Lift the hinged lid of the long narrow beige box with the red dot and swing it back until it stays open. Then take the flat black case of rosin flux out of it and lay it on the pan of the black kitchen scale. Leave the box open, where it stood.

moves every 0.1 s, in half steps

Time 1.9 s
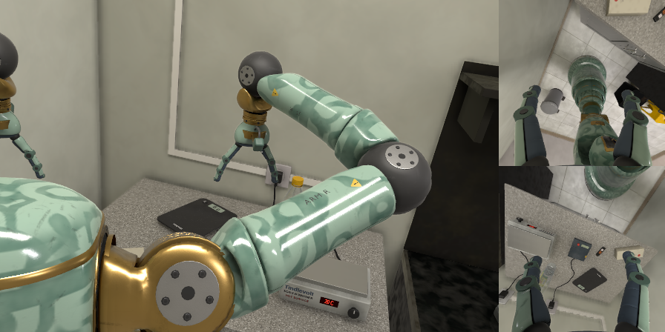C523 R506572405500600500402500481083t500451596i500549597e547546360 L415574390500600500598500520083t500550596i500451597e362542357

R498498498 L498498498
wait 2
R500500496 L500502496
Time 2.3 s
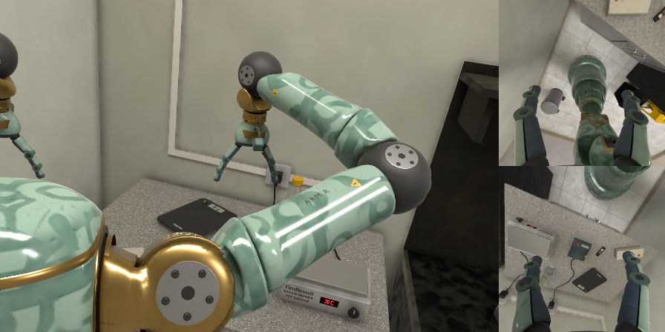C523 R506572405500600500402500481083t500451596i500549597e547546360 L415574390500600500598500520083t500550596i500451597e362542357

R500508498e500522510 L500510498e498526510
R498522498e500546518 L498522498e498550518
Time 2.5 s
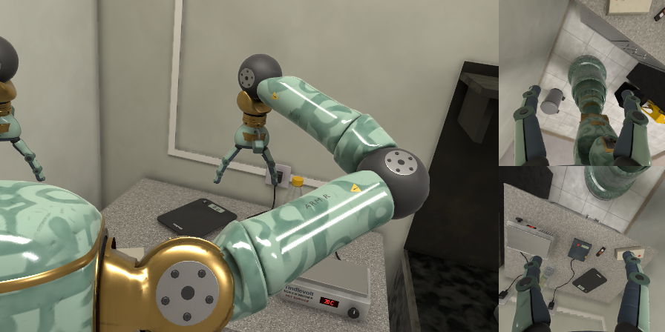C523 R506574405500600500402500481083t500450596i500549597e548548361 L415576390500600500598500520083t500550596i500451597e362544357

R498536500e500562520 L498534500e498566520
R500544498e500568520 L500544498e498572522
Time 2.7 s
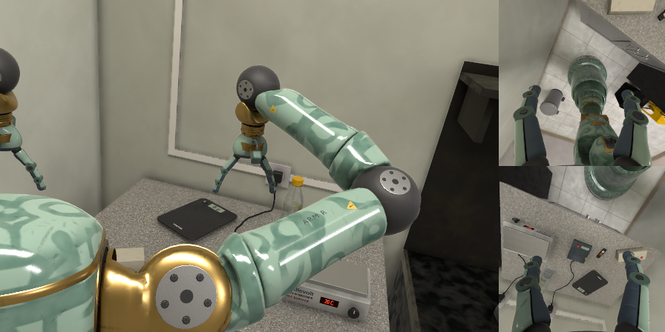C523 R506579405500600500402500481083t500450596i500549597e548555363 L415581391500600500598500520083t500550596i500451597e362551360

R500550498e502566516 L500552498500500500500e496572520
R498542498500500500500e500554512 L498542498e498558516
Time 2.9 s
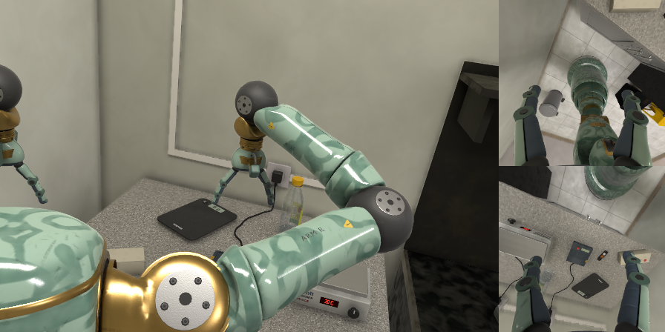C523 R506584405500600500402500481083t500450596i500549597e548563364 L415587391500600500598500520083t500550596i500451597e361559362

R498536498e498550512 L498536498e500552514
R498536496e498552514 L500536498e500554514
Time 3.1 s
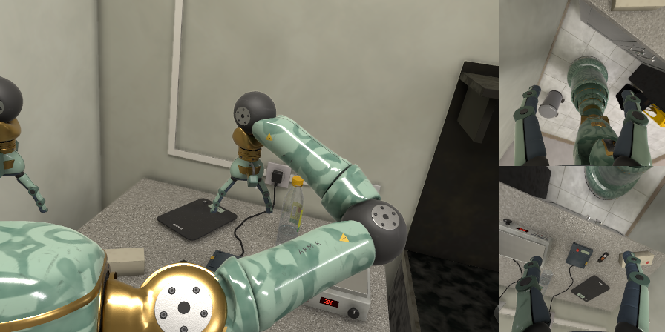C523 R506588405500600500402500481083t500450596i500549597e548569365 L415591391500600500598500520083t500550596i500451597e361565363

R500534496e498548512 L500534498e500550514
R500532498e498544510 L498534496e500548512
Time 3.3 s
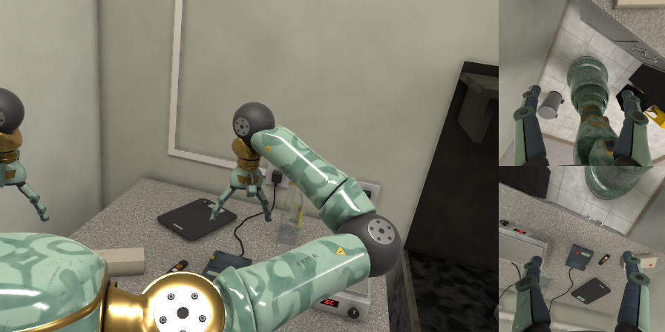C523 R506592405500600500402500481083t500450596i500549597e548574366 L415595391500600500598500520083t500550596i500451597e361570364

R500538498e498546510 L498538496e500556514
R498540498e498546510 L500540498e500558516
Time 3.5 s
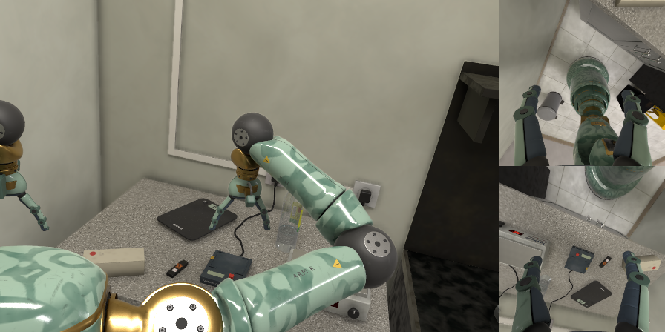C523 R506597405500600499402500481083t500450596i500549597e549580367 L414599391500600500598500520083t500550596i500451597e361576366

R498536498e498542508 L500536498e502554516
R500536496e500540506 L500538496e500556518
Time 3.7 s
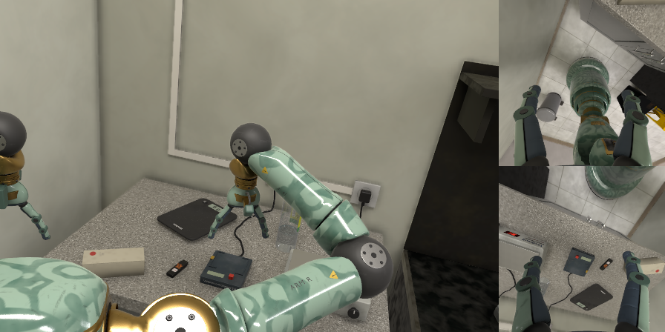C523 R506601405500600500402500481083t500450596i500549597e549584367 L415604391500600500598500520083t500550596i500451597e361582367

R500534496e500536504 L498534496e502556516
R498524496e498530506 L498524496e504548516
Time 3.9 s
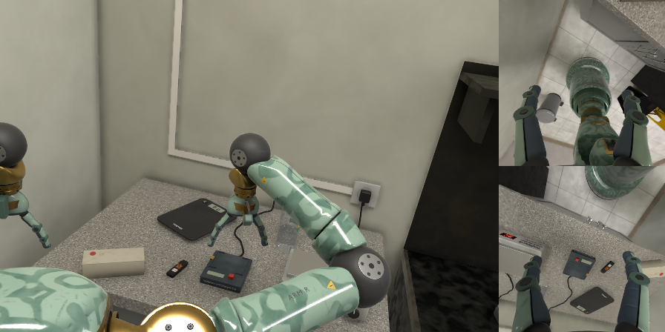C523 R506605405500600500402500481083t500450596i500549597e549589367 L415607391500600500598500520083t500550596i500451597e361588369

Re496520508 Le506534514
R500500496 L500500496
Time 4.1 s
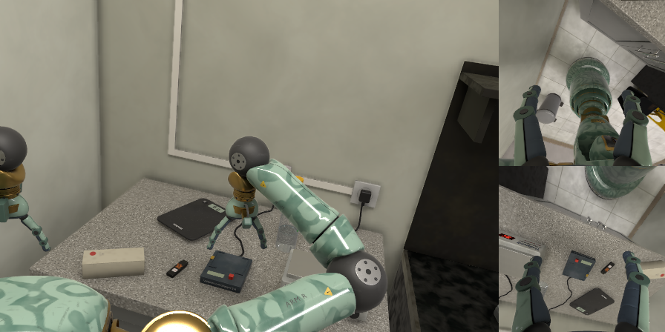C523 R506606405500600500402500481083t500450596i500549597e549591368 L414608390500600500598500520083t500550596i500451597e361592371

hold
hold
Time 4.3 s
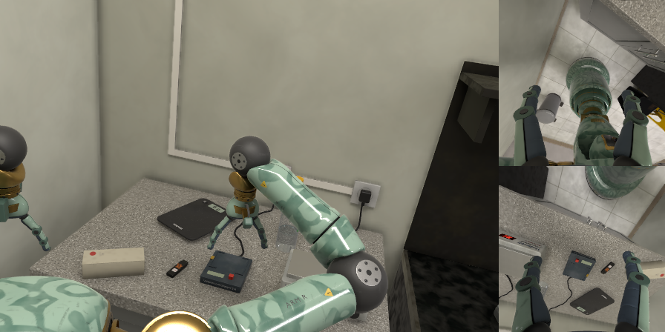C523 R506605405500600500402500481083t500450596i500549597e549591368 L415608390500600500598500520083t500550596i500451597e362592371

R498500498
hold
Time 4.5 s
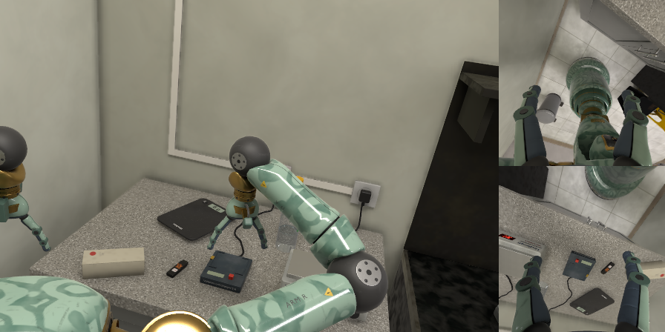C523 R506606405500600500402500481083t500450596i500549597e549591368 L415608390500600500598500520083t500550596i500451597e362592371

hold
hold
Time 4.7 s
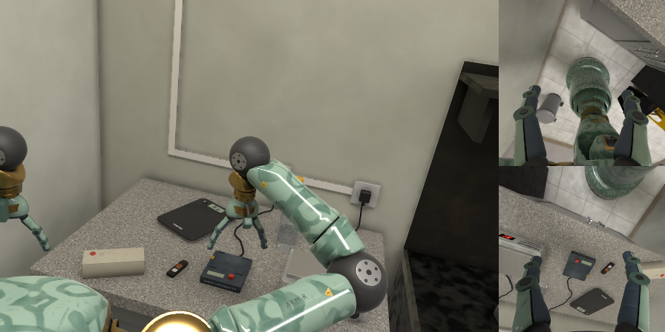C523 R506606405500600500402500481083t500450596i500549597e549591368 L415608390500600500598500520083t500550596i500451597e362592371

hold
hold
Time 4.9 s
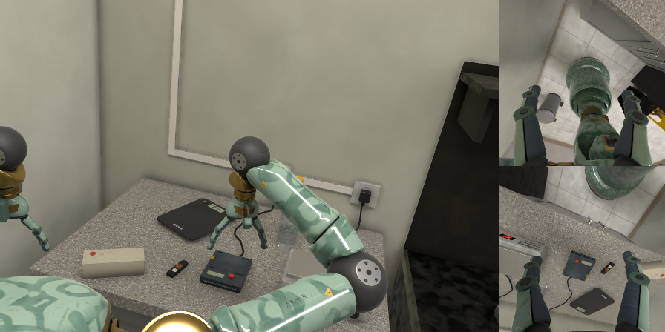C523 R506606405500600500402500481083t500450596i500549597e549591368 L415608390500600500598500520083t500550596i500451597e362592371

hold
hold
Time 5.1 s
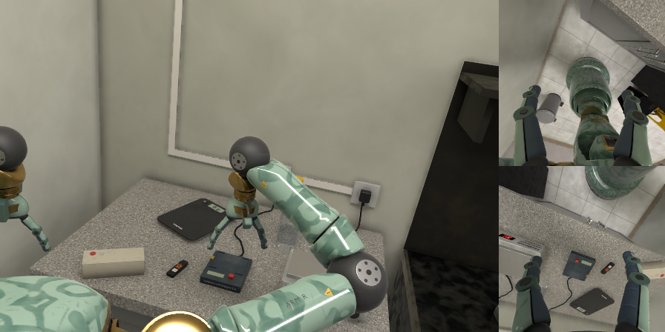C523 R506606405500600500402500481083t500450596i500549597e549591368 L415608390500600500598500520083t500550596i500451597e362592371

hold
hold
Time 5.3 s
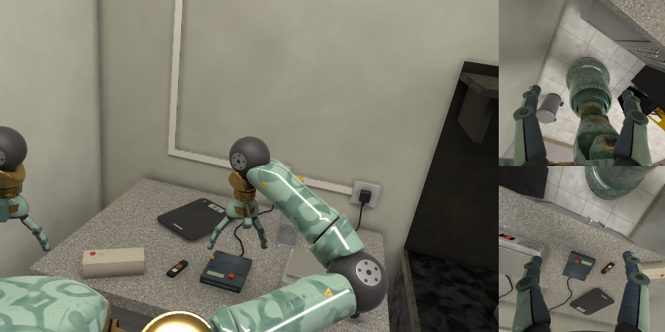C523 R506606405500600500402500481083t500450596i500549597e549591368 L415608390500600500598500520083t500550596i500451597e362592371

hold
hold
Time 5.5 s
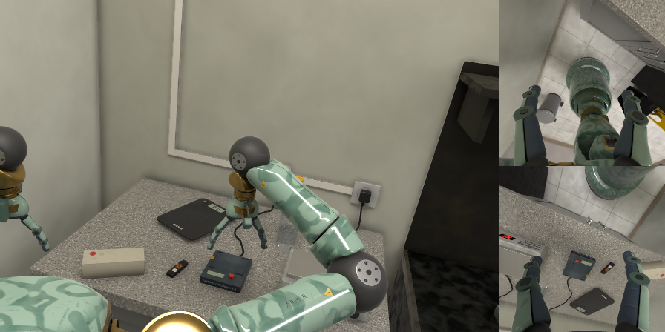C523 R506606405500600500402500481083t500450596i500549597e549591368 L415608390500600500598500520083t500550596i500451597e362592371

hold
hold
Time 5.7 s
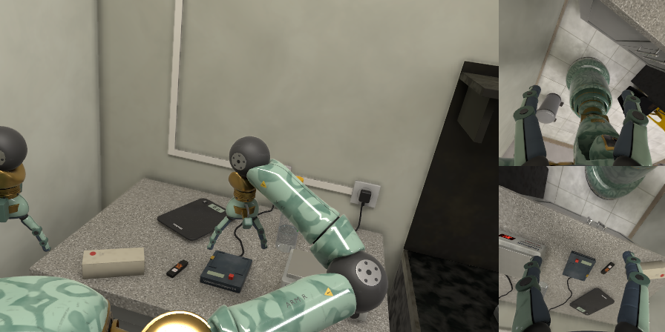C523 R506606405500600500402500481083t500450596i500549597e549591368 L415608390500600500598500520083t500550596i500451597e362592371

hold
hold
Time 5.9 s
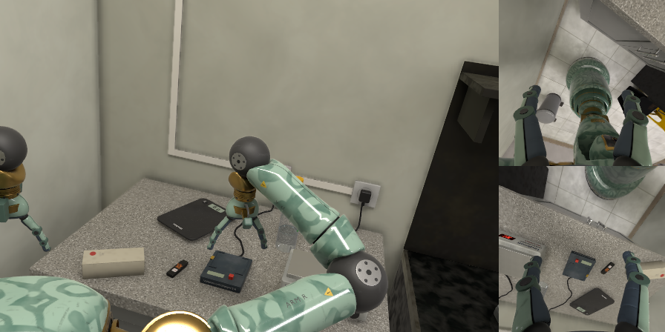C523 R506606405500600500402500481083t500450596i500549597e549591368 L415608390500600500598500520083t500550596i500451597e362592371

hold
hold
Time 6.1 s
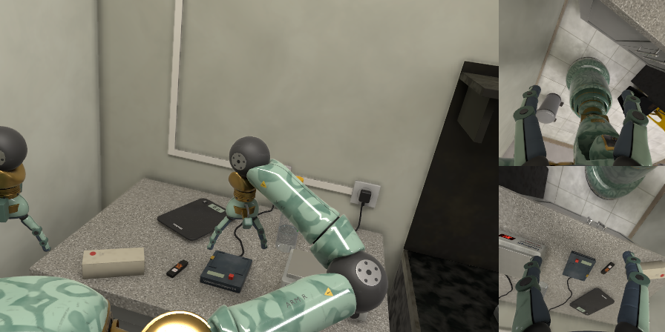C523 R506606405500600500402500481083t500450596i500549597e549591368 L415608390500600500598500520083t500550596i500451597e362592371

R484498504500492498500t500508500i500488500
R468500508498484496500t500512500
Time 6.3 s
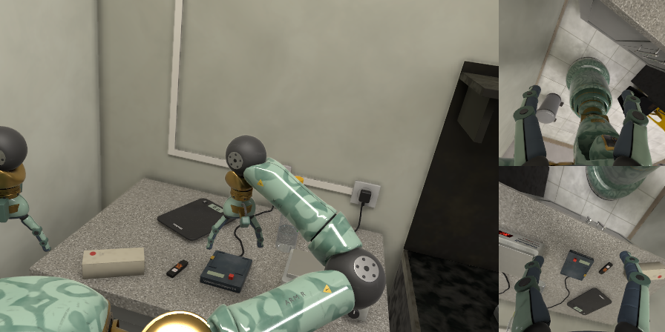C523 R504606405501600499403501476076t500455597i500542598e548591369 L415608390500600500598500520083t500550596i500451597e362592371

R454502514498476496500t500511499i500490499
R444502518496470494500t500504501i500494501
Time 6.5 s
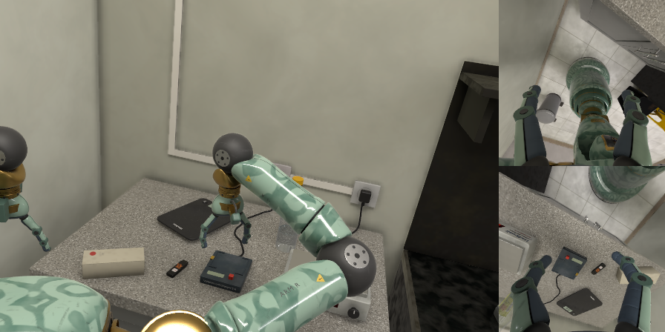C523 R499606408503600498406502467063t500462596i500537597e545589373 L415608390500600500598500520083t500550596i500451597e362592371

R436502520496468494500t500520500i500470497
R434504521496466494500t500499500i500500499e450466546
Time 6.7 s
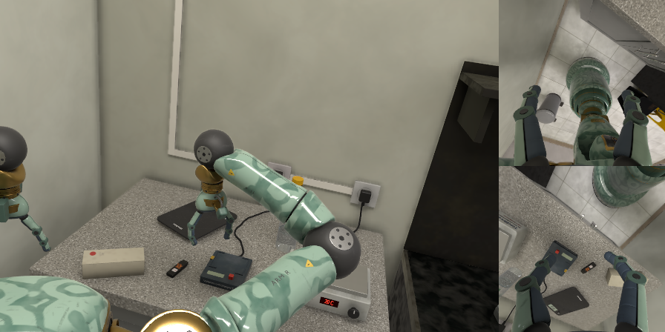C523 R493606409505600497409503458052t500467598i500529598e541586378 L415608390500600500598500520083t500550596i500451597e362592371

R434504521496464492500t500497499i500506499e448456538
R434504521496464492500t500493499i500512500e442460538
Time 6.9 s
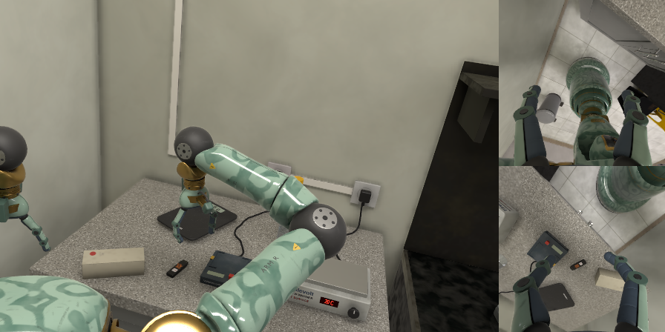C523 R484607413509599496418505443056t500465597i500531597e535581383 L415608390500600500598500520083t500550596i500451597e362592371

R434506521496466494500t500498499i500507499e438464536
R434506523496466494500e436474536
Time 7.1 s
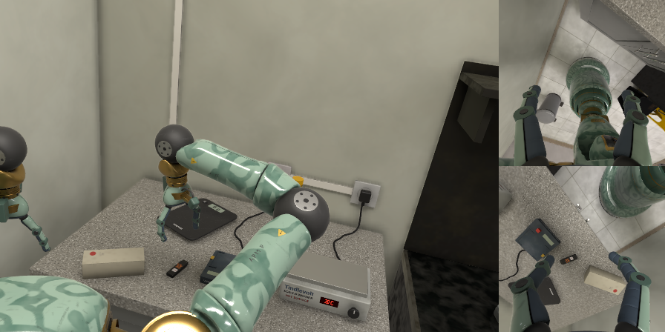C523 R477608415512599496426506432059t500464597i500535597e528577386 L415608390500600500598500520083t500550596i500451597e362592371

R436508522496464492500e432484539
R436510520496464492500i500501500e430490537
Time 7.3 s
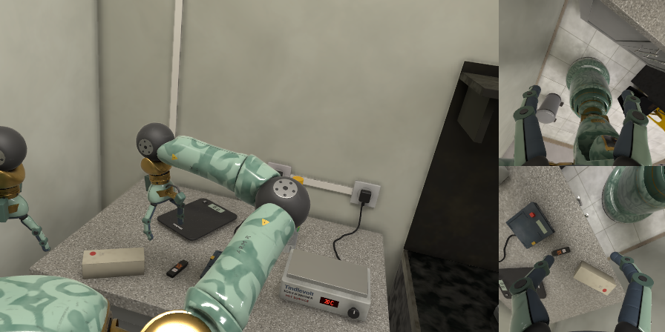C523 R470609418516599496437507423061t500464596i500536596e521575390 L415608390500600500598500520083t500550596i500451597e362592371

R434510521496466494500e428486529
R434512521496466494500e426488525
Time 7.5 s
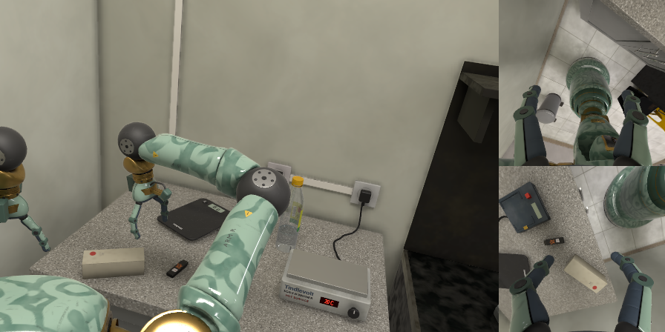C523 R463611421519598496448507415061t500464596i500536597e513574394 L414608390500600500598500520083t500550596i500451597e362592371

R436512520496464494500e424494523
R438514520496464494500e426506523
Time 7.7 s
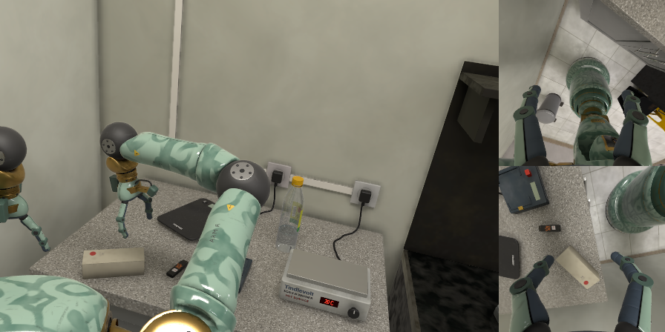C523 R456612423522598498461507408061t500464596i500536597e505573396 L414608390500600500598500520083t500550596i500451597e362592371

R438516520496466492500
R438518520496466492500
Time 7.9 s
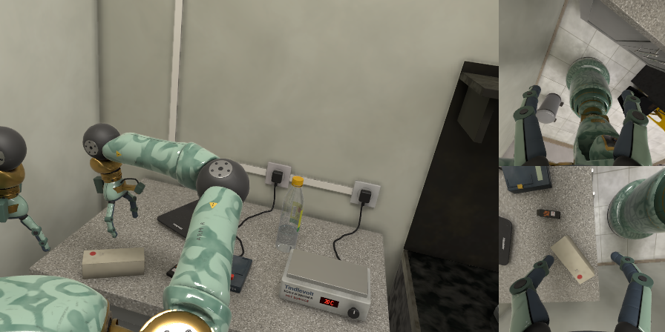C523 R450614425524597499470506405061t500464596i500536597e497574398 L414608390500600500598500520083t500550596i500451597e362592371

R438520520496464494500
R440524518496464494500
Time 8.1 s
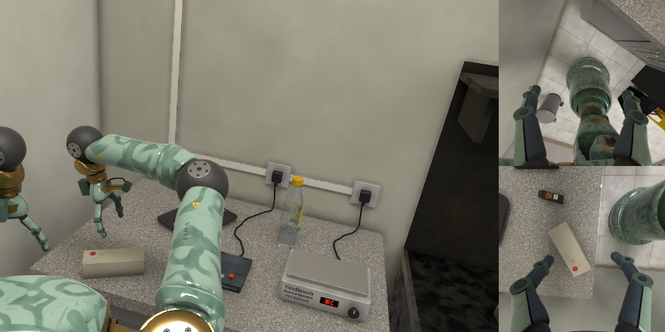C523 R442617428527596501487505401061t500464596i500536597e489576400 L414608390500600500598500520083t500550596i500451597e362592371

R444528518496466494500
R446534518496466494500
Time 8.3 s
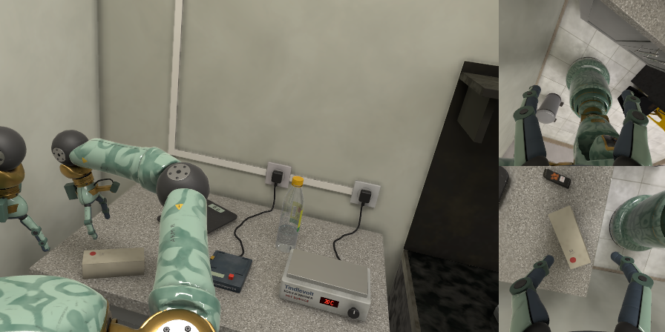C523 R435620431530595503500503400061t500464596i500536597e481578400 L414608390500600500598500520083t500550596i500451597e362592371

R452540514496466494500
R460542512498466494500
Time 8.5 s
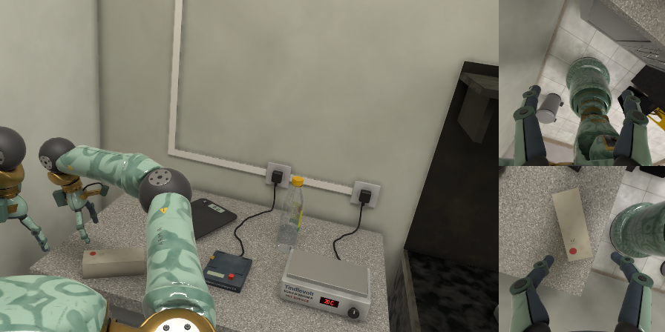C523 R430625432531595505514501401061t500464596i500536597e474582400 L414608390500600500598500520083t500550596i500451597e362592371

R472538508498472494500
R482532504498480496500
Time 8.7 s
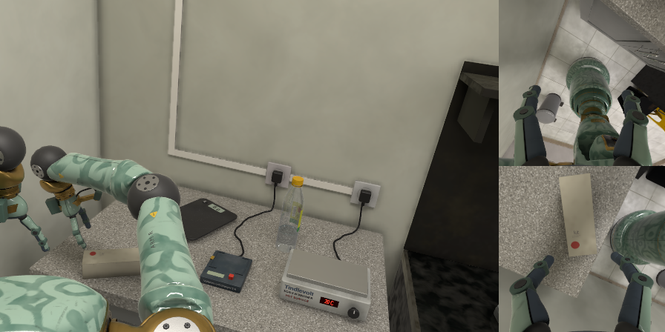C523 R427629433533594508523500403061t500464596i500536597e469585400 L414608390500600500598500520083t500550596i500451597e362592371

R494518500
R502504498500498500500
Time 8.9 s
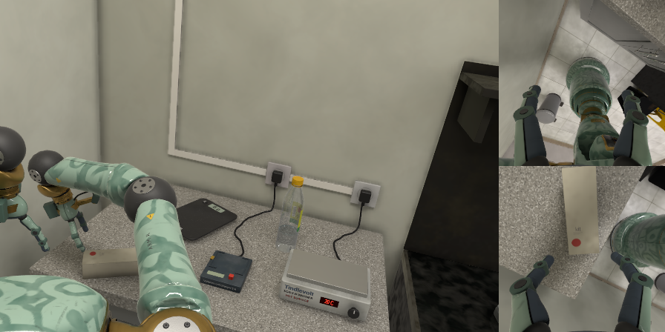C523 R426631434533594508526500403061t500464596i500536597e468586400 L414608390500600500598500520083t500550596i500451597e362592371

hold
R502498498
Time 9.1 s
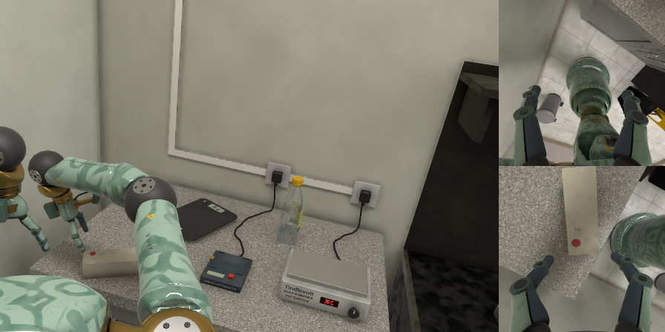C523 R426631434533594508526499403061t500464596i500536597e468586400 L414608390500600500598500520083t500550596i500451597e362592371

hold
hold
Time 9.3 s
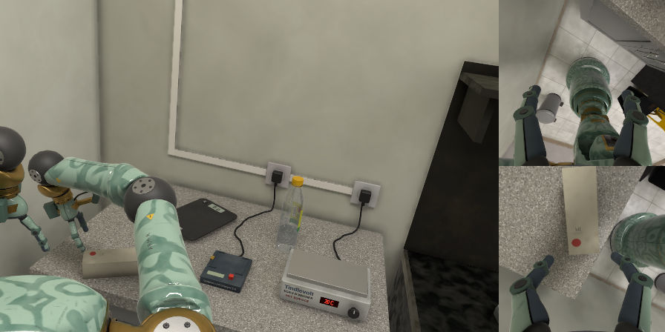C523 R426631434533594508526499403061t500464596i500536597e468586400 L414608390500600500598500520083t500550596i500451597e362592371

hold
hold
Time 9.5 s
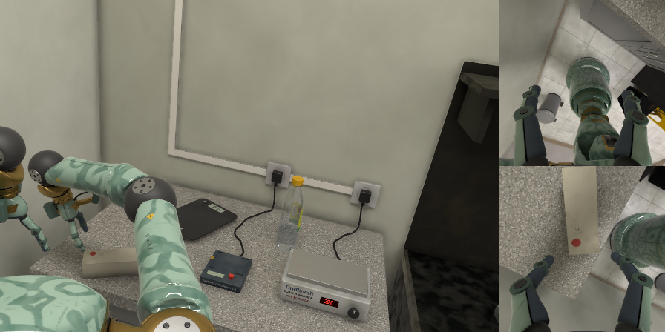C523 R426631434533594508526499403061t500464596i500536597e468586400 L414608390500600500598500520083t500550596i500451597e362592371

hold
hold
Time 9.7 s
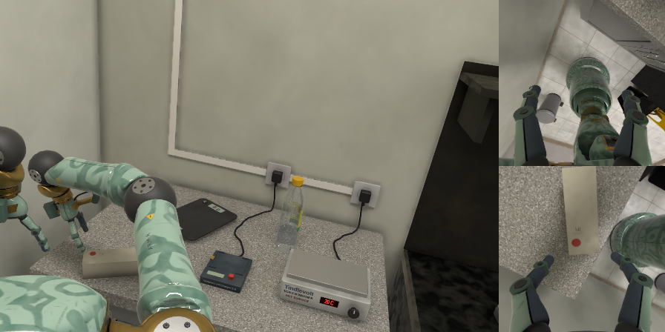C523 R426631434533594508526499403061t500464596i500536597e468586400 L414608390500600500598500520083t500550596i500451597e362592371

hold
hold
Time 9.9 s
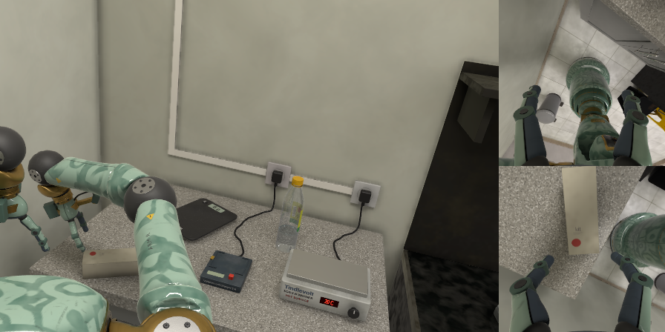C523 R426631434533594508526499403061t500464596i500536597e468586400 L414608390500600500598500520083t500550596i500451597e362592371

hold
hold
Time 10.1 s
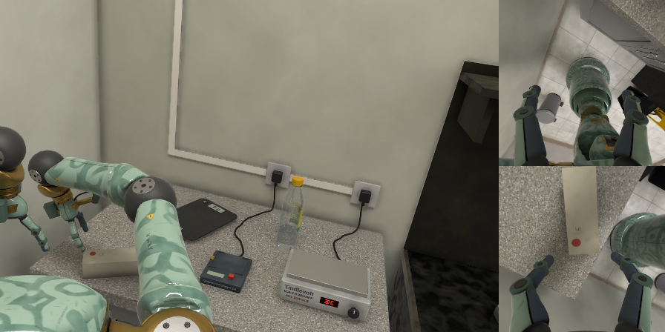C523 R426631434533594508526499403061t500464596i500536597e468586400 L414608390500600500598500520083t500550596i500451597e362592371

hold
hold
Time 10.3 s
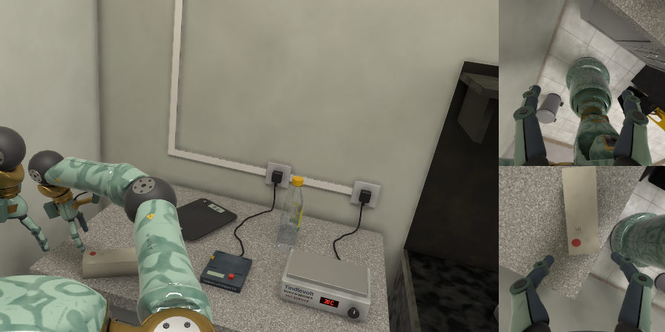C523 R426631434533594508526499403061t500464596i500536597e468586400 L414608390500600500598500520083t500550596i500451597e362592371

hold
hold
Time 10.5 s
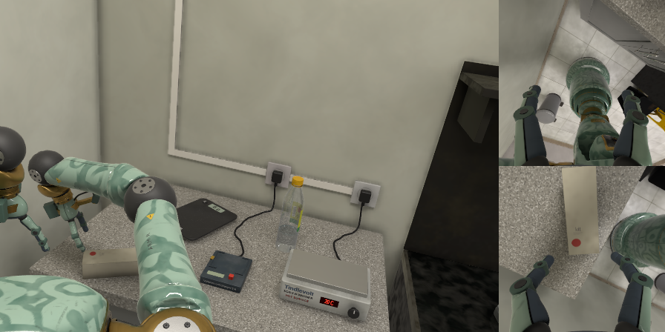C523 R426631434533594508526499403061t500464596i500536597e468586400 L414608390500600500598500520083t500550596i500451597e362592371

hold
hold
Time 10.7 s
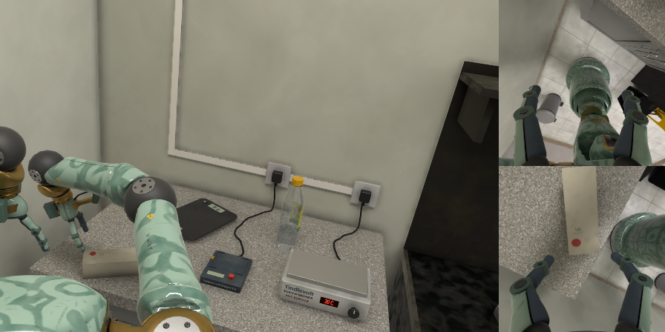C523 R426631434533594508526499403061t500464596i500536597e468586400 L414608390500600500598500520083t500550596i500451597e362592371

hold
hold
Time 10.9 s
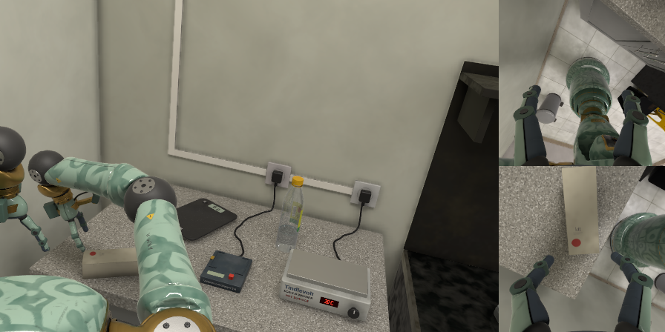C523 R426631434533594508526499403061t500464596i500536597e468586400 L414608390500600500598500520083t500550596i500451597e362592371

hold
hold
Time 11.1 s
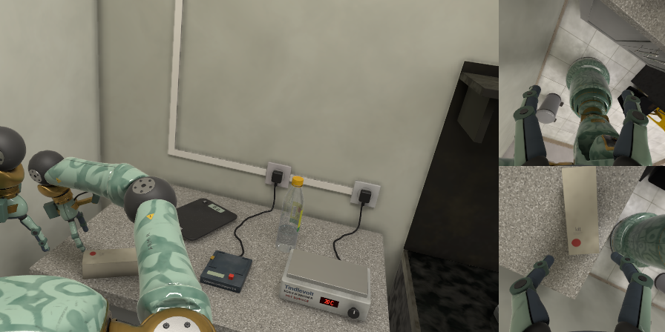C523 R426631434533594508526499403061t500464596i500536597e468586400 L414608390500600500598500520083t500550596i500451597e362592371

hold
hold
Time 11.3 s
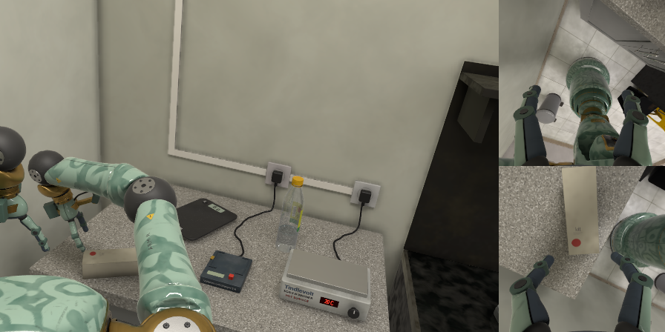C523 R426631434533594508526499403061t500464596i500536597e468586400 L414608390500600500598500520083t500550596i500451597e362592371

hold
hold
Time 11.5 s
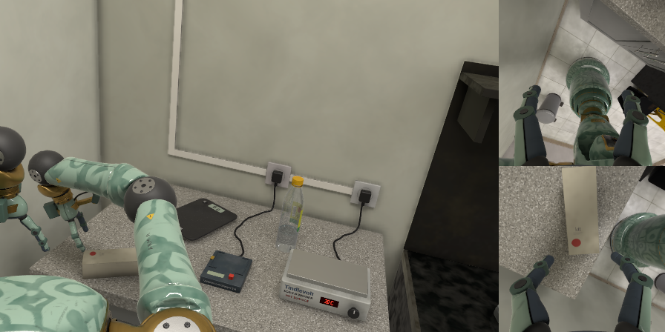C523 R426631434533594508526499403061t500464596i500536597e468586400 L414608390500600500598500520083t500550596i500451597e362592371

R504514496
R506532496
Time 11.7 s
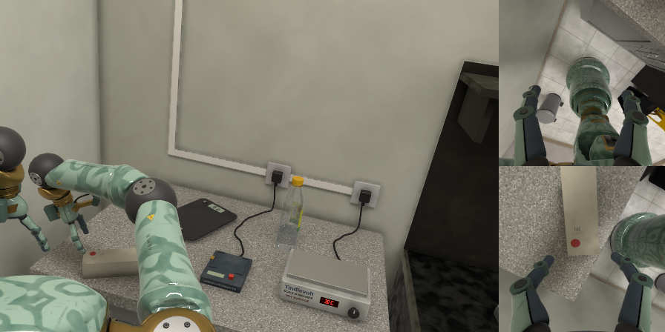C523 R427633434533594508526499403061t500464596i500536597e468587400 L414608390500600500598500520083t500550596i500451597e362592371

R504540498
R504538498
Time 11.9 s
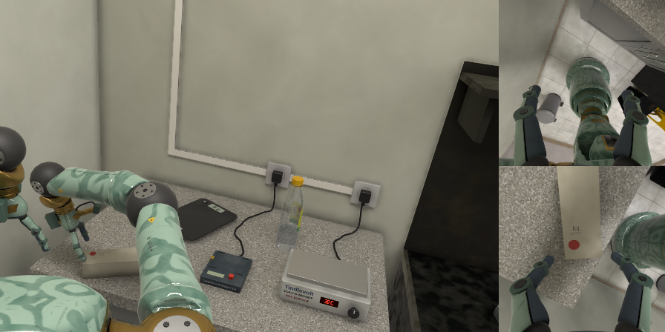C523 R427637434533594508526499403061t500464596i500536597e469589401 L414608390500600500598500520083t500550596i500451597e362592371

R502532496500498500500
R502522496
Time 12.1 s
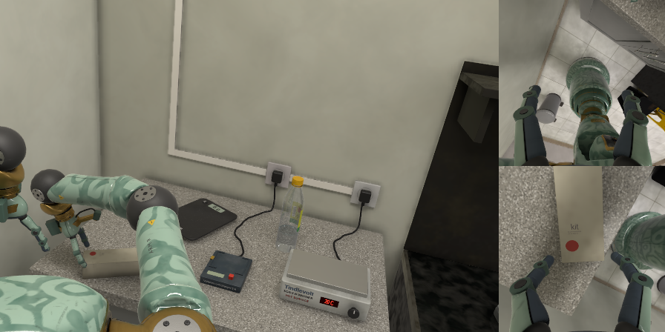C523 R427641433533594508526499403061t500464596i500536597e469591401 L414608390500600500598500520083t500550596i500451597e362592371

R502512498
hold
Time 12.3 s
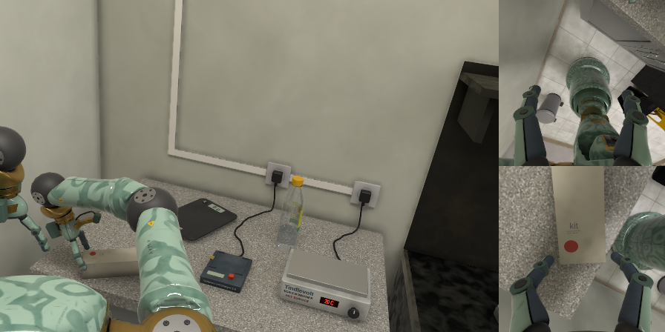C523 R427642433533594508526499404061t500464596i500536597e469592401 L414608390500600500598500520083t500550596i500451597e362592371

hold
hold
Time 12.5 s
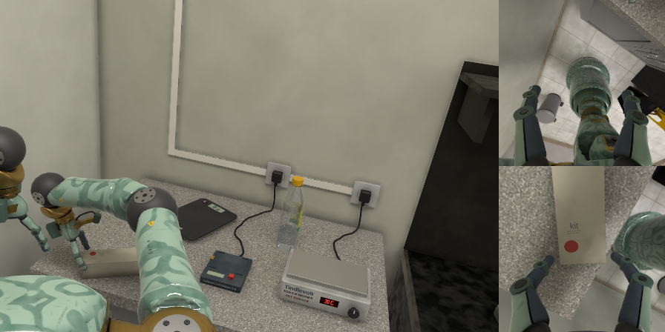C523 R427642433533594508527499404061t500464596i500536597e469592401 L414608390500600500598500520083t500550596i500451597e362592371

hold
hold
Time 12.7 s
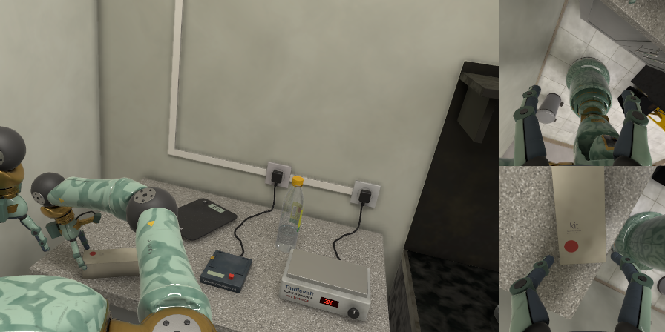C523 R427642433533594508527499404061t500464596i500536597e469592401 L414608390500600500598500520083t500550596i500451597e362592371

R504496496
hold
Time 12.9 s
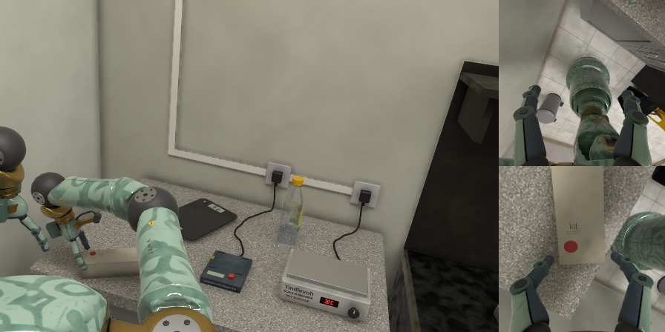C523 R427642433533594508527499404061t500464596i500536597e469592401 L414608390500600500598500520083t500550596i500451597e362592371

hold
hold
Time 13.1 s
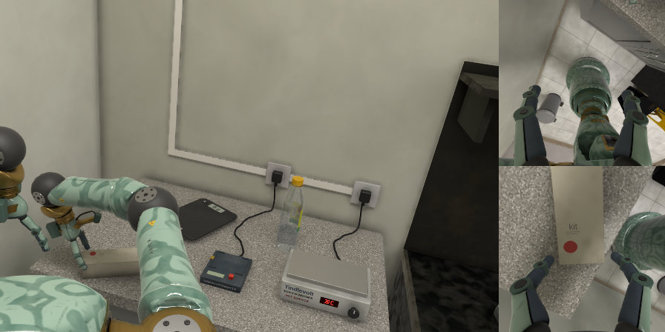C523 R427642433533594508527499404061t500464596i500536597e469592401 L414608390500600500598500520083t500550596i500451597e362592371

hold
R504498498500502500500
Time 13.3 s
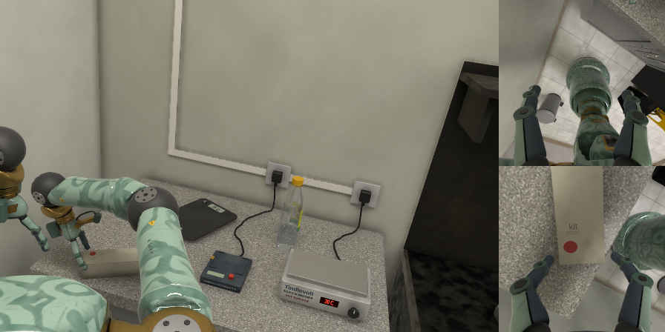C523 R427642433533594508527499404061t500464596i500536597e469592401 L414608390500600500598500520083t500550596i500451597e362592371

hold
hold
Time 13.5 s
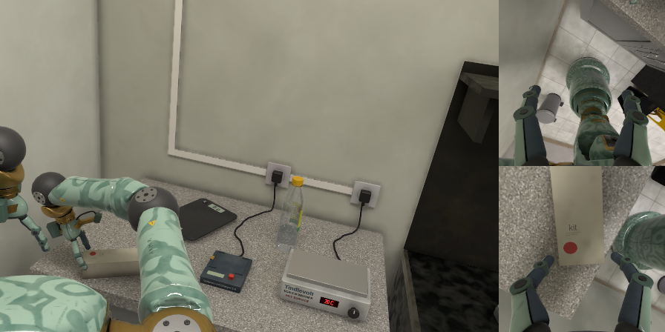C523 R427642433533594508526499403061t500464596i500536597e469592401 L414608390500600500598500520083t500550596i500451597e362592371

hold
hold
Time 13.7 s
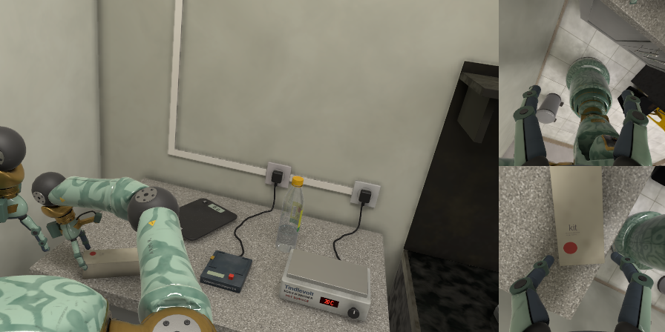C523 R427642433533594508526499403061t500464596i500536597e469592401 L414608390500600500598500520083t500550596i500451597e362592371

hold
R500500498
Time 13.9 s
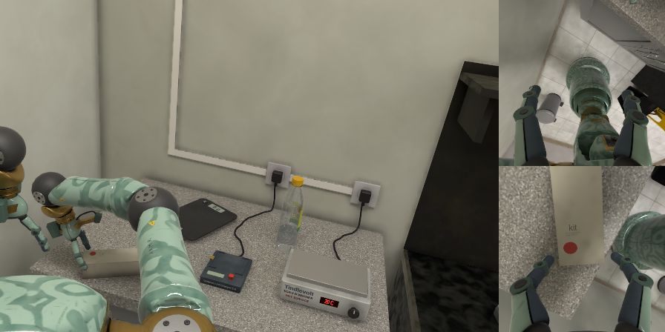C523 R427642433533594508526499403061t500464596i500536597e469592401 L414608390500600500598500520083t500550596i500451597e362592371

R500500500502500500500
hold
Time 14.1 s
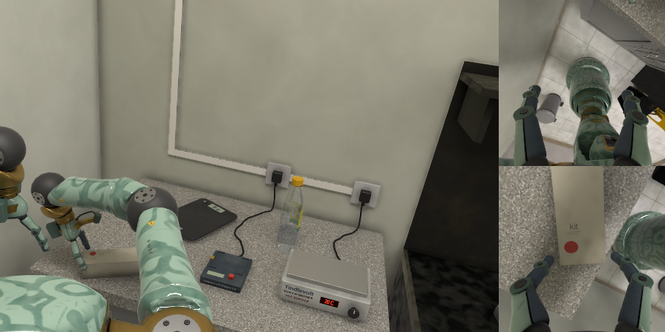C523 R427642434533594509526500403061t500464596i500536597e469592401 L414608390500600500598500520083t500550596i500451597e362592371

hold
hold
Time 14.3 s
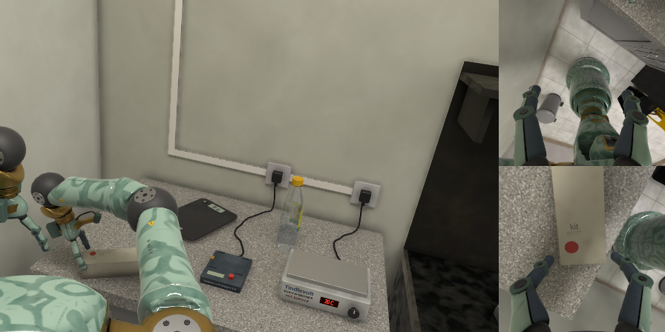C523 R427642434533594509526500403061t500464596i500536597e469592401 L414608390500600500598500520083t500550596i500451597e362592371

Rt500505500i500495500
hold
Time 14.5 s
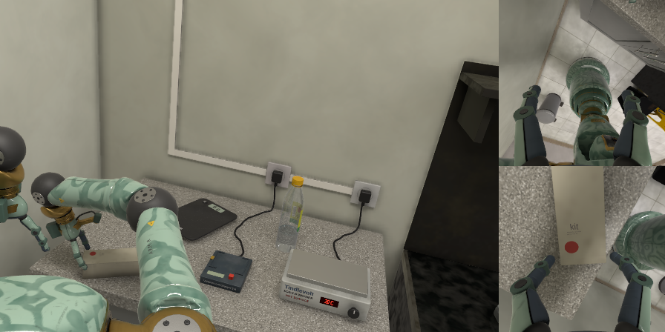C523 R427642434533594509526500403056t500467596i500534597e469592401 L414608390500600500598500520083t500550596i500451597e362592371

Ri500495500
Ri500495500
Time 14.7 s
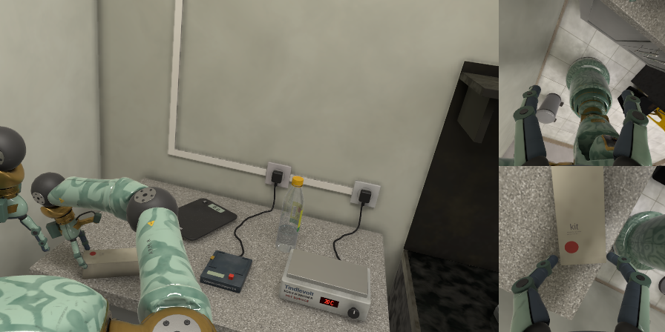C523 R427642434533594509526500403052t500469596i500531597e469592401 L414608390500600500598500520083t500550596i500451597e362592371

Ri500495500
Rt500496500i500495500
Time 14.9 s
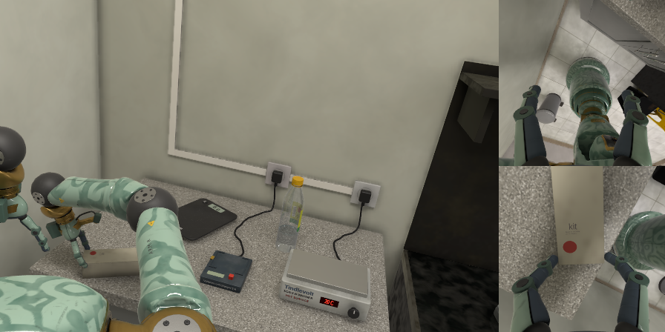C523 R427642434533594509526500403049t500469596i500528597e469592401 L414608390500600500598500520083t500550596i500451597e362592371

Ri500495500
Ri500495500
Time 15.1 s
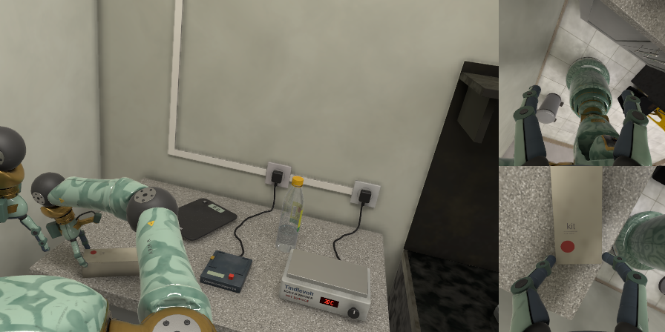C523 R427642434533594509526500403049t500466596i500526597e469592401 L414608390500600500598500520083t500550596i500451597e362592371

Rt500499500i500495500
Ri500495500
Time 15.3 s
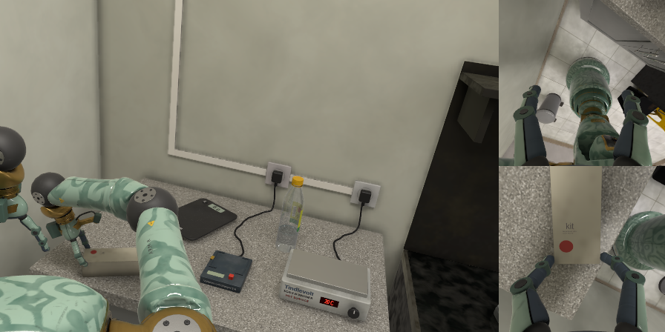C523 R427642434533594509526500403048t500465596i500524597e469592401 L414608390500600500598500520083t500550596i500451597e362592371

Rt500504500i500498500
Rt500505500
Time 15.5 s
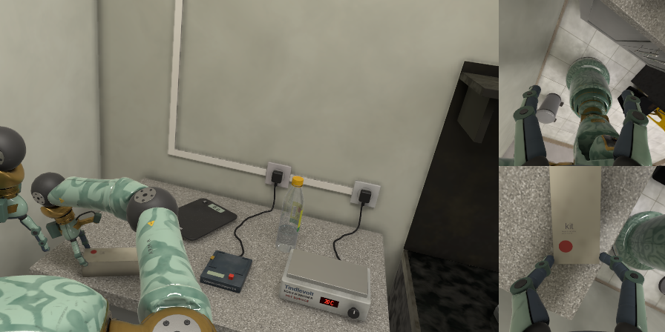C523 R427642434533594509526500403047t500465596i500524597e469592401 L414608390500600500598500520083t500550596i500451597e362592371

hold
Rt500503500
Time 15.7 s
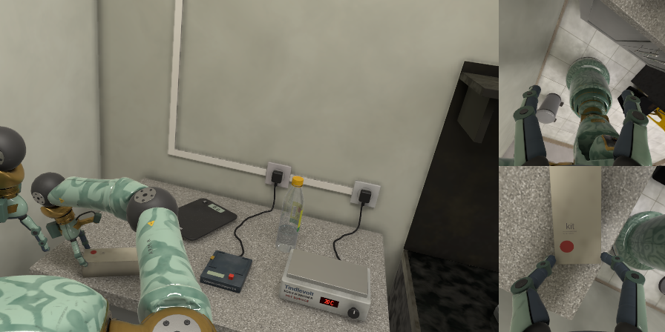C523 R427642434533594509526500403047t500467596i500525597e469592401 L414608390500600500598500520083t500550596i500451597e362592371

hold
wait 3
R502498496500500502500
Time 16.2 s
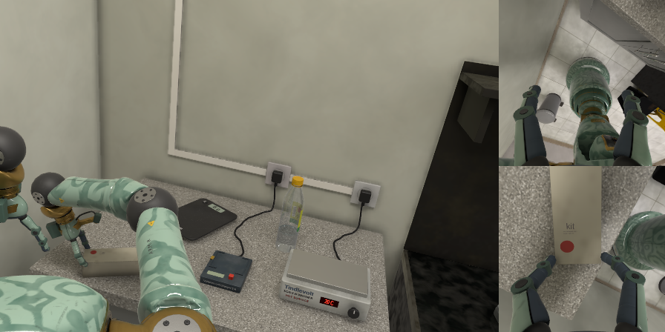C523 R427642434533594509526500403047t500467596i500525597e469592401 L414608390500600500598500520083t500550596i500451597e362592371

R502494498498500504500
R504490498498500506500
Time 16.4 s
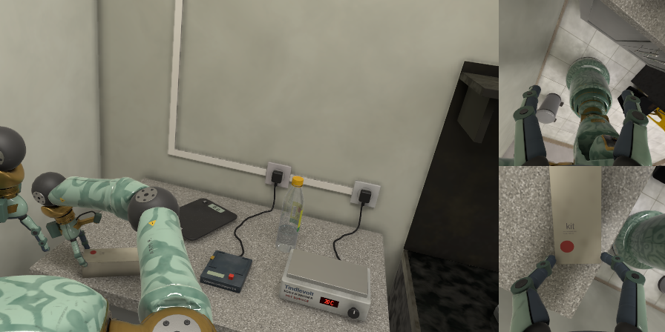C523 R427642433532594508526500403047t500467596i500525597e469591401 L414608390500600500598500520083t500550596i500451597e362592371

R504490498498500508500
R504490498498500510500
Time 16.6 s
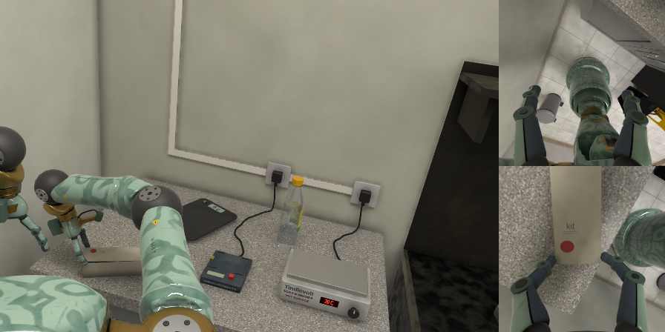C523 R427641434529595507526500403047t500467596i500525597e471591402 L414608390500600500598500520083t500550596i500451597e362592371

R504488498498500508500
hold
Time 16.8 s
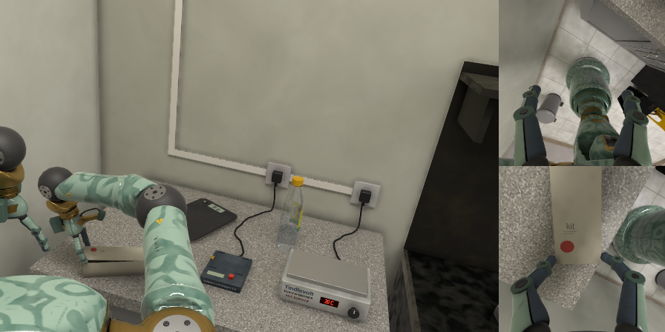C523 R427640433526596507526500403047t500467596i500525597e472590402 L414608390500600500598500520083t500550596i500451597e362592371

R502496498500500502500
hold
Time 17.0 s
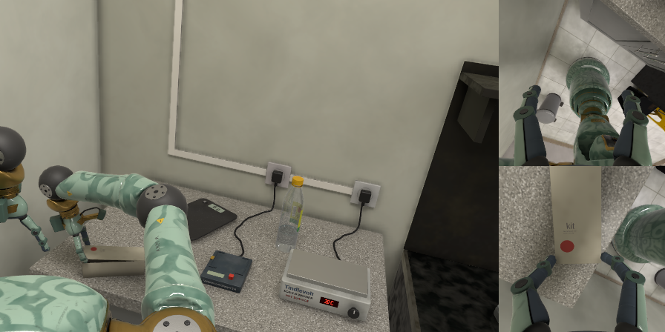C523 R427639433526596507526500403047t500467596i500525597e473590402 L414608390500600500598500520083t500550596i500451597e362592371

hold
hold
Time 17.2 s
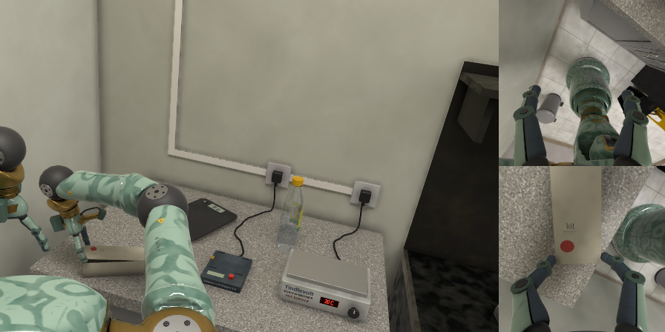C523 R427639434525597507526500403047t500467596i500525597e473590402 L414608390500600500598500520083t500550596i500451597e362592371

hold
hold
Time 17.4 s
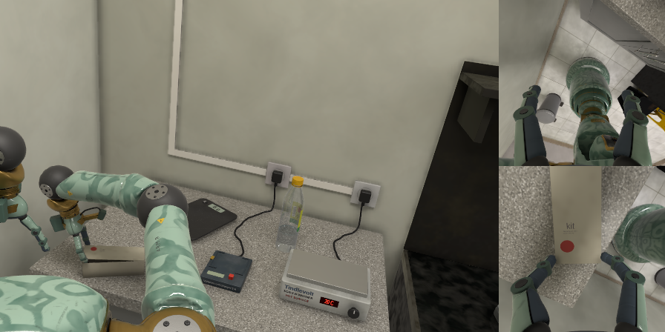C523 R427639434525597507526500403047t500467596i500525597e473590402 L414608390500600500598500520083t500550596i500451597e362592371

hold
hold
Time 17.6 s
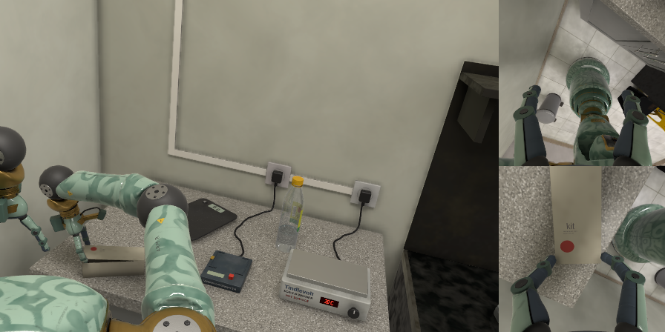C523 R427639434525596507526500403047t500467596i500525597e473590402 L414608390500600500598500520083t500550596i500451597e362592371

hold
R504492498498500506500
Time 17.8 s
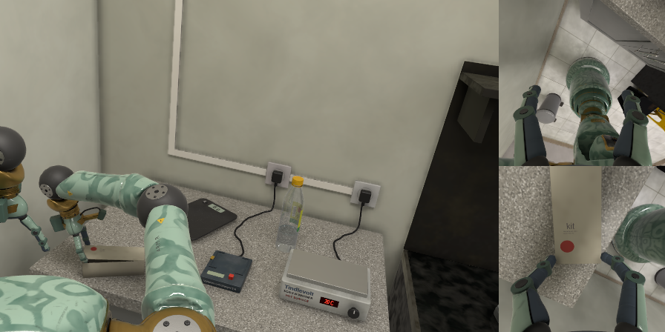C523 R427639434525596507526500403047t500467596i500525597e473590402 L414608390500600500598500520083t500550596i500451597e362592371

R504486498498500512500
R506478498496500518500
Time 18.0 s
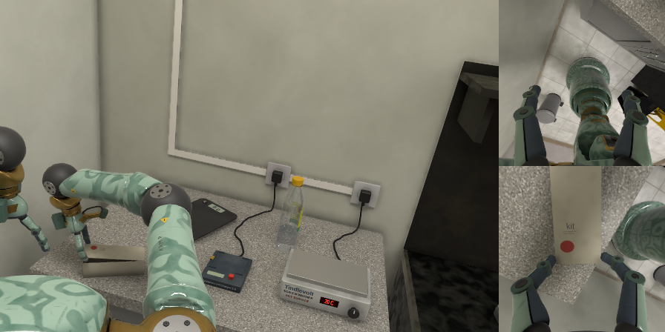C523 R428638434521598506526500403047t500467596i500525597e475590402 L414608390500600500598500520083t500550596i500451597e362592371

R510472500494500524500
R512470500494500528500
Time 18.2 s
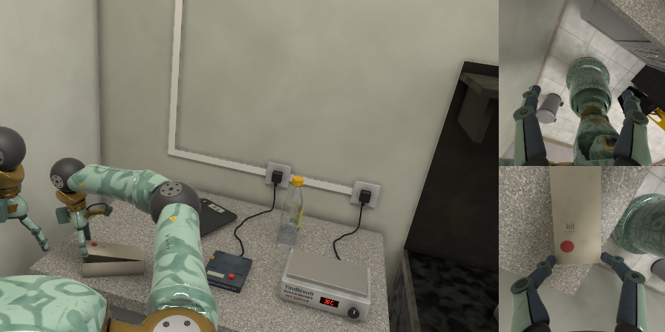C523 R428636434515599504526500403047t500467596i500525597e479589403 L414608390500600500598500520083t500550596i500451597e362592371

R514468502494500528500
R516468502492500530500
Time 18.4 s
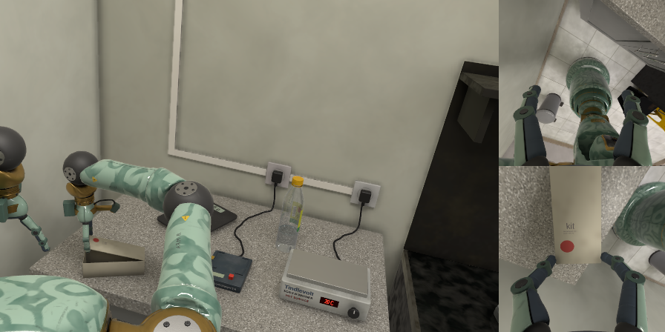C523 R429632434502600501526501403047t500467596i500525597e485588404 L414608390500600500598500520083t500550596i500451597e362592371

R516470502492500530500
R518470502494500530500
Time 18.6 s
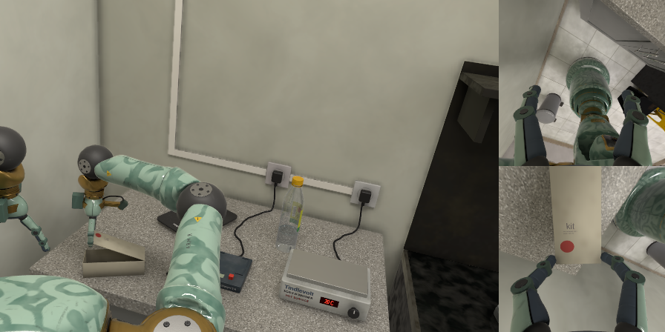C523 R430630434492600499526501403047t500467596i500525597e490588404 L414608390500600500598500520083t500550596i500451597e362592371

R520470502494500530500
R522472502494500530500
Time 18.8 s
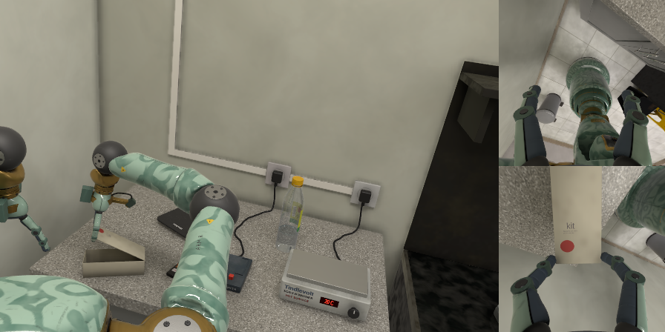C523 R433626435478598496525502403047t500467596i500525597e496589404 L414608390500600500598500520083t500550596i500451597e362592371

R524474502492500528500
R526476504492500528500
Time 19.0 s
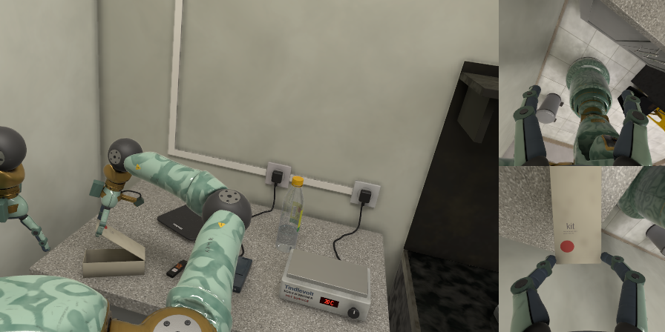C523 R435623435468594493525502403047t500467596i500525597e501590403 L414608390500600500598500520083t500550596i500451597e362592371

R526476504494500530500
R528476504494500530500
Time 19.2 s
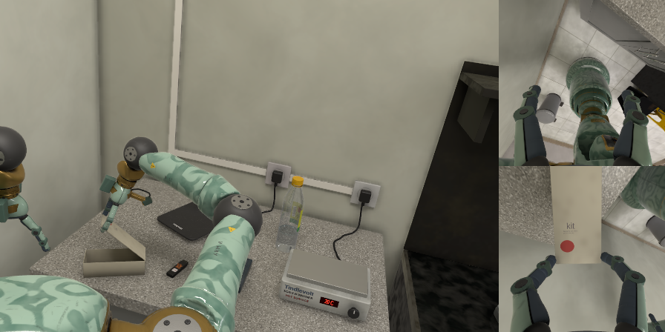C523 R437621436460591492525502403047t500467596i500525597e506592402 L414608390500600500598500520083t500550596i500451597e362592371

R534476506494500528500
R550472510494500524500
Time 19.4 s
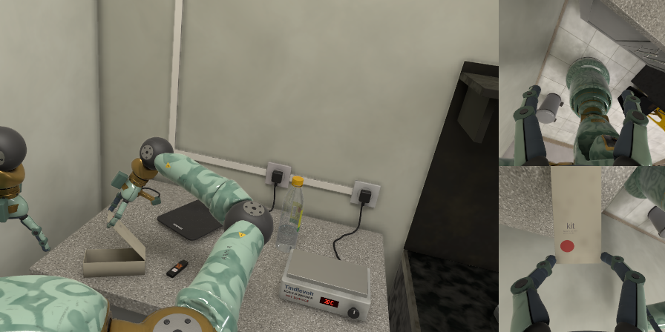C523 R441617437447584489525503403047t500467596i500525597e511594401 L414608390500600500598500520083t500550596i500451597e362592371

R566470513496502518500
R576476515498502510500e540498482
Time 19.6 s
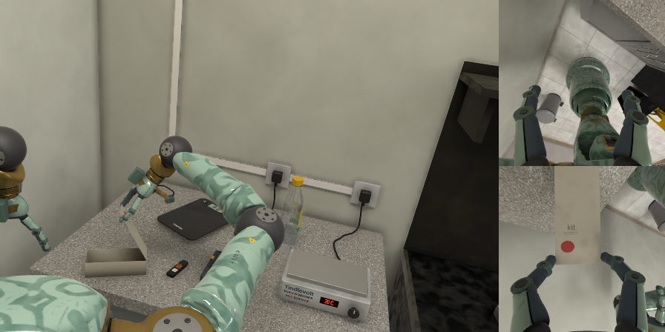C523 R446615438442581488524503403047t500467596i500525597e516595399 L414608390500600500598500520083t500550596i500451597e362592371

R578484515498502504500
R576494515498504500500
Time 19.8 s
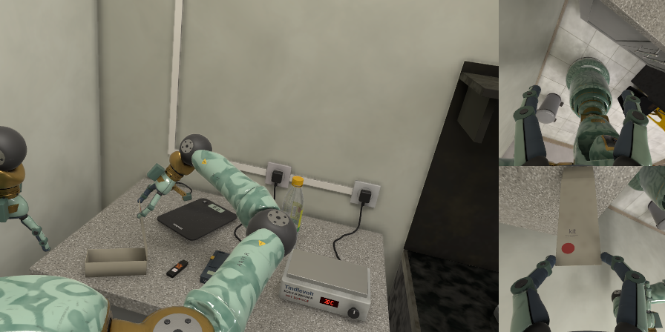C523 R457612440440579488523503403047t500467596i500525597e521594397 L415608390500600500598500520083t500550596i500451597e362592371

R566506513
R550510510500502500500
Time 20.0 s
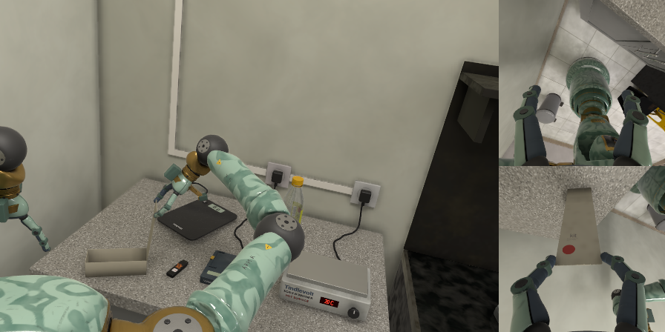C523 R465613442440579488522502402047t500467596i500525597e524595395 L415608390500600500598500520083t500550596i500451597e362592371

R534508506
R518504500
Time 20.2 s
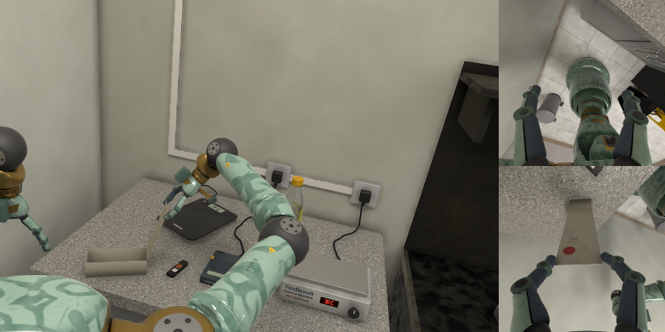C523 R469614443439579489521502402047t500467596i500525597e525596394 L415608390500600500598500520083t500550596i500451597e362592371

hold
R500500498
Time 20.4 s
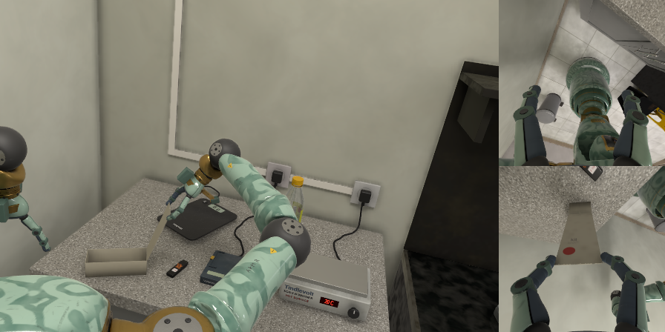C523 R470614443439579489521502402047t500467596i500525597e526596394 L415608390500600500598500520083t500550596i500451597e362592371

hold
hold
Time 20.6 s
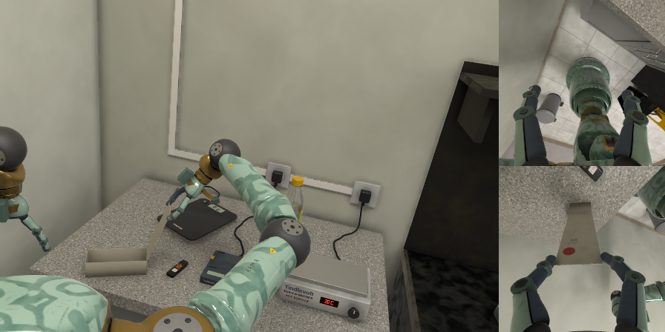C523 R470615443439579489521502402047t500467596i500525597e526596394 L415608390500600500598500520083t500550596i500451597e362592371

hold
hold
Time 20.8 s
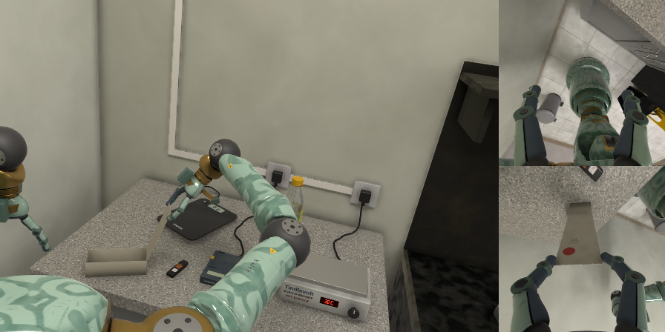C523 R470615443439579489521502402047t500467596i500525597e526596394 L415608390500600500598500520083t500550596i500451597e362592371

Rt500501500i500499500
Rt500499500i500501500
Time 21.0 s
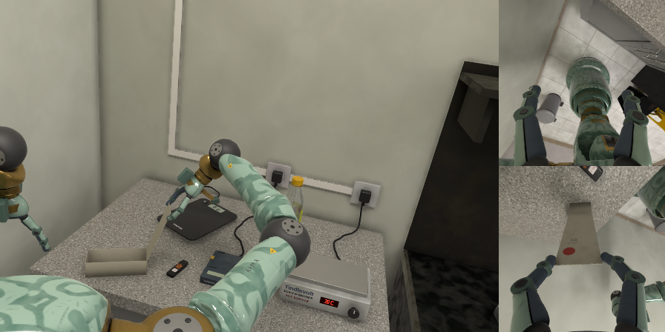C523 R470615443440579489521502402048t500467596i500525597e526596394 L415608390500600500598500520083t500550596i500451597e362592371

Rt500497500i500503500
Rt500495500i500505500
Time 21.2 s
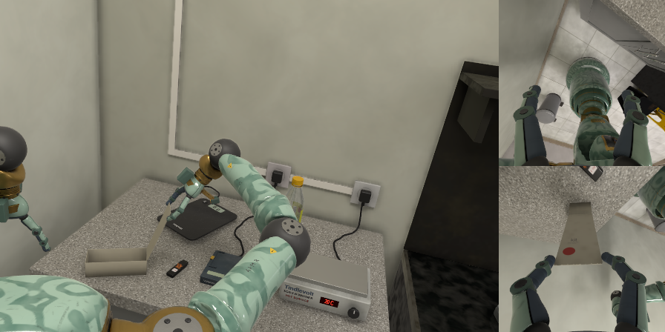C523 R470615443440579489521502402051t500465596i500527597e526596394 L415608390500600500598500520083t500550596i500451597e362592371

Rt500487500i500519500
Rt500491500i500517500
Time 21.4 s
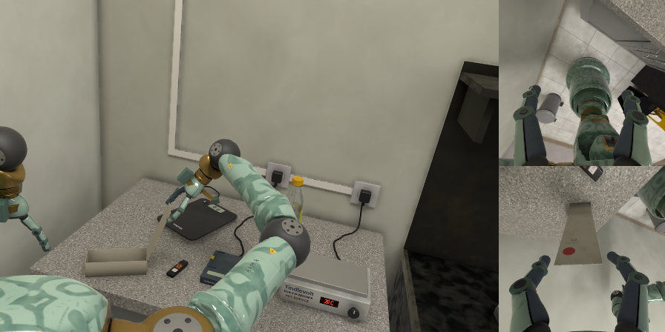C523 R470615443440579489521502402069t500457597i500537598e526596394 L415608390500600500598500520083t500550596i500451597e362592371

hold
hold
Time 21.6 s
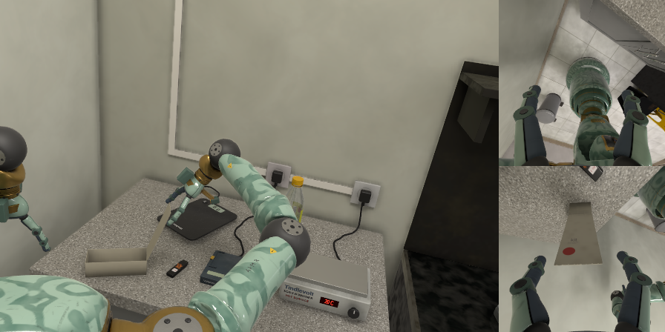C523 R470615443440579489521502402078t500455596i500544597e526596394 L415608390500600500598500520083t500550596i500451597e362592371

hold
hold
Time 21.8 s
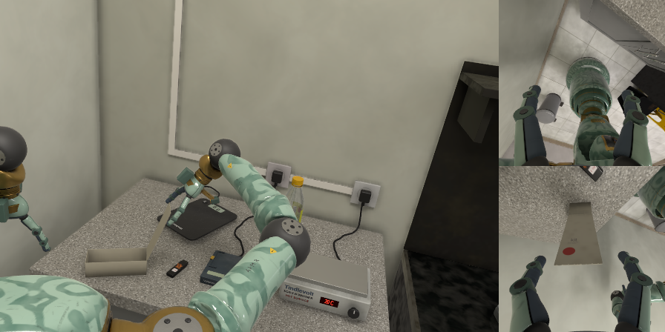C523 R470615443440579489521502402078t500455596i500544597e526596394 L415608390500600500598500520083t500550596i500451597e362592371

hold
hold
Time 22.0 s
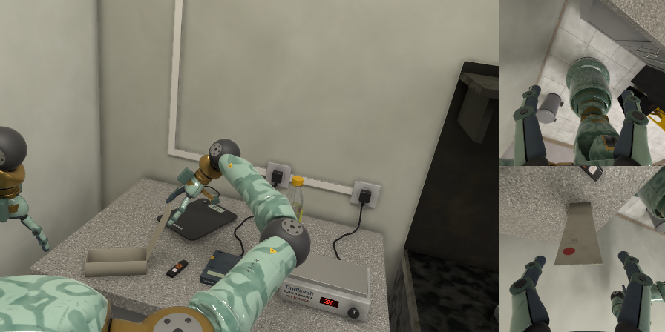C523 R470615443440579489521502402079t500455596i500544597e526596394 L415608390500600500598500520083t500550596i500451597e362592371

hold
R502498498
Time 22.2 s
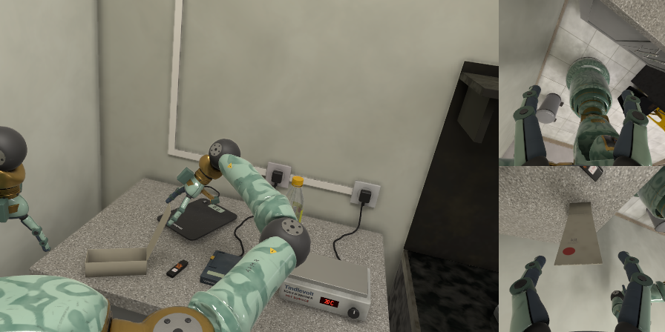C523 R470615443440579489521502402079t500455596i500544597e526596394 L415608390500600500598500520083t500550596i500451597e362592371

R516498500500502500500
R532500500500506498500
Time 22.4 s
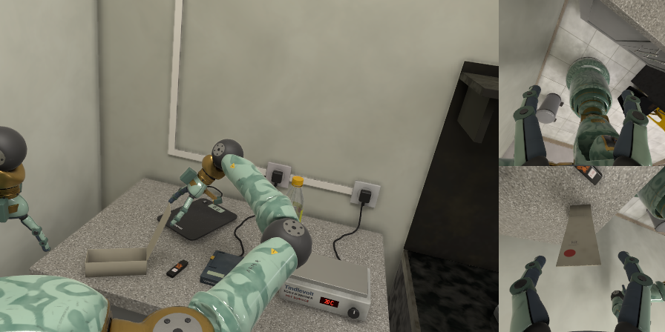C523 R472615444439579489520502402079t500455596i500544597e526596394 L415608390500600500598500520083t500550596i500451597e362592371

R536506498498516494500
R534512496498526490500
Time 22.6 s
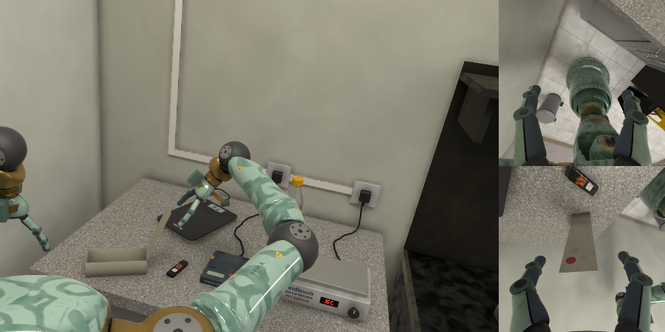C523 R476616444441581493513501401079t500455596i500544597e529596392 L415608390500600500598500520083t500550596i500451597e362592371

R532520494498532488500
R528528490498534488500
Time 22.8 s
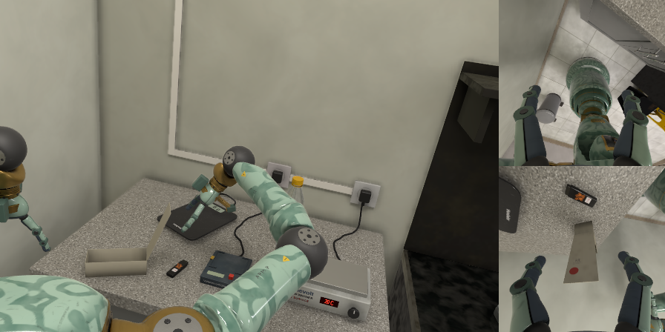C523 R480619443444583500500500400079t500455596i500544597e532597389 L415608390500600500598500520083t500550596i500451597e362592371

R522534488498534486500
R516536486496534486500
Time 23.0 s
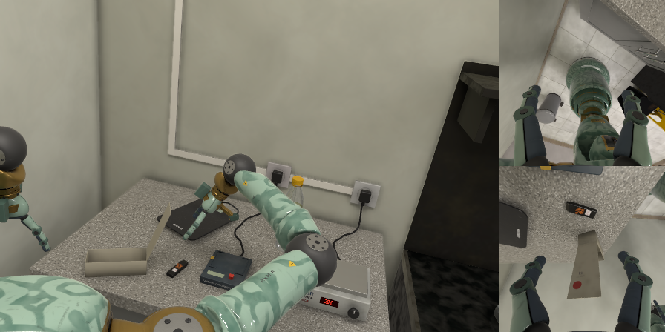C523 R482623442449586506487499401079t500455596i500544597e536597387 L415608390500600500598500520083t500550596i500451597e362592371

R510540486496534488500
R504542488498534488500
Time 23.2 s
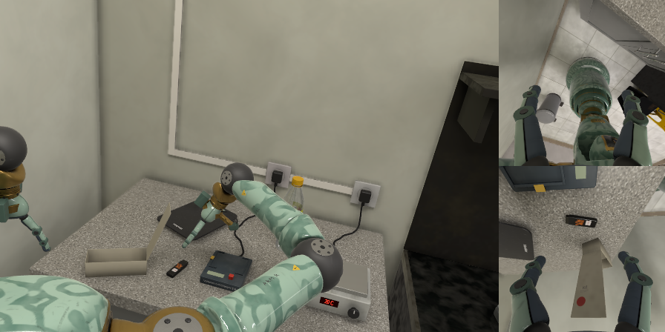C523 R483628441454588511473498404079t500455596i500544597e538598385 L415608390500600500598500520083t500550596i500451597e362592371

R502540490498532488500
R500536492498530488500
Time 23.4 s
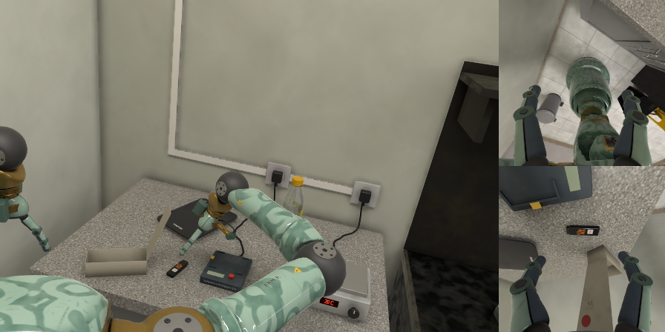C523 R484632440460590515462499408079t500455596i500544597e539599383 L415608390500600500598500520083t500550596i500451597e362592371

R498534494498524490500
R496528496500516494500
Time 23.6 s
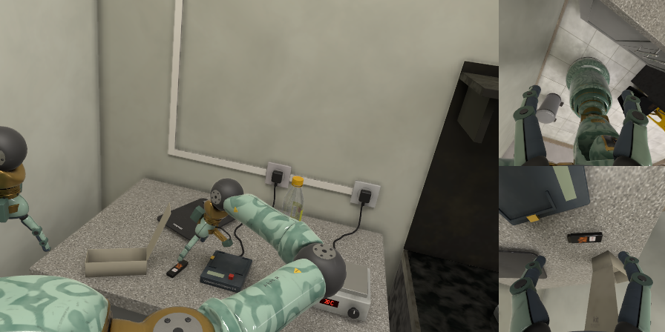C523 R484636440464592518454500411079t500455596i500544597e539600383 L415608390500600500598500520083t500550596i500451597e362592371

R496516496
hold
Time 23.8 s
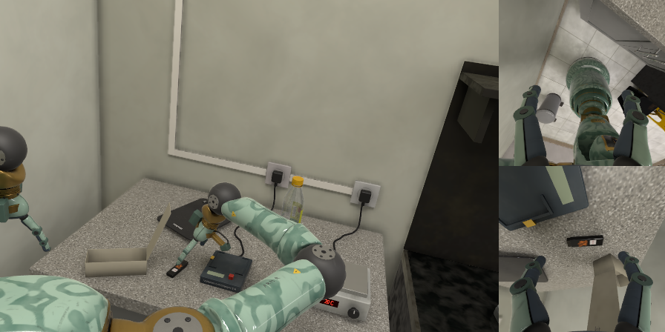C523 R483638440465592519453500412079t500455596i500544597e539600383 L415608390500600500598500520083t500550596i500451597e362592371

hold
hold
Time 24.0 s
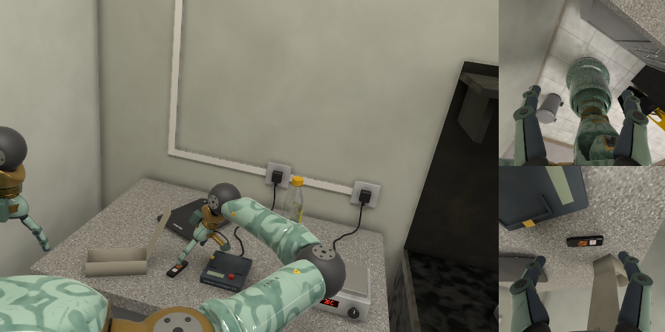C523 R483637440465592519453500412079t500455596i500544597e539600383 L415608390500600500598500520083t500550596i500451597e362592371

hold
hold
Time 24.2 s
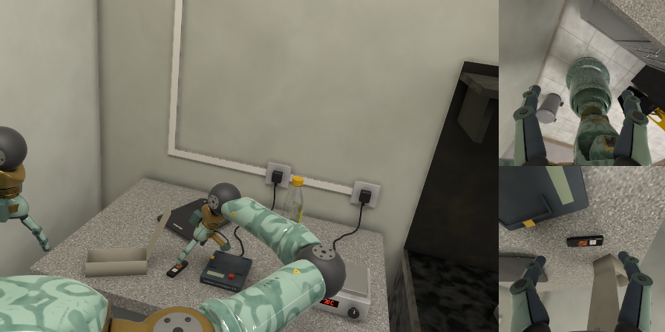C523 R483637440465592519453500412079t500455596i500544597e539600383 L415608390500600500598500520083t500550596i500451597e362592371

R498496498
hold
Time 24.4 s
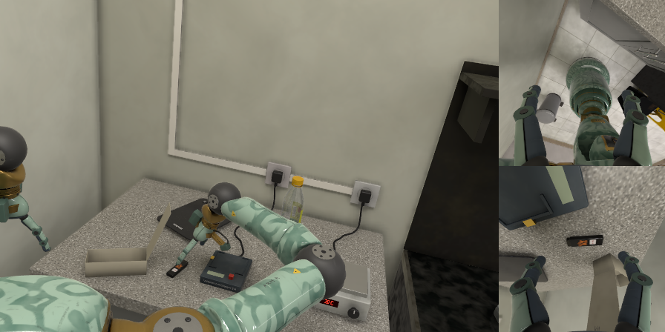C523 R483637440465592519453500412079t500455596i500544597e539600383 L415608390500600500598500520083t500550596i500451597e362592371

R498498498
hold
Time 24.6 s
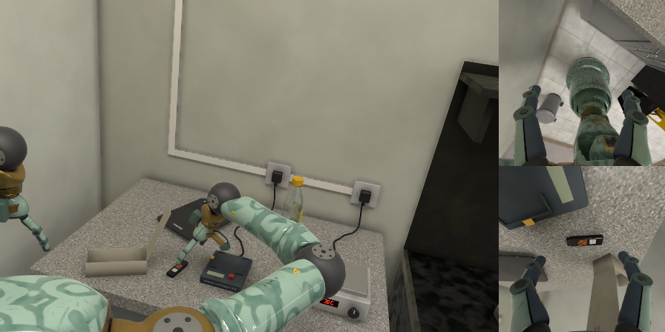C523 R483637440465592519453500412079t500455596i500544597e539600383 L415608390500600500598500520083t500550596i500451597e362592371

hold
R492510500
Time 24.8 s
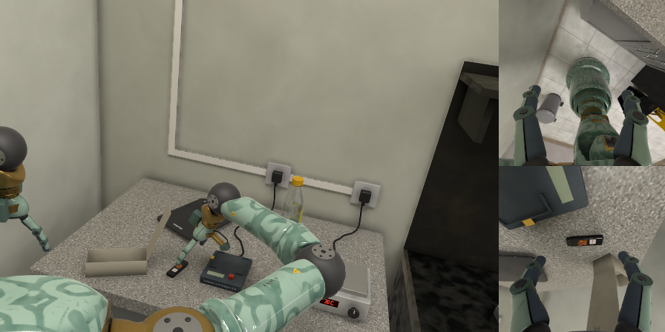C523 R483638440465592519453500412079t500455596i500544597e539600383 L415608390500600500598500520083t500550596i500451597e362592371

R486522502e488500512
R482530504498500498500
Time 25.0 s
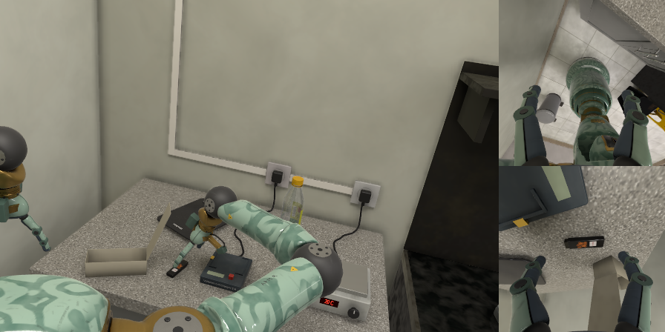C523 R481641441465592519453500412079t500455596i500544597e538600384 L415608390500600500598500520083t500550596i500451597e362592371

R478536504
R480536504
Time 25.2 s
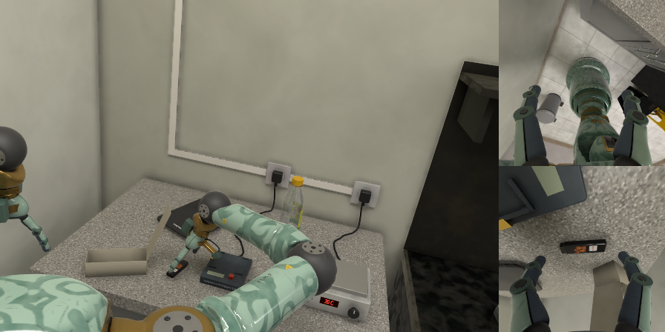C523 R479645441466592518453500412079t500455596i500544597e536601386 L415608390500600500598500520083t500550596i500451597e361592371

R484532504
R488524502
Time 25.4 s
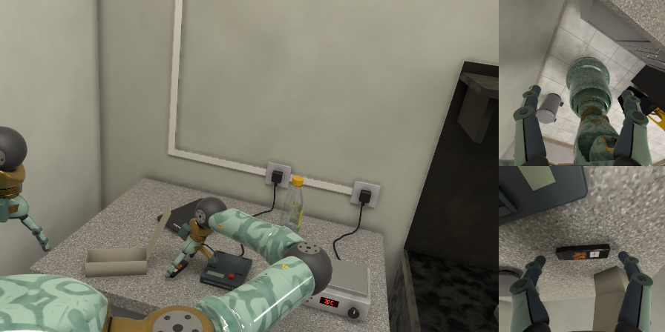C523 R477649442466592518453500412079t500455596i500544597e535603387 L415608390500600500598500520083t500550596i500451597e361592371

R490516502
R496508500
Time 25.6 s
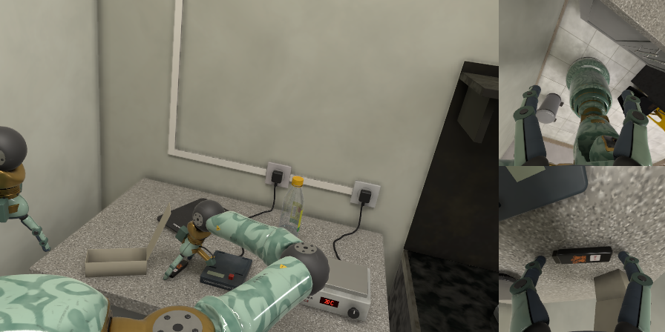C523 R476650442466592518453500412079t500455596i500544597e534604388 L415608390500600500598500520083t500550596i500451597e361592371

hold
hold
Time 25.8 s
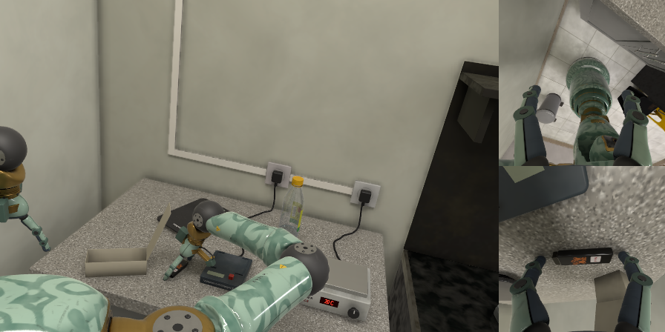C523 R476650442466592518453500412079t500455596i500544597e534604388 L415608390500600500598500520083t500550596i500451597e361592371

hold
hold
Rt500506500i500496500
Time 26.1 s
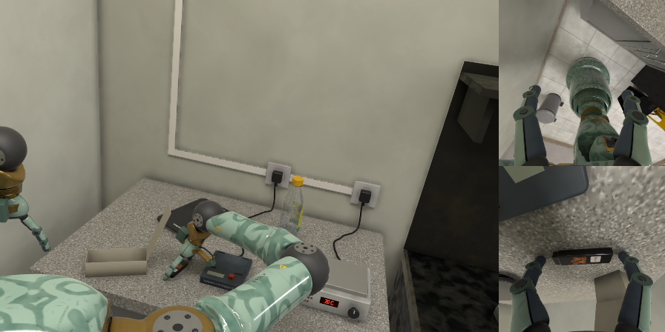C523 R476650442466592518453500412079t500455596i500544597e534604388 L415608390500600500598500520083t500550596i500451597e361592371

hold
Rt500505500i500496500
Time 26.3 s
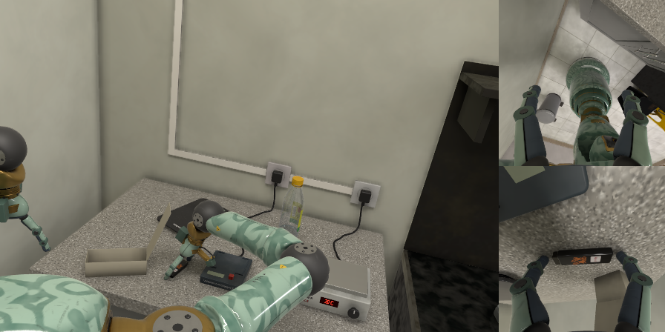C523 R476650442466592518453500412071t500459596i500541597e534604388 L415608390500600500598500520083t500550596i500451597e361592371

Ri500496500
Rt500502500i500496500
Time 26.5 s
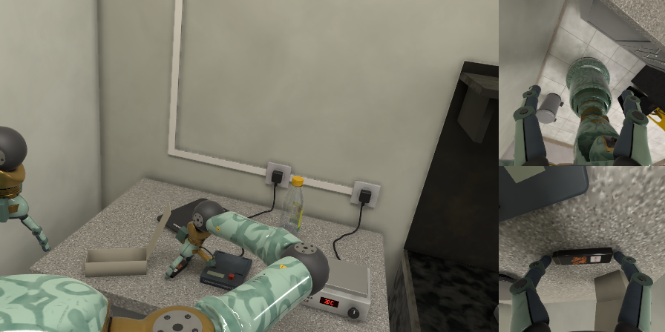C523 R476650442466592518453500412066t500461596i500539597e534604388 L415608390500600500598500520083t500550596i500451597e361592371

Rt500499500i500496499
Rt500497500i500496500
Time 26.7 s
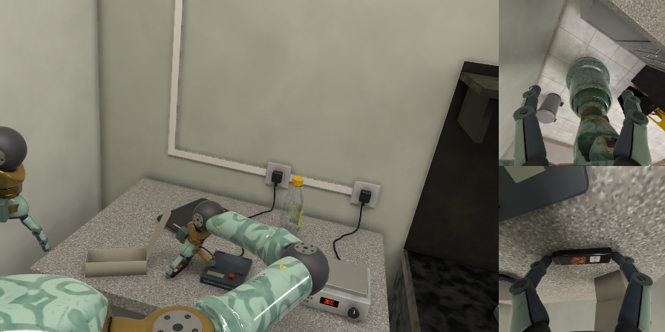C523 R476650442466592518453500412064t500461596i500536597e534604388 L415608390500600500598500520083t500550596i500451597e361592371

Ri500496500
Rt500498500i500495500
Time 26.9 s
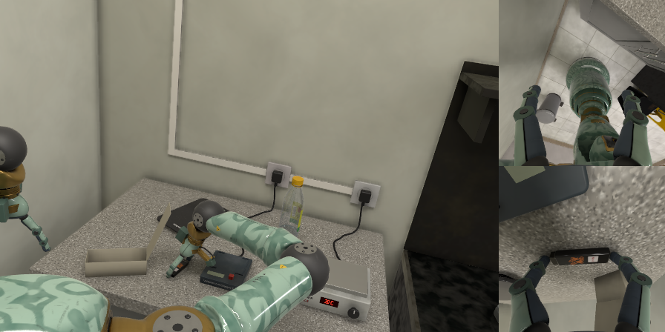C523 R476650442466592518453500412064t500459596i500534597e534604388 L415608390500600500598500520083t500550596i500451597e361592371

Ri500495500
Ri500495500
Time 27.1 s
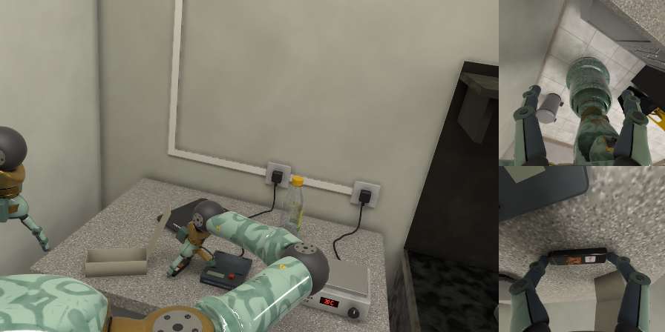C523 R476650442466592518453500412062t500459596i500532597e534604388 L415608390500600500598500520083t500550596i500451597e361592371

Ri500495500
Ri500495500
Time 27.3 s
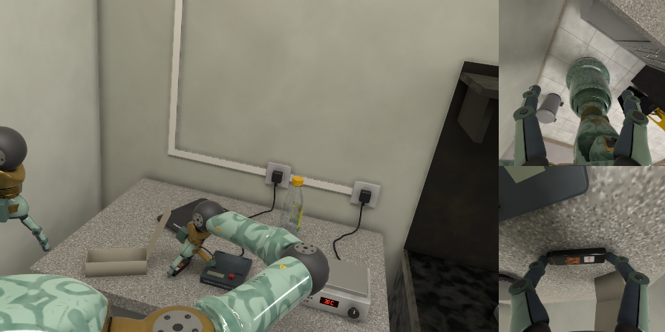C523 R476650442466592518453500412061t500458596i500529597e534604388 L415608390500600500598500520083t500550596i500451597e361592371

Rt500507501
Rt500509501i500495500
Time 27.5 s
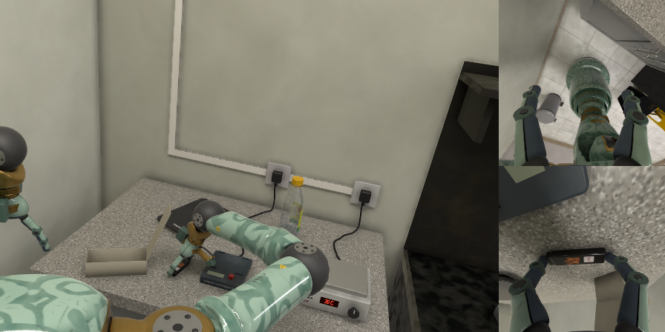C523 R476650442466592518453500412059t500459596i500529597e534604388 L415608390500600500598500520083t500550596i500451597e361592371

Rt500510501i500494500
Rt500507500i500491499
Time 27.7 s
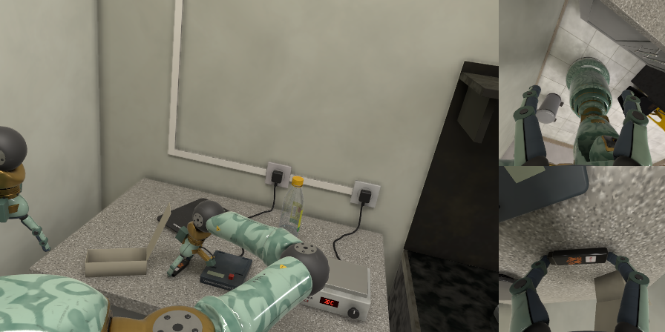C523 R476650442466592518453500412059t500461597i500531597e534604388 L415608390500600500598500520083t500550596i500451597e361592371

Ri500491499
Rt500505500
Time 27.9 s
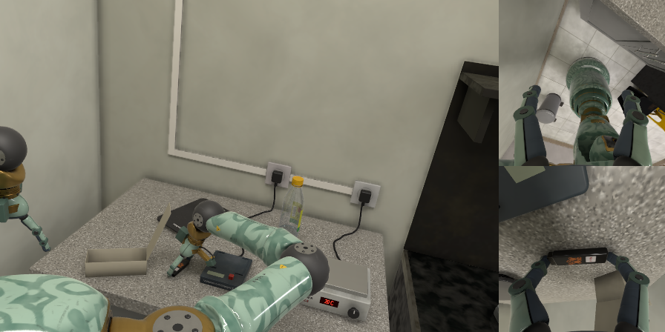C523 R476650442466592518453500412059t500461596i500530597e534604388 L415608390500600500598500520083t500550596i500451597e361592371

hold
hold
hold
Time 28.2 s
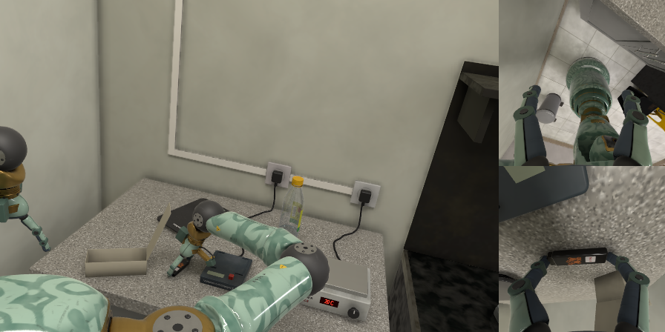C523 R476650442466592518453500412059t500460596i500530597e534604388 L415608390500600500598500520083t500550596i500451597e361592371

R500482496
R502466496
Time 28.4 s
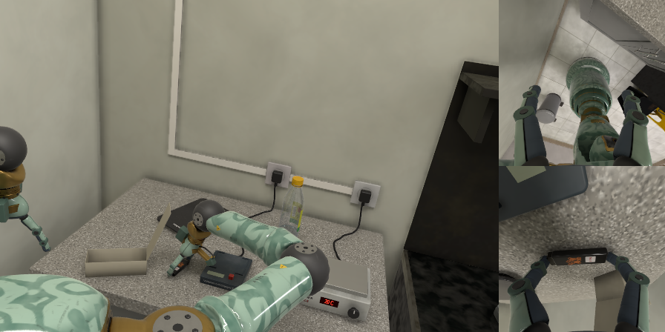C523 R476649442466592518453500412059t500460596i500530597e534603388 L415608390500600500598500520083t500550596i500451597e361592371

R506450496
R508438500
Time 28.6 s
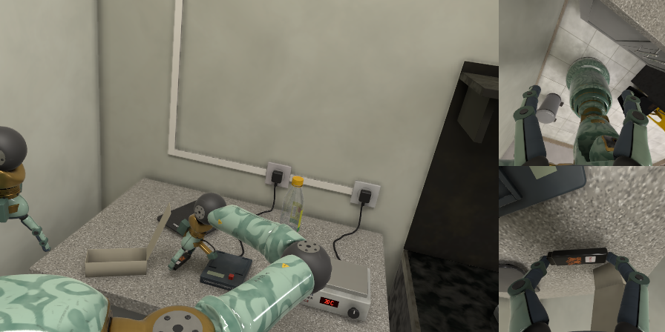C523 R477644442466592518453500412059t500460596i500530597e535602388 L415608390500600500598500520083t500550596i500451597e361592371

R508438516504508502500
R506446536508518506500
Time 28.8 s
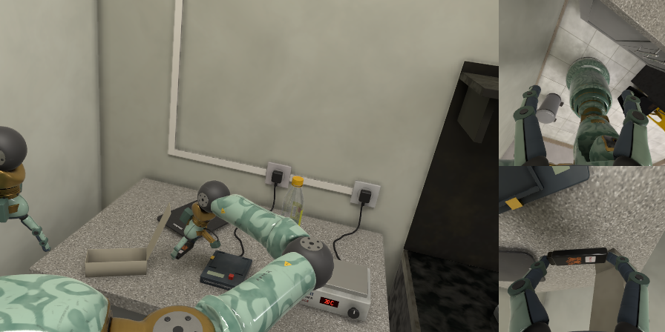C523 R478639443466592519452500412059t500460596i500530597e535600387 L415608390500600500598500520083t500550596i500451597e361592371

R506462548510526508500
R506478552512530510500
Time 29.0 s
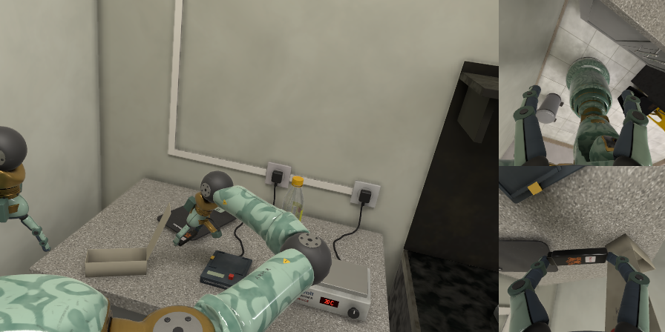C523 R479633449465590526443502418059t500460596i500530597e534598389 L415608390500600500598500520083t500550596i500451597e361592371

R504486554514532510500
R502492554514532510500
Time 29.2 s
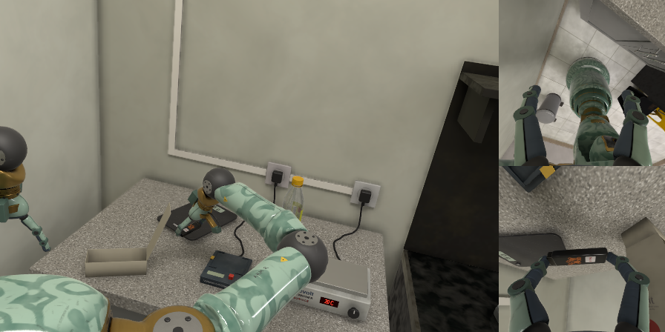C523 R480631456466587535433503426059t500460596i500530597e532598390 L415608390500600500598500520083t500550596i500451597e361592371

R502498554514532510500e478498518
R502502556514534510500
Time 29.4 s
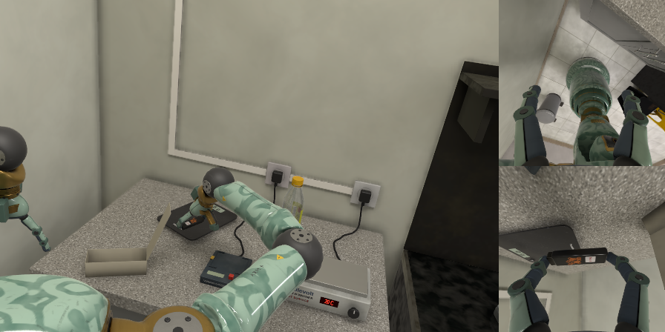C523 R480631462467584544424504435059t500460596i500530597e530598391 L415608390500600500598500520083t500550596i500451597e362592371

R502506554514534510500
R502512552514532510500
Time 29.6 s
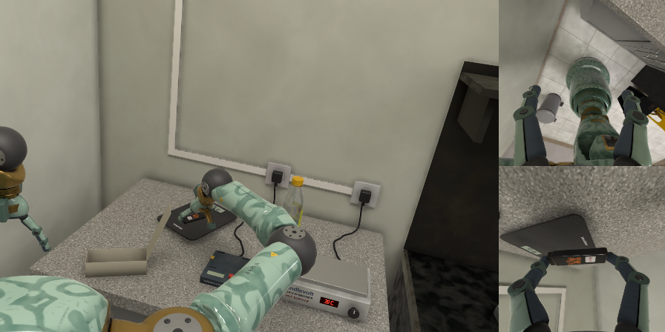C523 R480632469470580552416504446059t500460596i500530597e528599393 L415608390500600500598500520083t500550596i500451597e362592371

R500518552514532510500
R500524548514532510500
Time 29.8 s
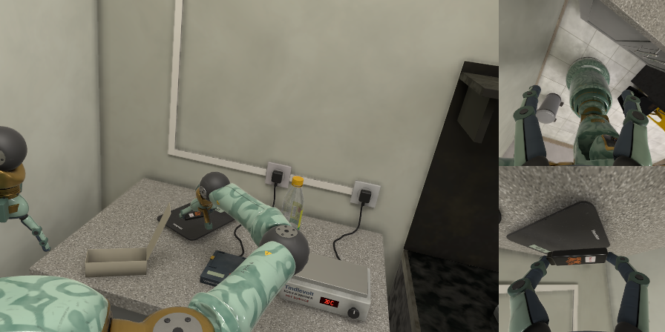C523 R481633474473577558411504454059t500460596i500530597e525600395 L415608390500600500598500520083t500550596i500451597e362592371

R500528542514530508500
R500532536512528508500
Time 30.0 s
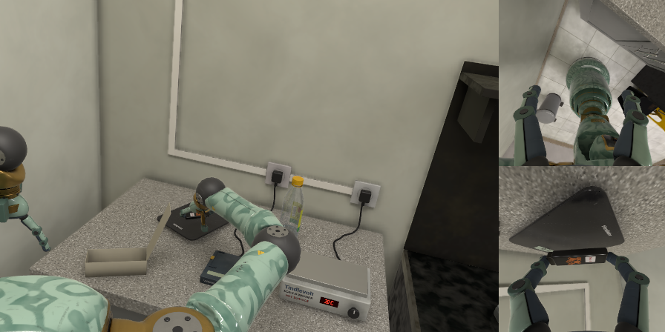C523 R481637480479572566405502468059t500460596i500530597e522602397 L415608390500600500598500520083t500550596i500451597e362592371

R498536528508520506500
R496538520504510504500
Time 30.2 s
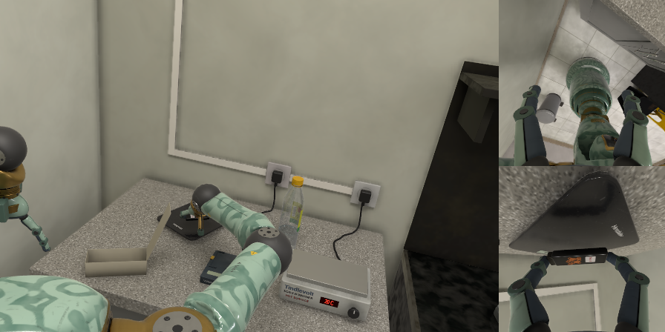C523 R481641484483569570403501476059t500460596i500530597e519605398 L415608390500600500598500520083t500550596i500451597e362592371

R496532516
R498520512
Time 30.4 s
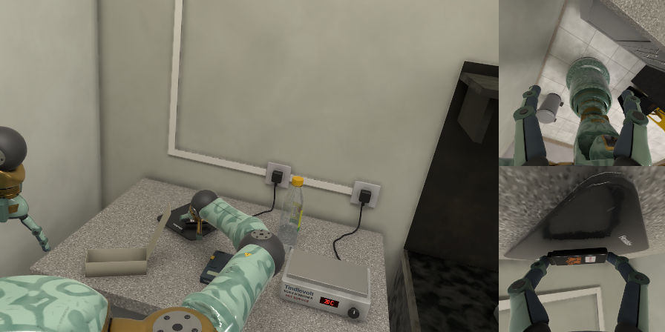C523 R481645486483569571403500477059t500460596i500530597e516607400 L415608390500600500598500520083t500550596i500451597e362592371

R498508504
hold
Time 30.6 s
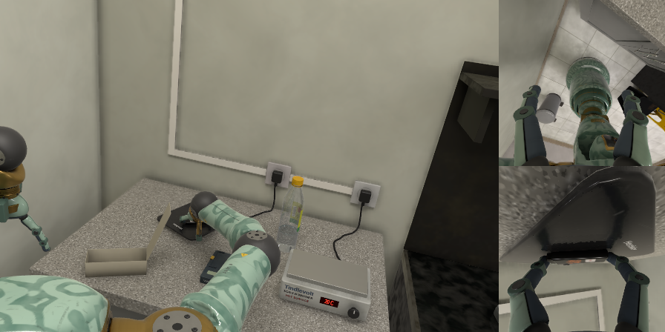C523 R480647487483569571403500477059t500460596i500530597e515608400 L415608390500600500598500520083t500550596i500451597e362592371

R500498496
hold
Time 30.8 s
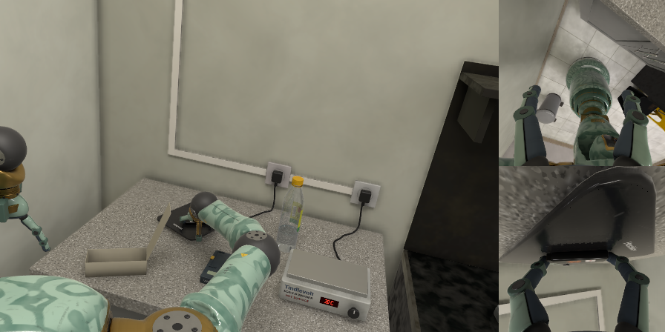C523 R480647487483569571403500477059t500460596i500530597e515608400 L415608390500600500598500520083t500550596i500451597e362592371

hold
hold
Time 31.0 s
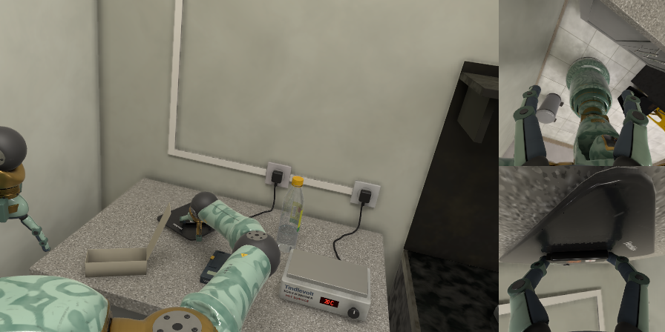C523 R480647487483569571403500477059t500460596i500530597e515608400 L415608390500600500598500520083t500550596i500451597e362592371

hold
hold
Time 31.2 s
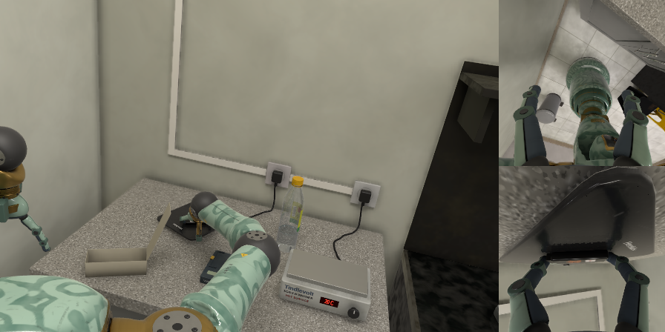C523 R480647487483569571403500477059t500460596i500530597e515608400 L415608390500600500598500520083t500550596i500451597e362592371

hold
Ri500493500
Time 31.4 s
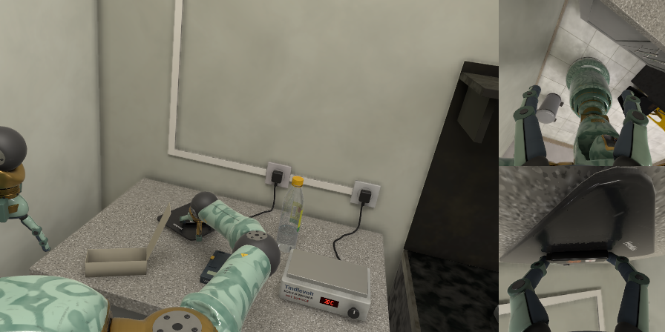C523 R480647487483569571403500477059t500460596i500530597e515608400 L415608390500600500598500520083t500550596i500451597e362592371

Rt500502500i500497500
Rt500499500i500501500
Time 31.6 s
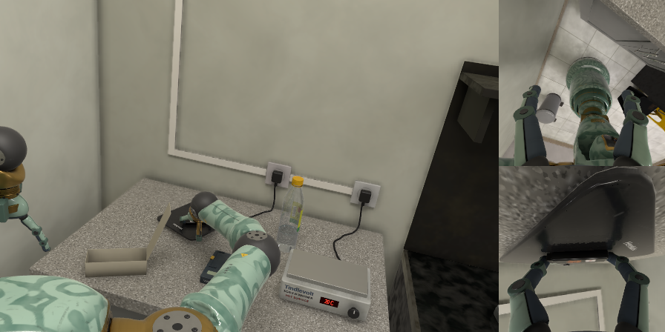C523 R480647487483569571403500477059t500460596i500530597e515608400 L415608390500600500598500520083t500550596i500451597e362592371

Rt500497500i500503500
Rt500495500i500505500
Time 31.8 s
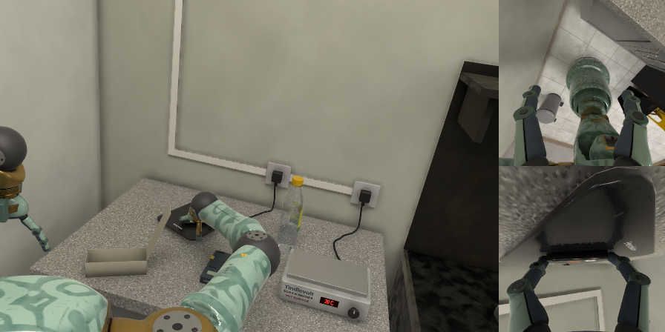C523 R480647487483569571403500477061t500459596i500531597e515608400 L415608390500600500598500520083t500550596i500451597e362592371

Rt500492500i500513500
Rt500498500i500511500
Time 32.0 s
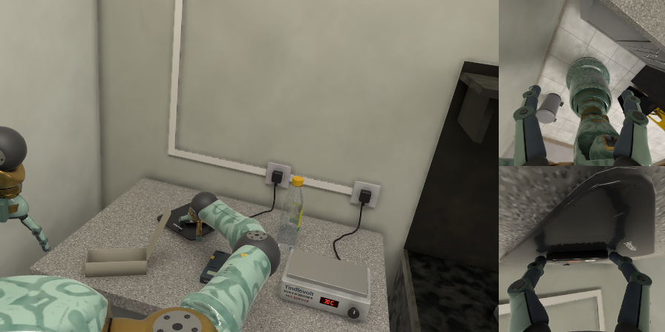C523 R480647487483569571403500477072t500454596i500537597e515608400 L415608390500600500598500520083t500550596i500451597e362592371

hold
hold
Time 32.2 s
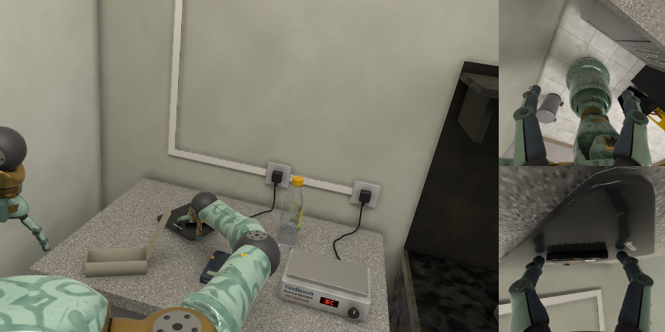C523 R480647487483569571403500477078t500454596i500543597e515608400 L415608390500600500598500520083t500550596i500451597e362592371

Rt500501501
hold
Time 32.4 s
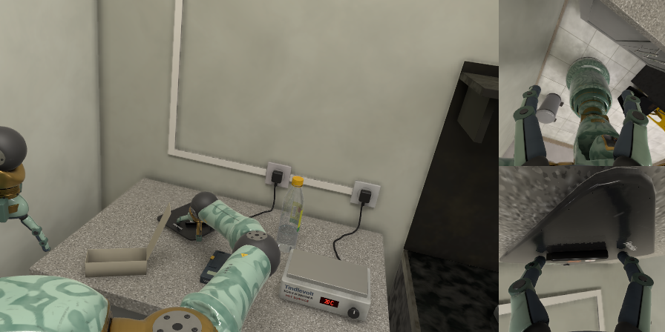C523 R480647487483569571403500477078t500455596i500544597e515608400 L415608390500600500598500520083t500550596i500451597e362592371

Rt500501500
hold
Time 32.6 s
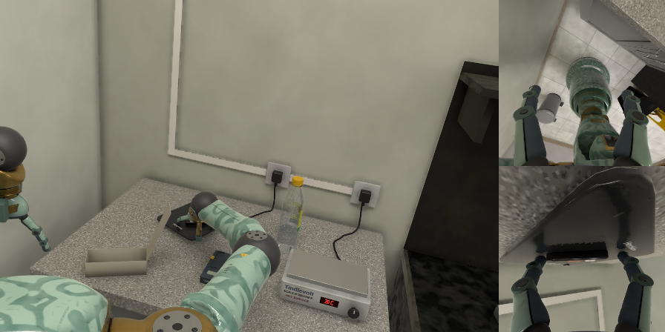C523 R480647487483569571403500477077t500455597i500544597e515608400 L415608390500600500598500520083t500550596i500451597e362592371

R500488496
R502476496
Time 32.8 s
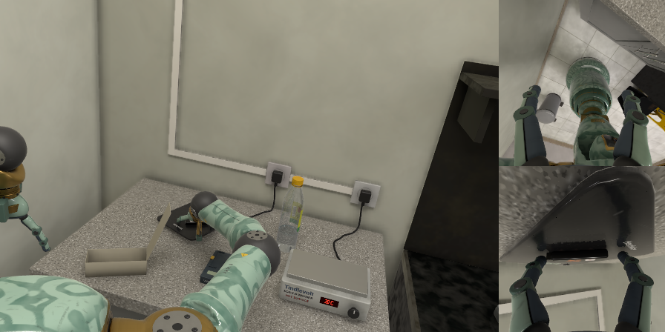C523 R480646487483569571403500477077t500456596i500544597e515607400 L415608390500600500598500520083t500550596i500451597e362592371

R506458496
R512438496
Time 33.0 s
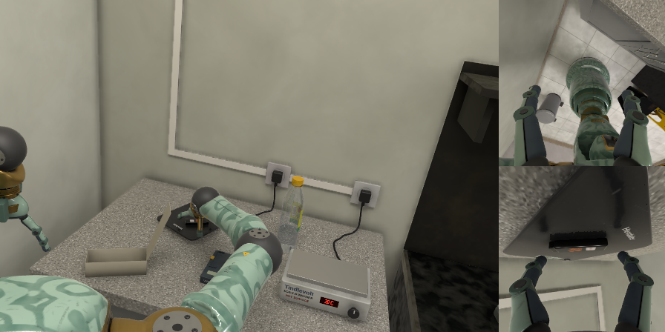C523 R481643487483569571403500477077t500456596i500544597e516606400 L415608390500600500598500520083t500550596i500451597e362592371

R522426492
R530418490e516462492
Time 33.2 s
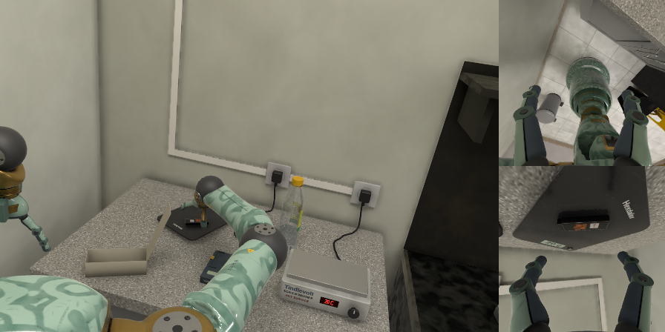C523 R483634487483569571403500477077t500456596i500544597e518602399 L415608390500600500598500520083t500550596i500451597e362592371

R530426492
R526444492
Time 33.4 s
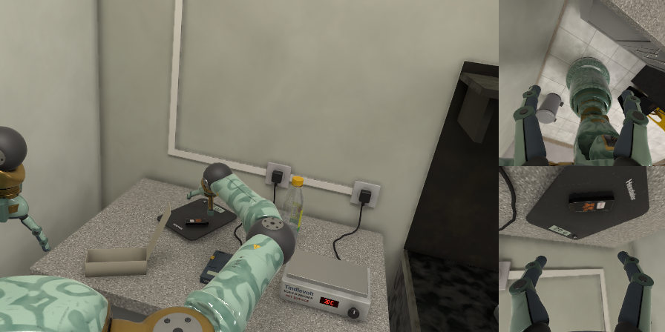C523 R486627486483569571403500477077t500456596i500544597e520598398 L415608390500600500598500520083t500550596i500451597e362592371

R516468494
R504488496
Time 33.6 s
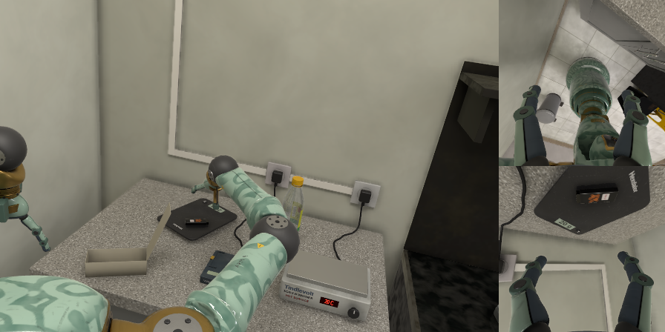C523 R489622486483569571403500477077t500456596i500544597e521597397 L415608390500600500598500520083t500550596i500451597e362592371

hold
hold
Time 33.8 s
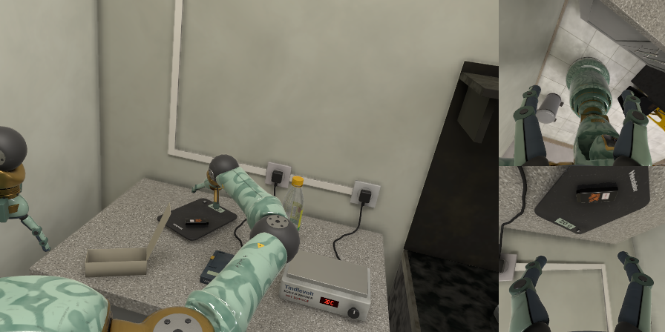C523 R489622486483569571403500477077t500456596i500544597e521597397 L415608390500600500598500520083t500550596i500451597e362592371

hold
hold
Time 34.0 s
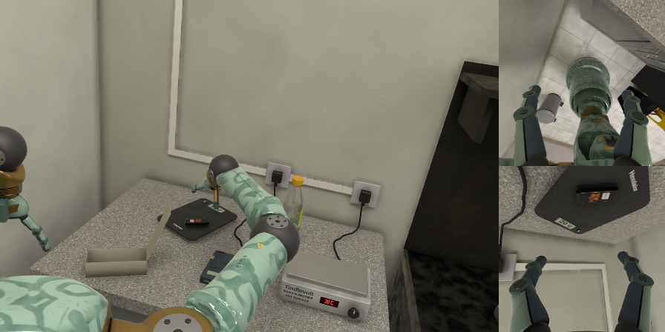C523 R489622486483569571403500477077t500456596i500544597e521597397 L415608390500600500598500520083t500550596i500451597e362592371

hold
hold
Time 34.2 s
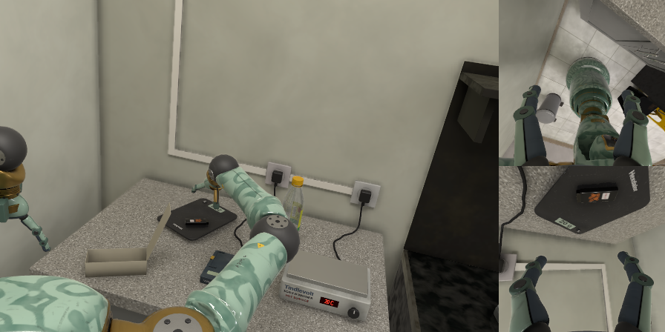C523 R489622486483569571403500477077t500456596i500544597e521597397 L415608390500600500598500520083t500550596i500451597e362592371

hold
hold
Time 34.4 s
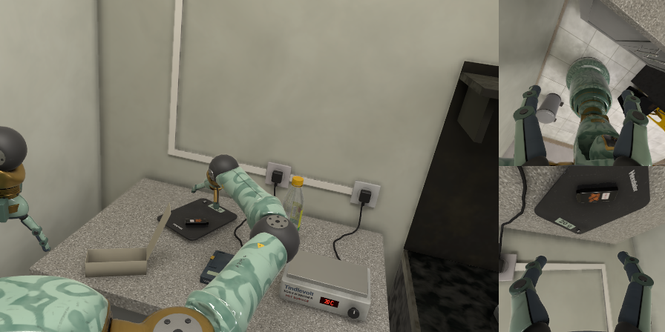C523 R489622486483569571403500477077t500456596i500544597e521597397 L415608390500600500598500520083t500550596i500451597e362592371

hold
hold
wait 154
done
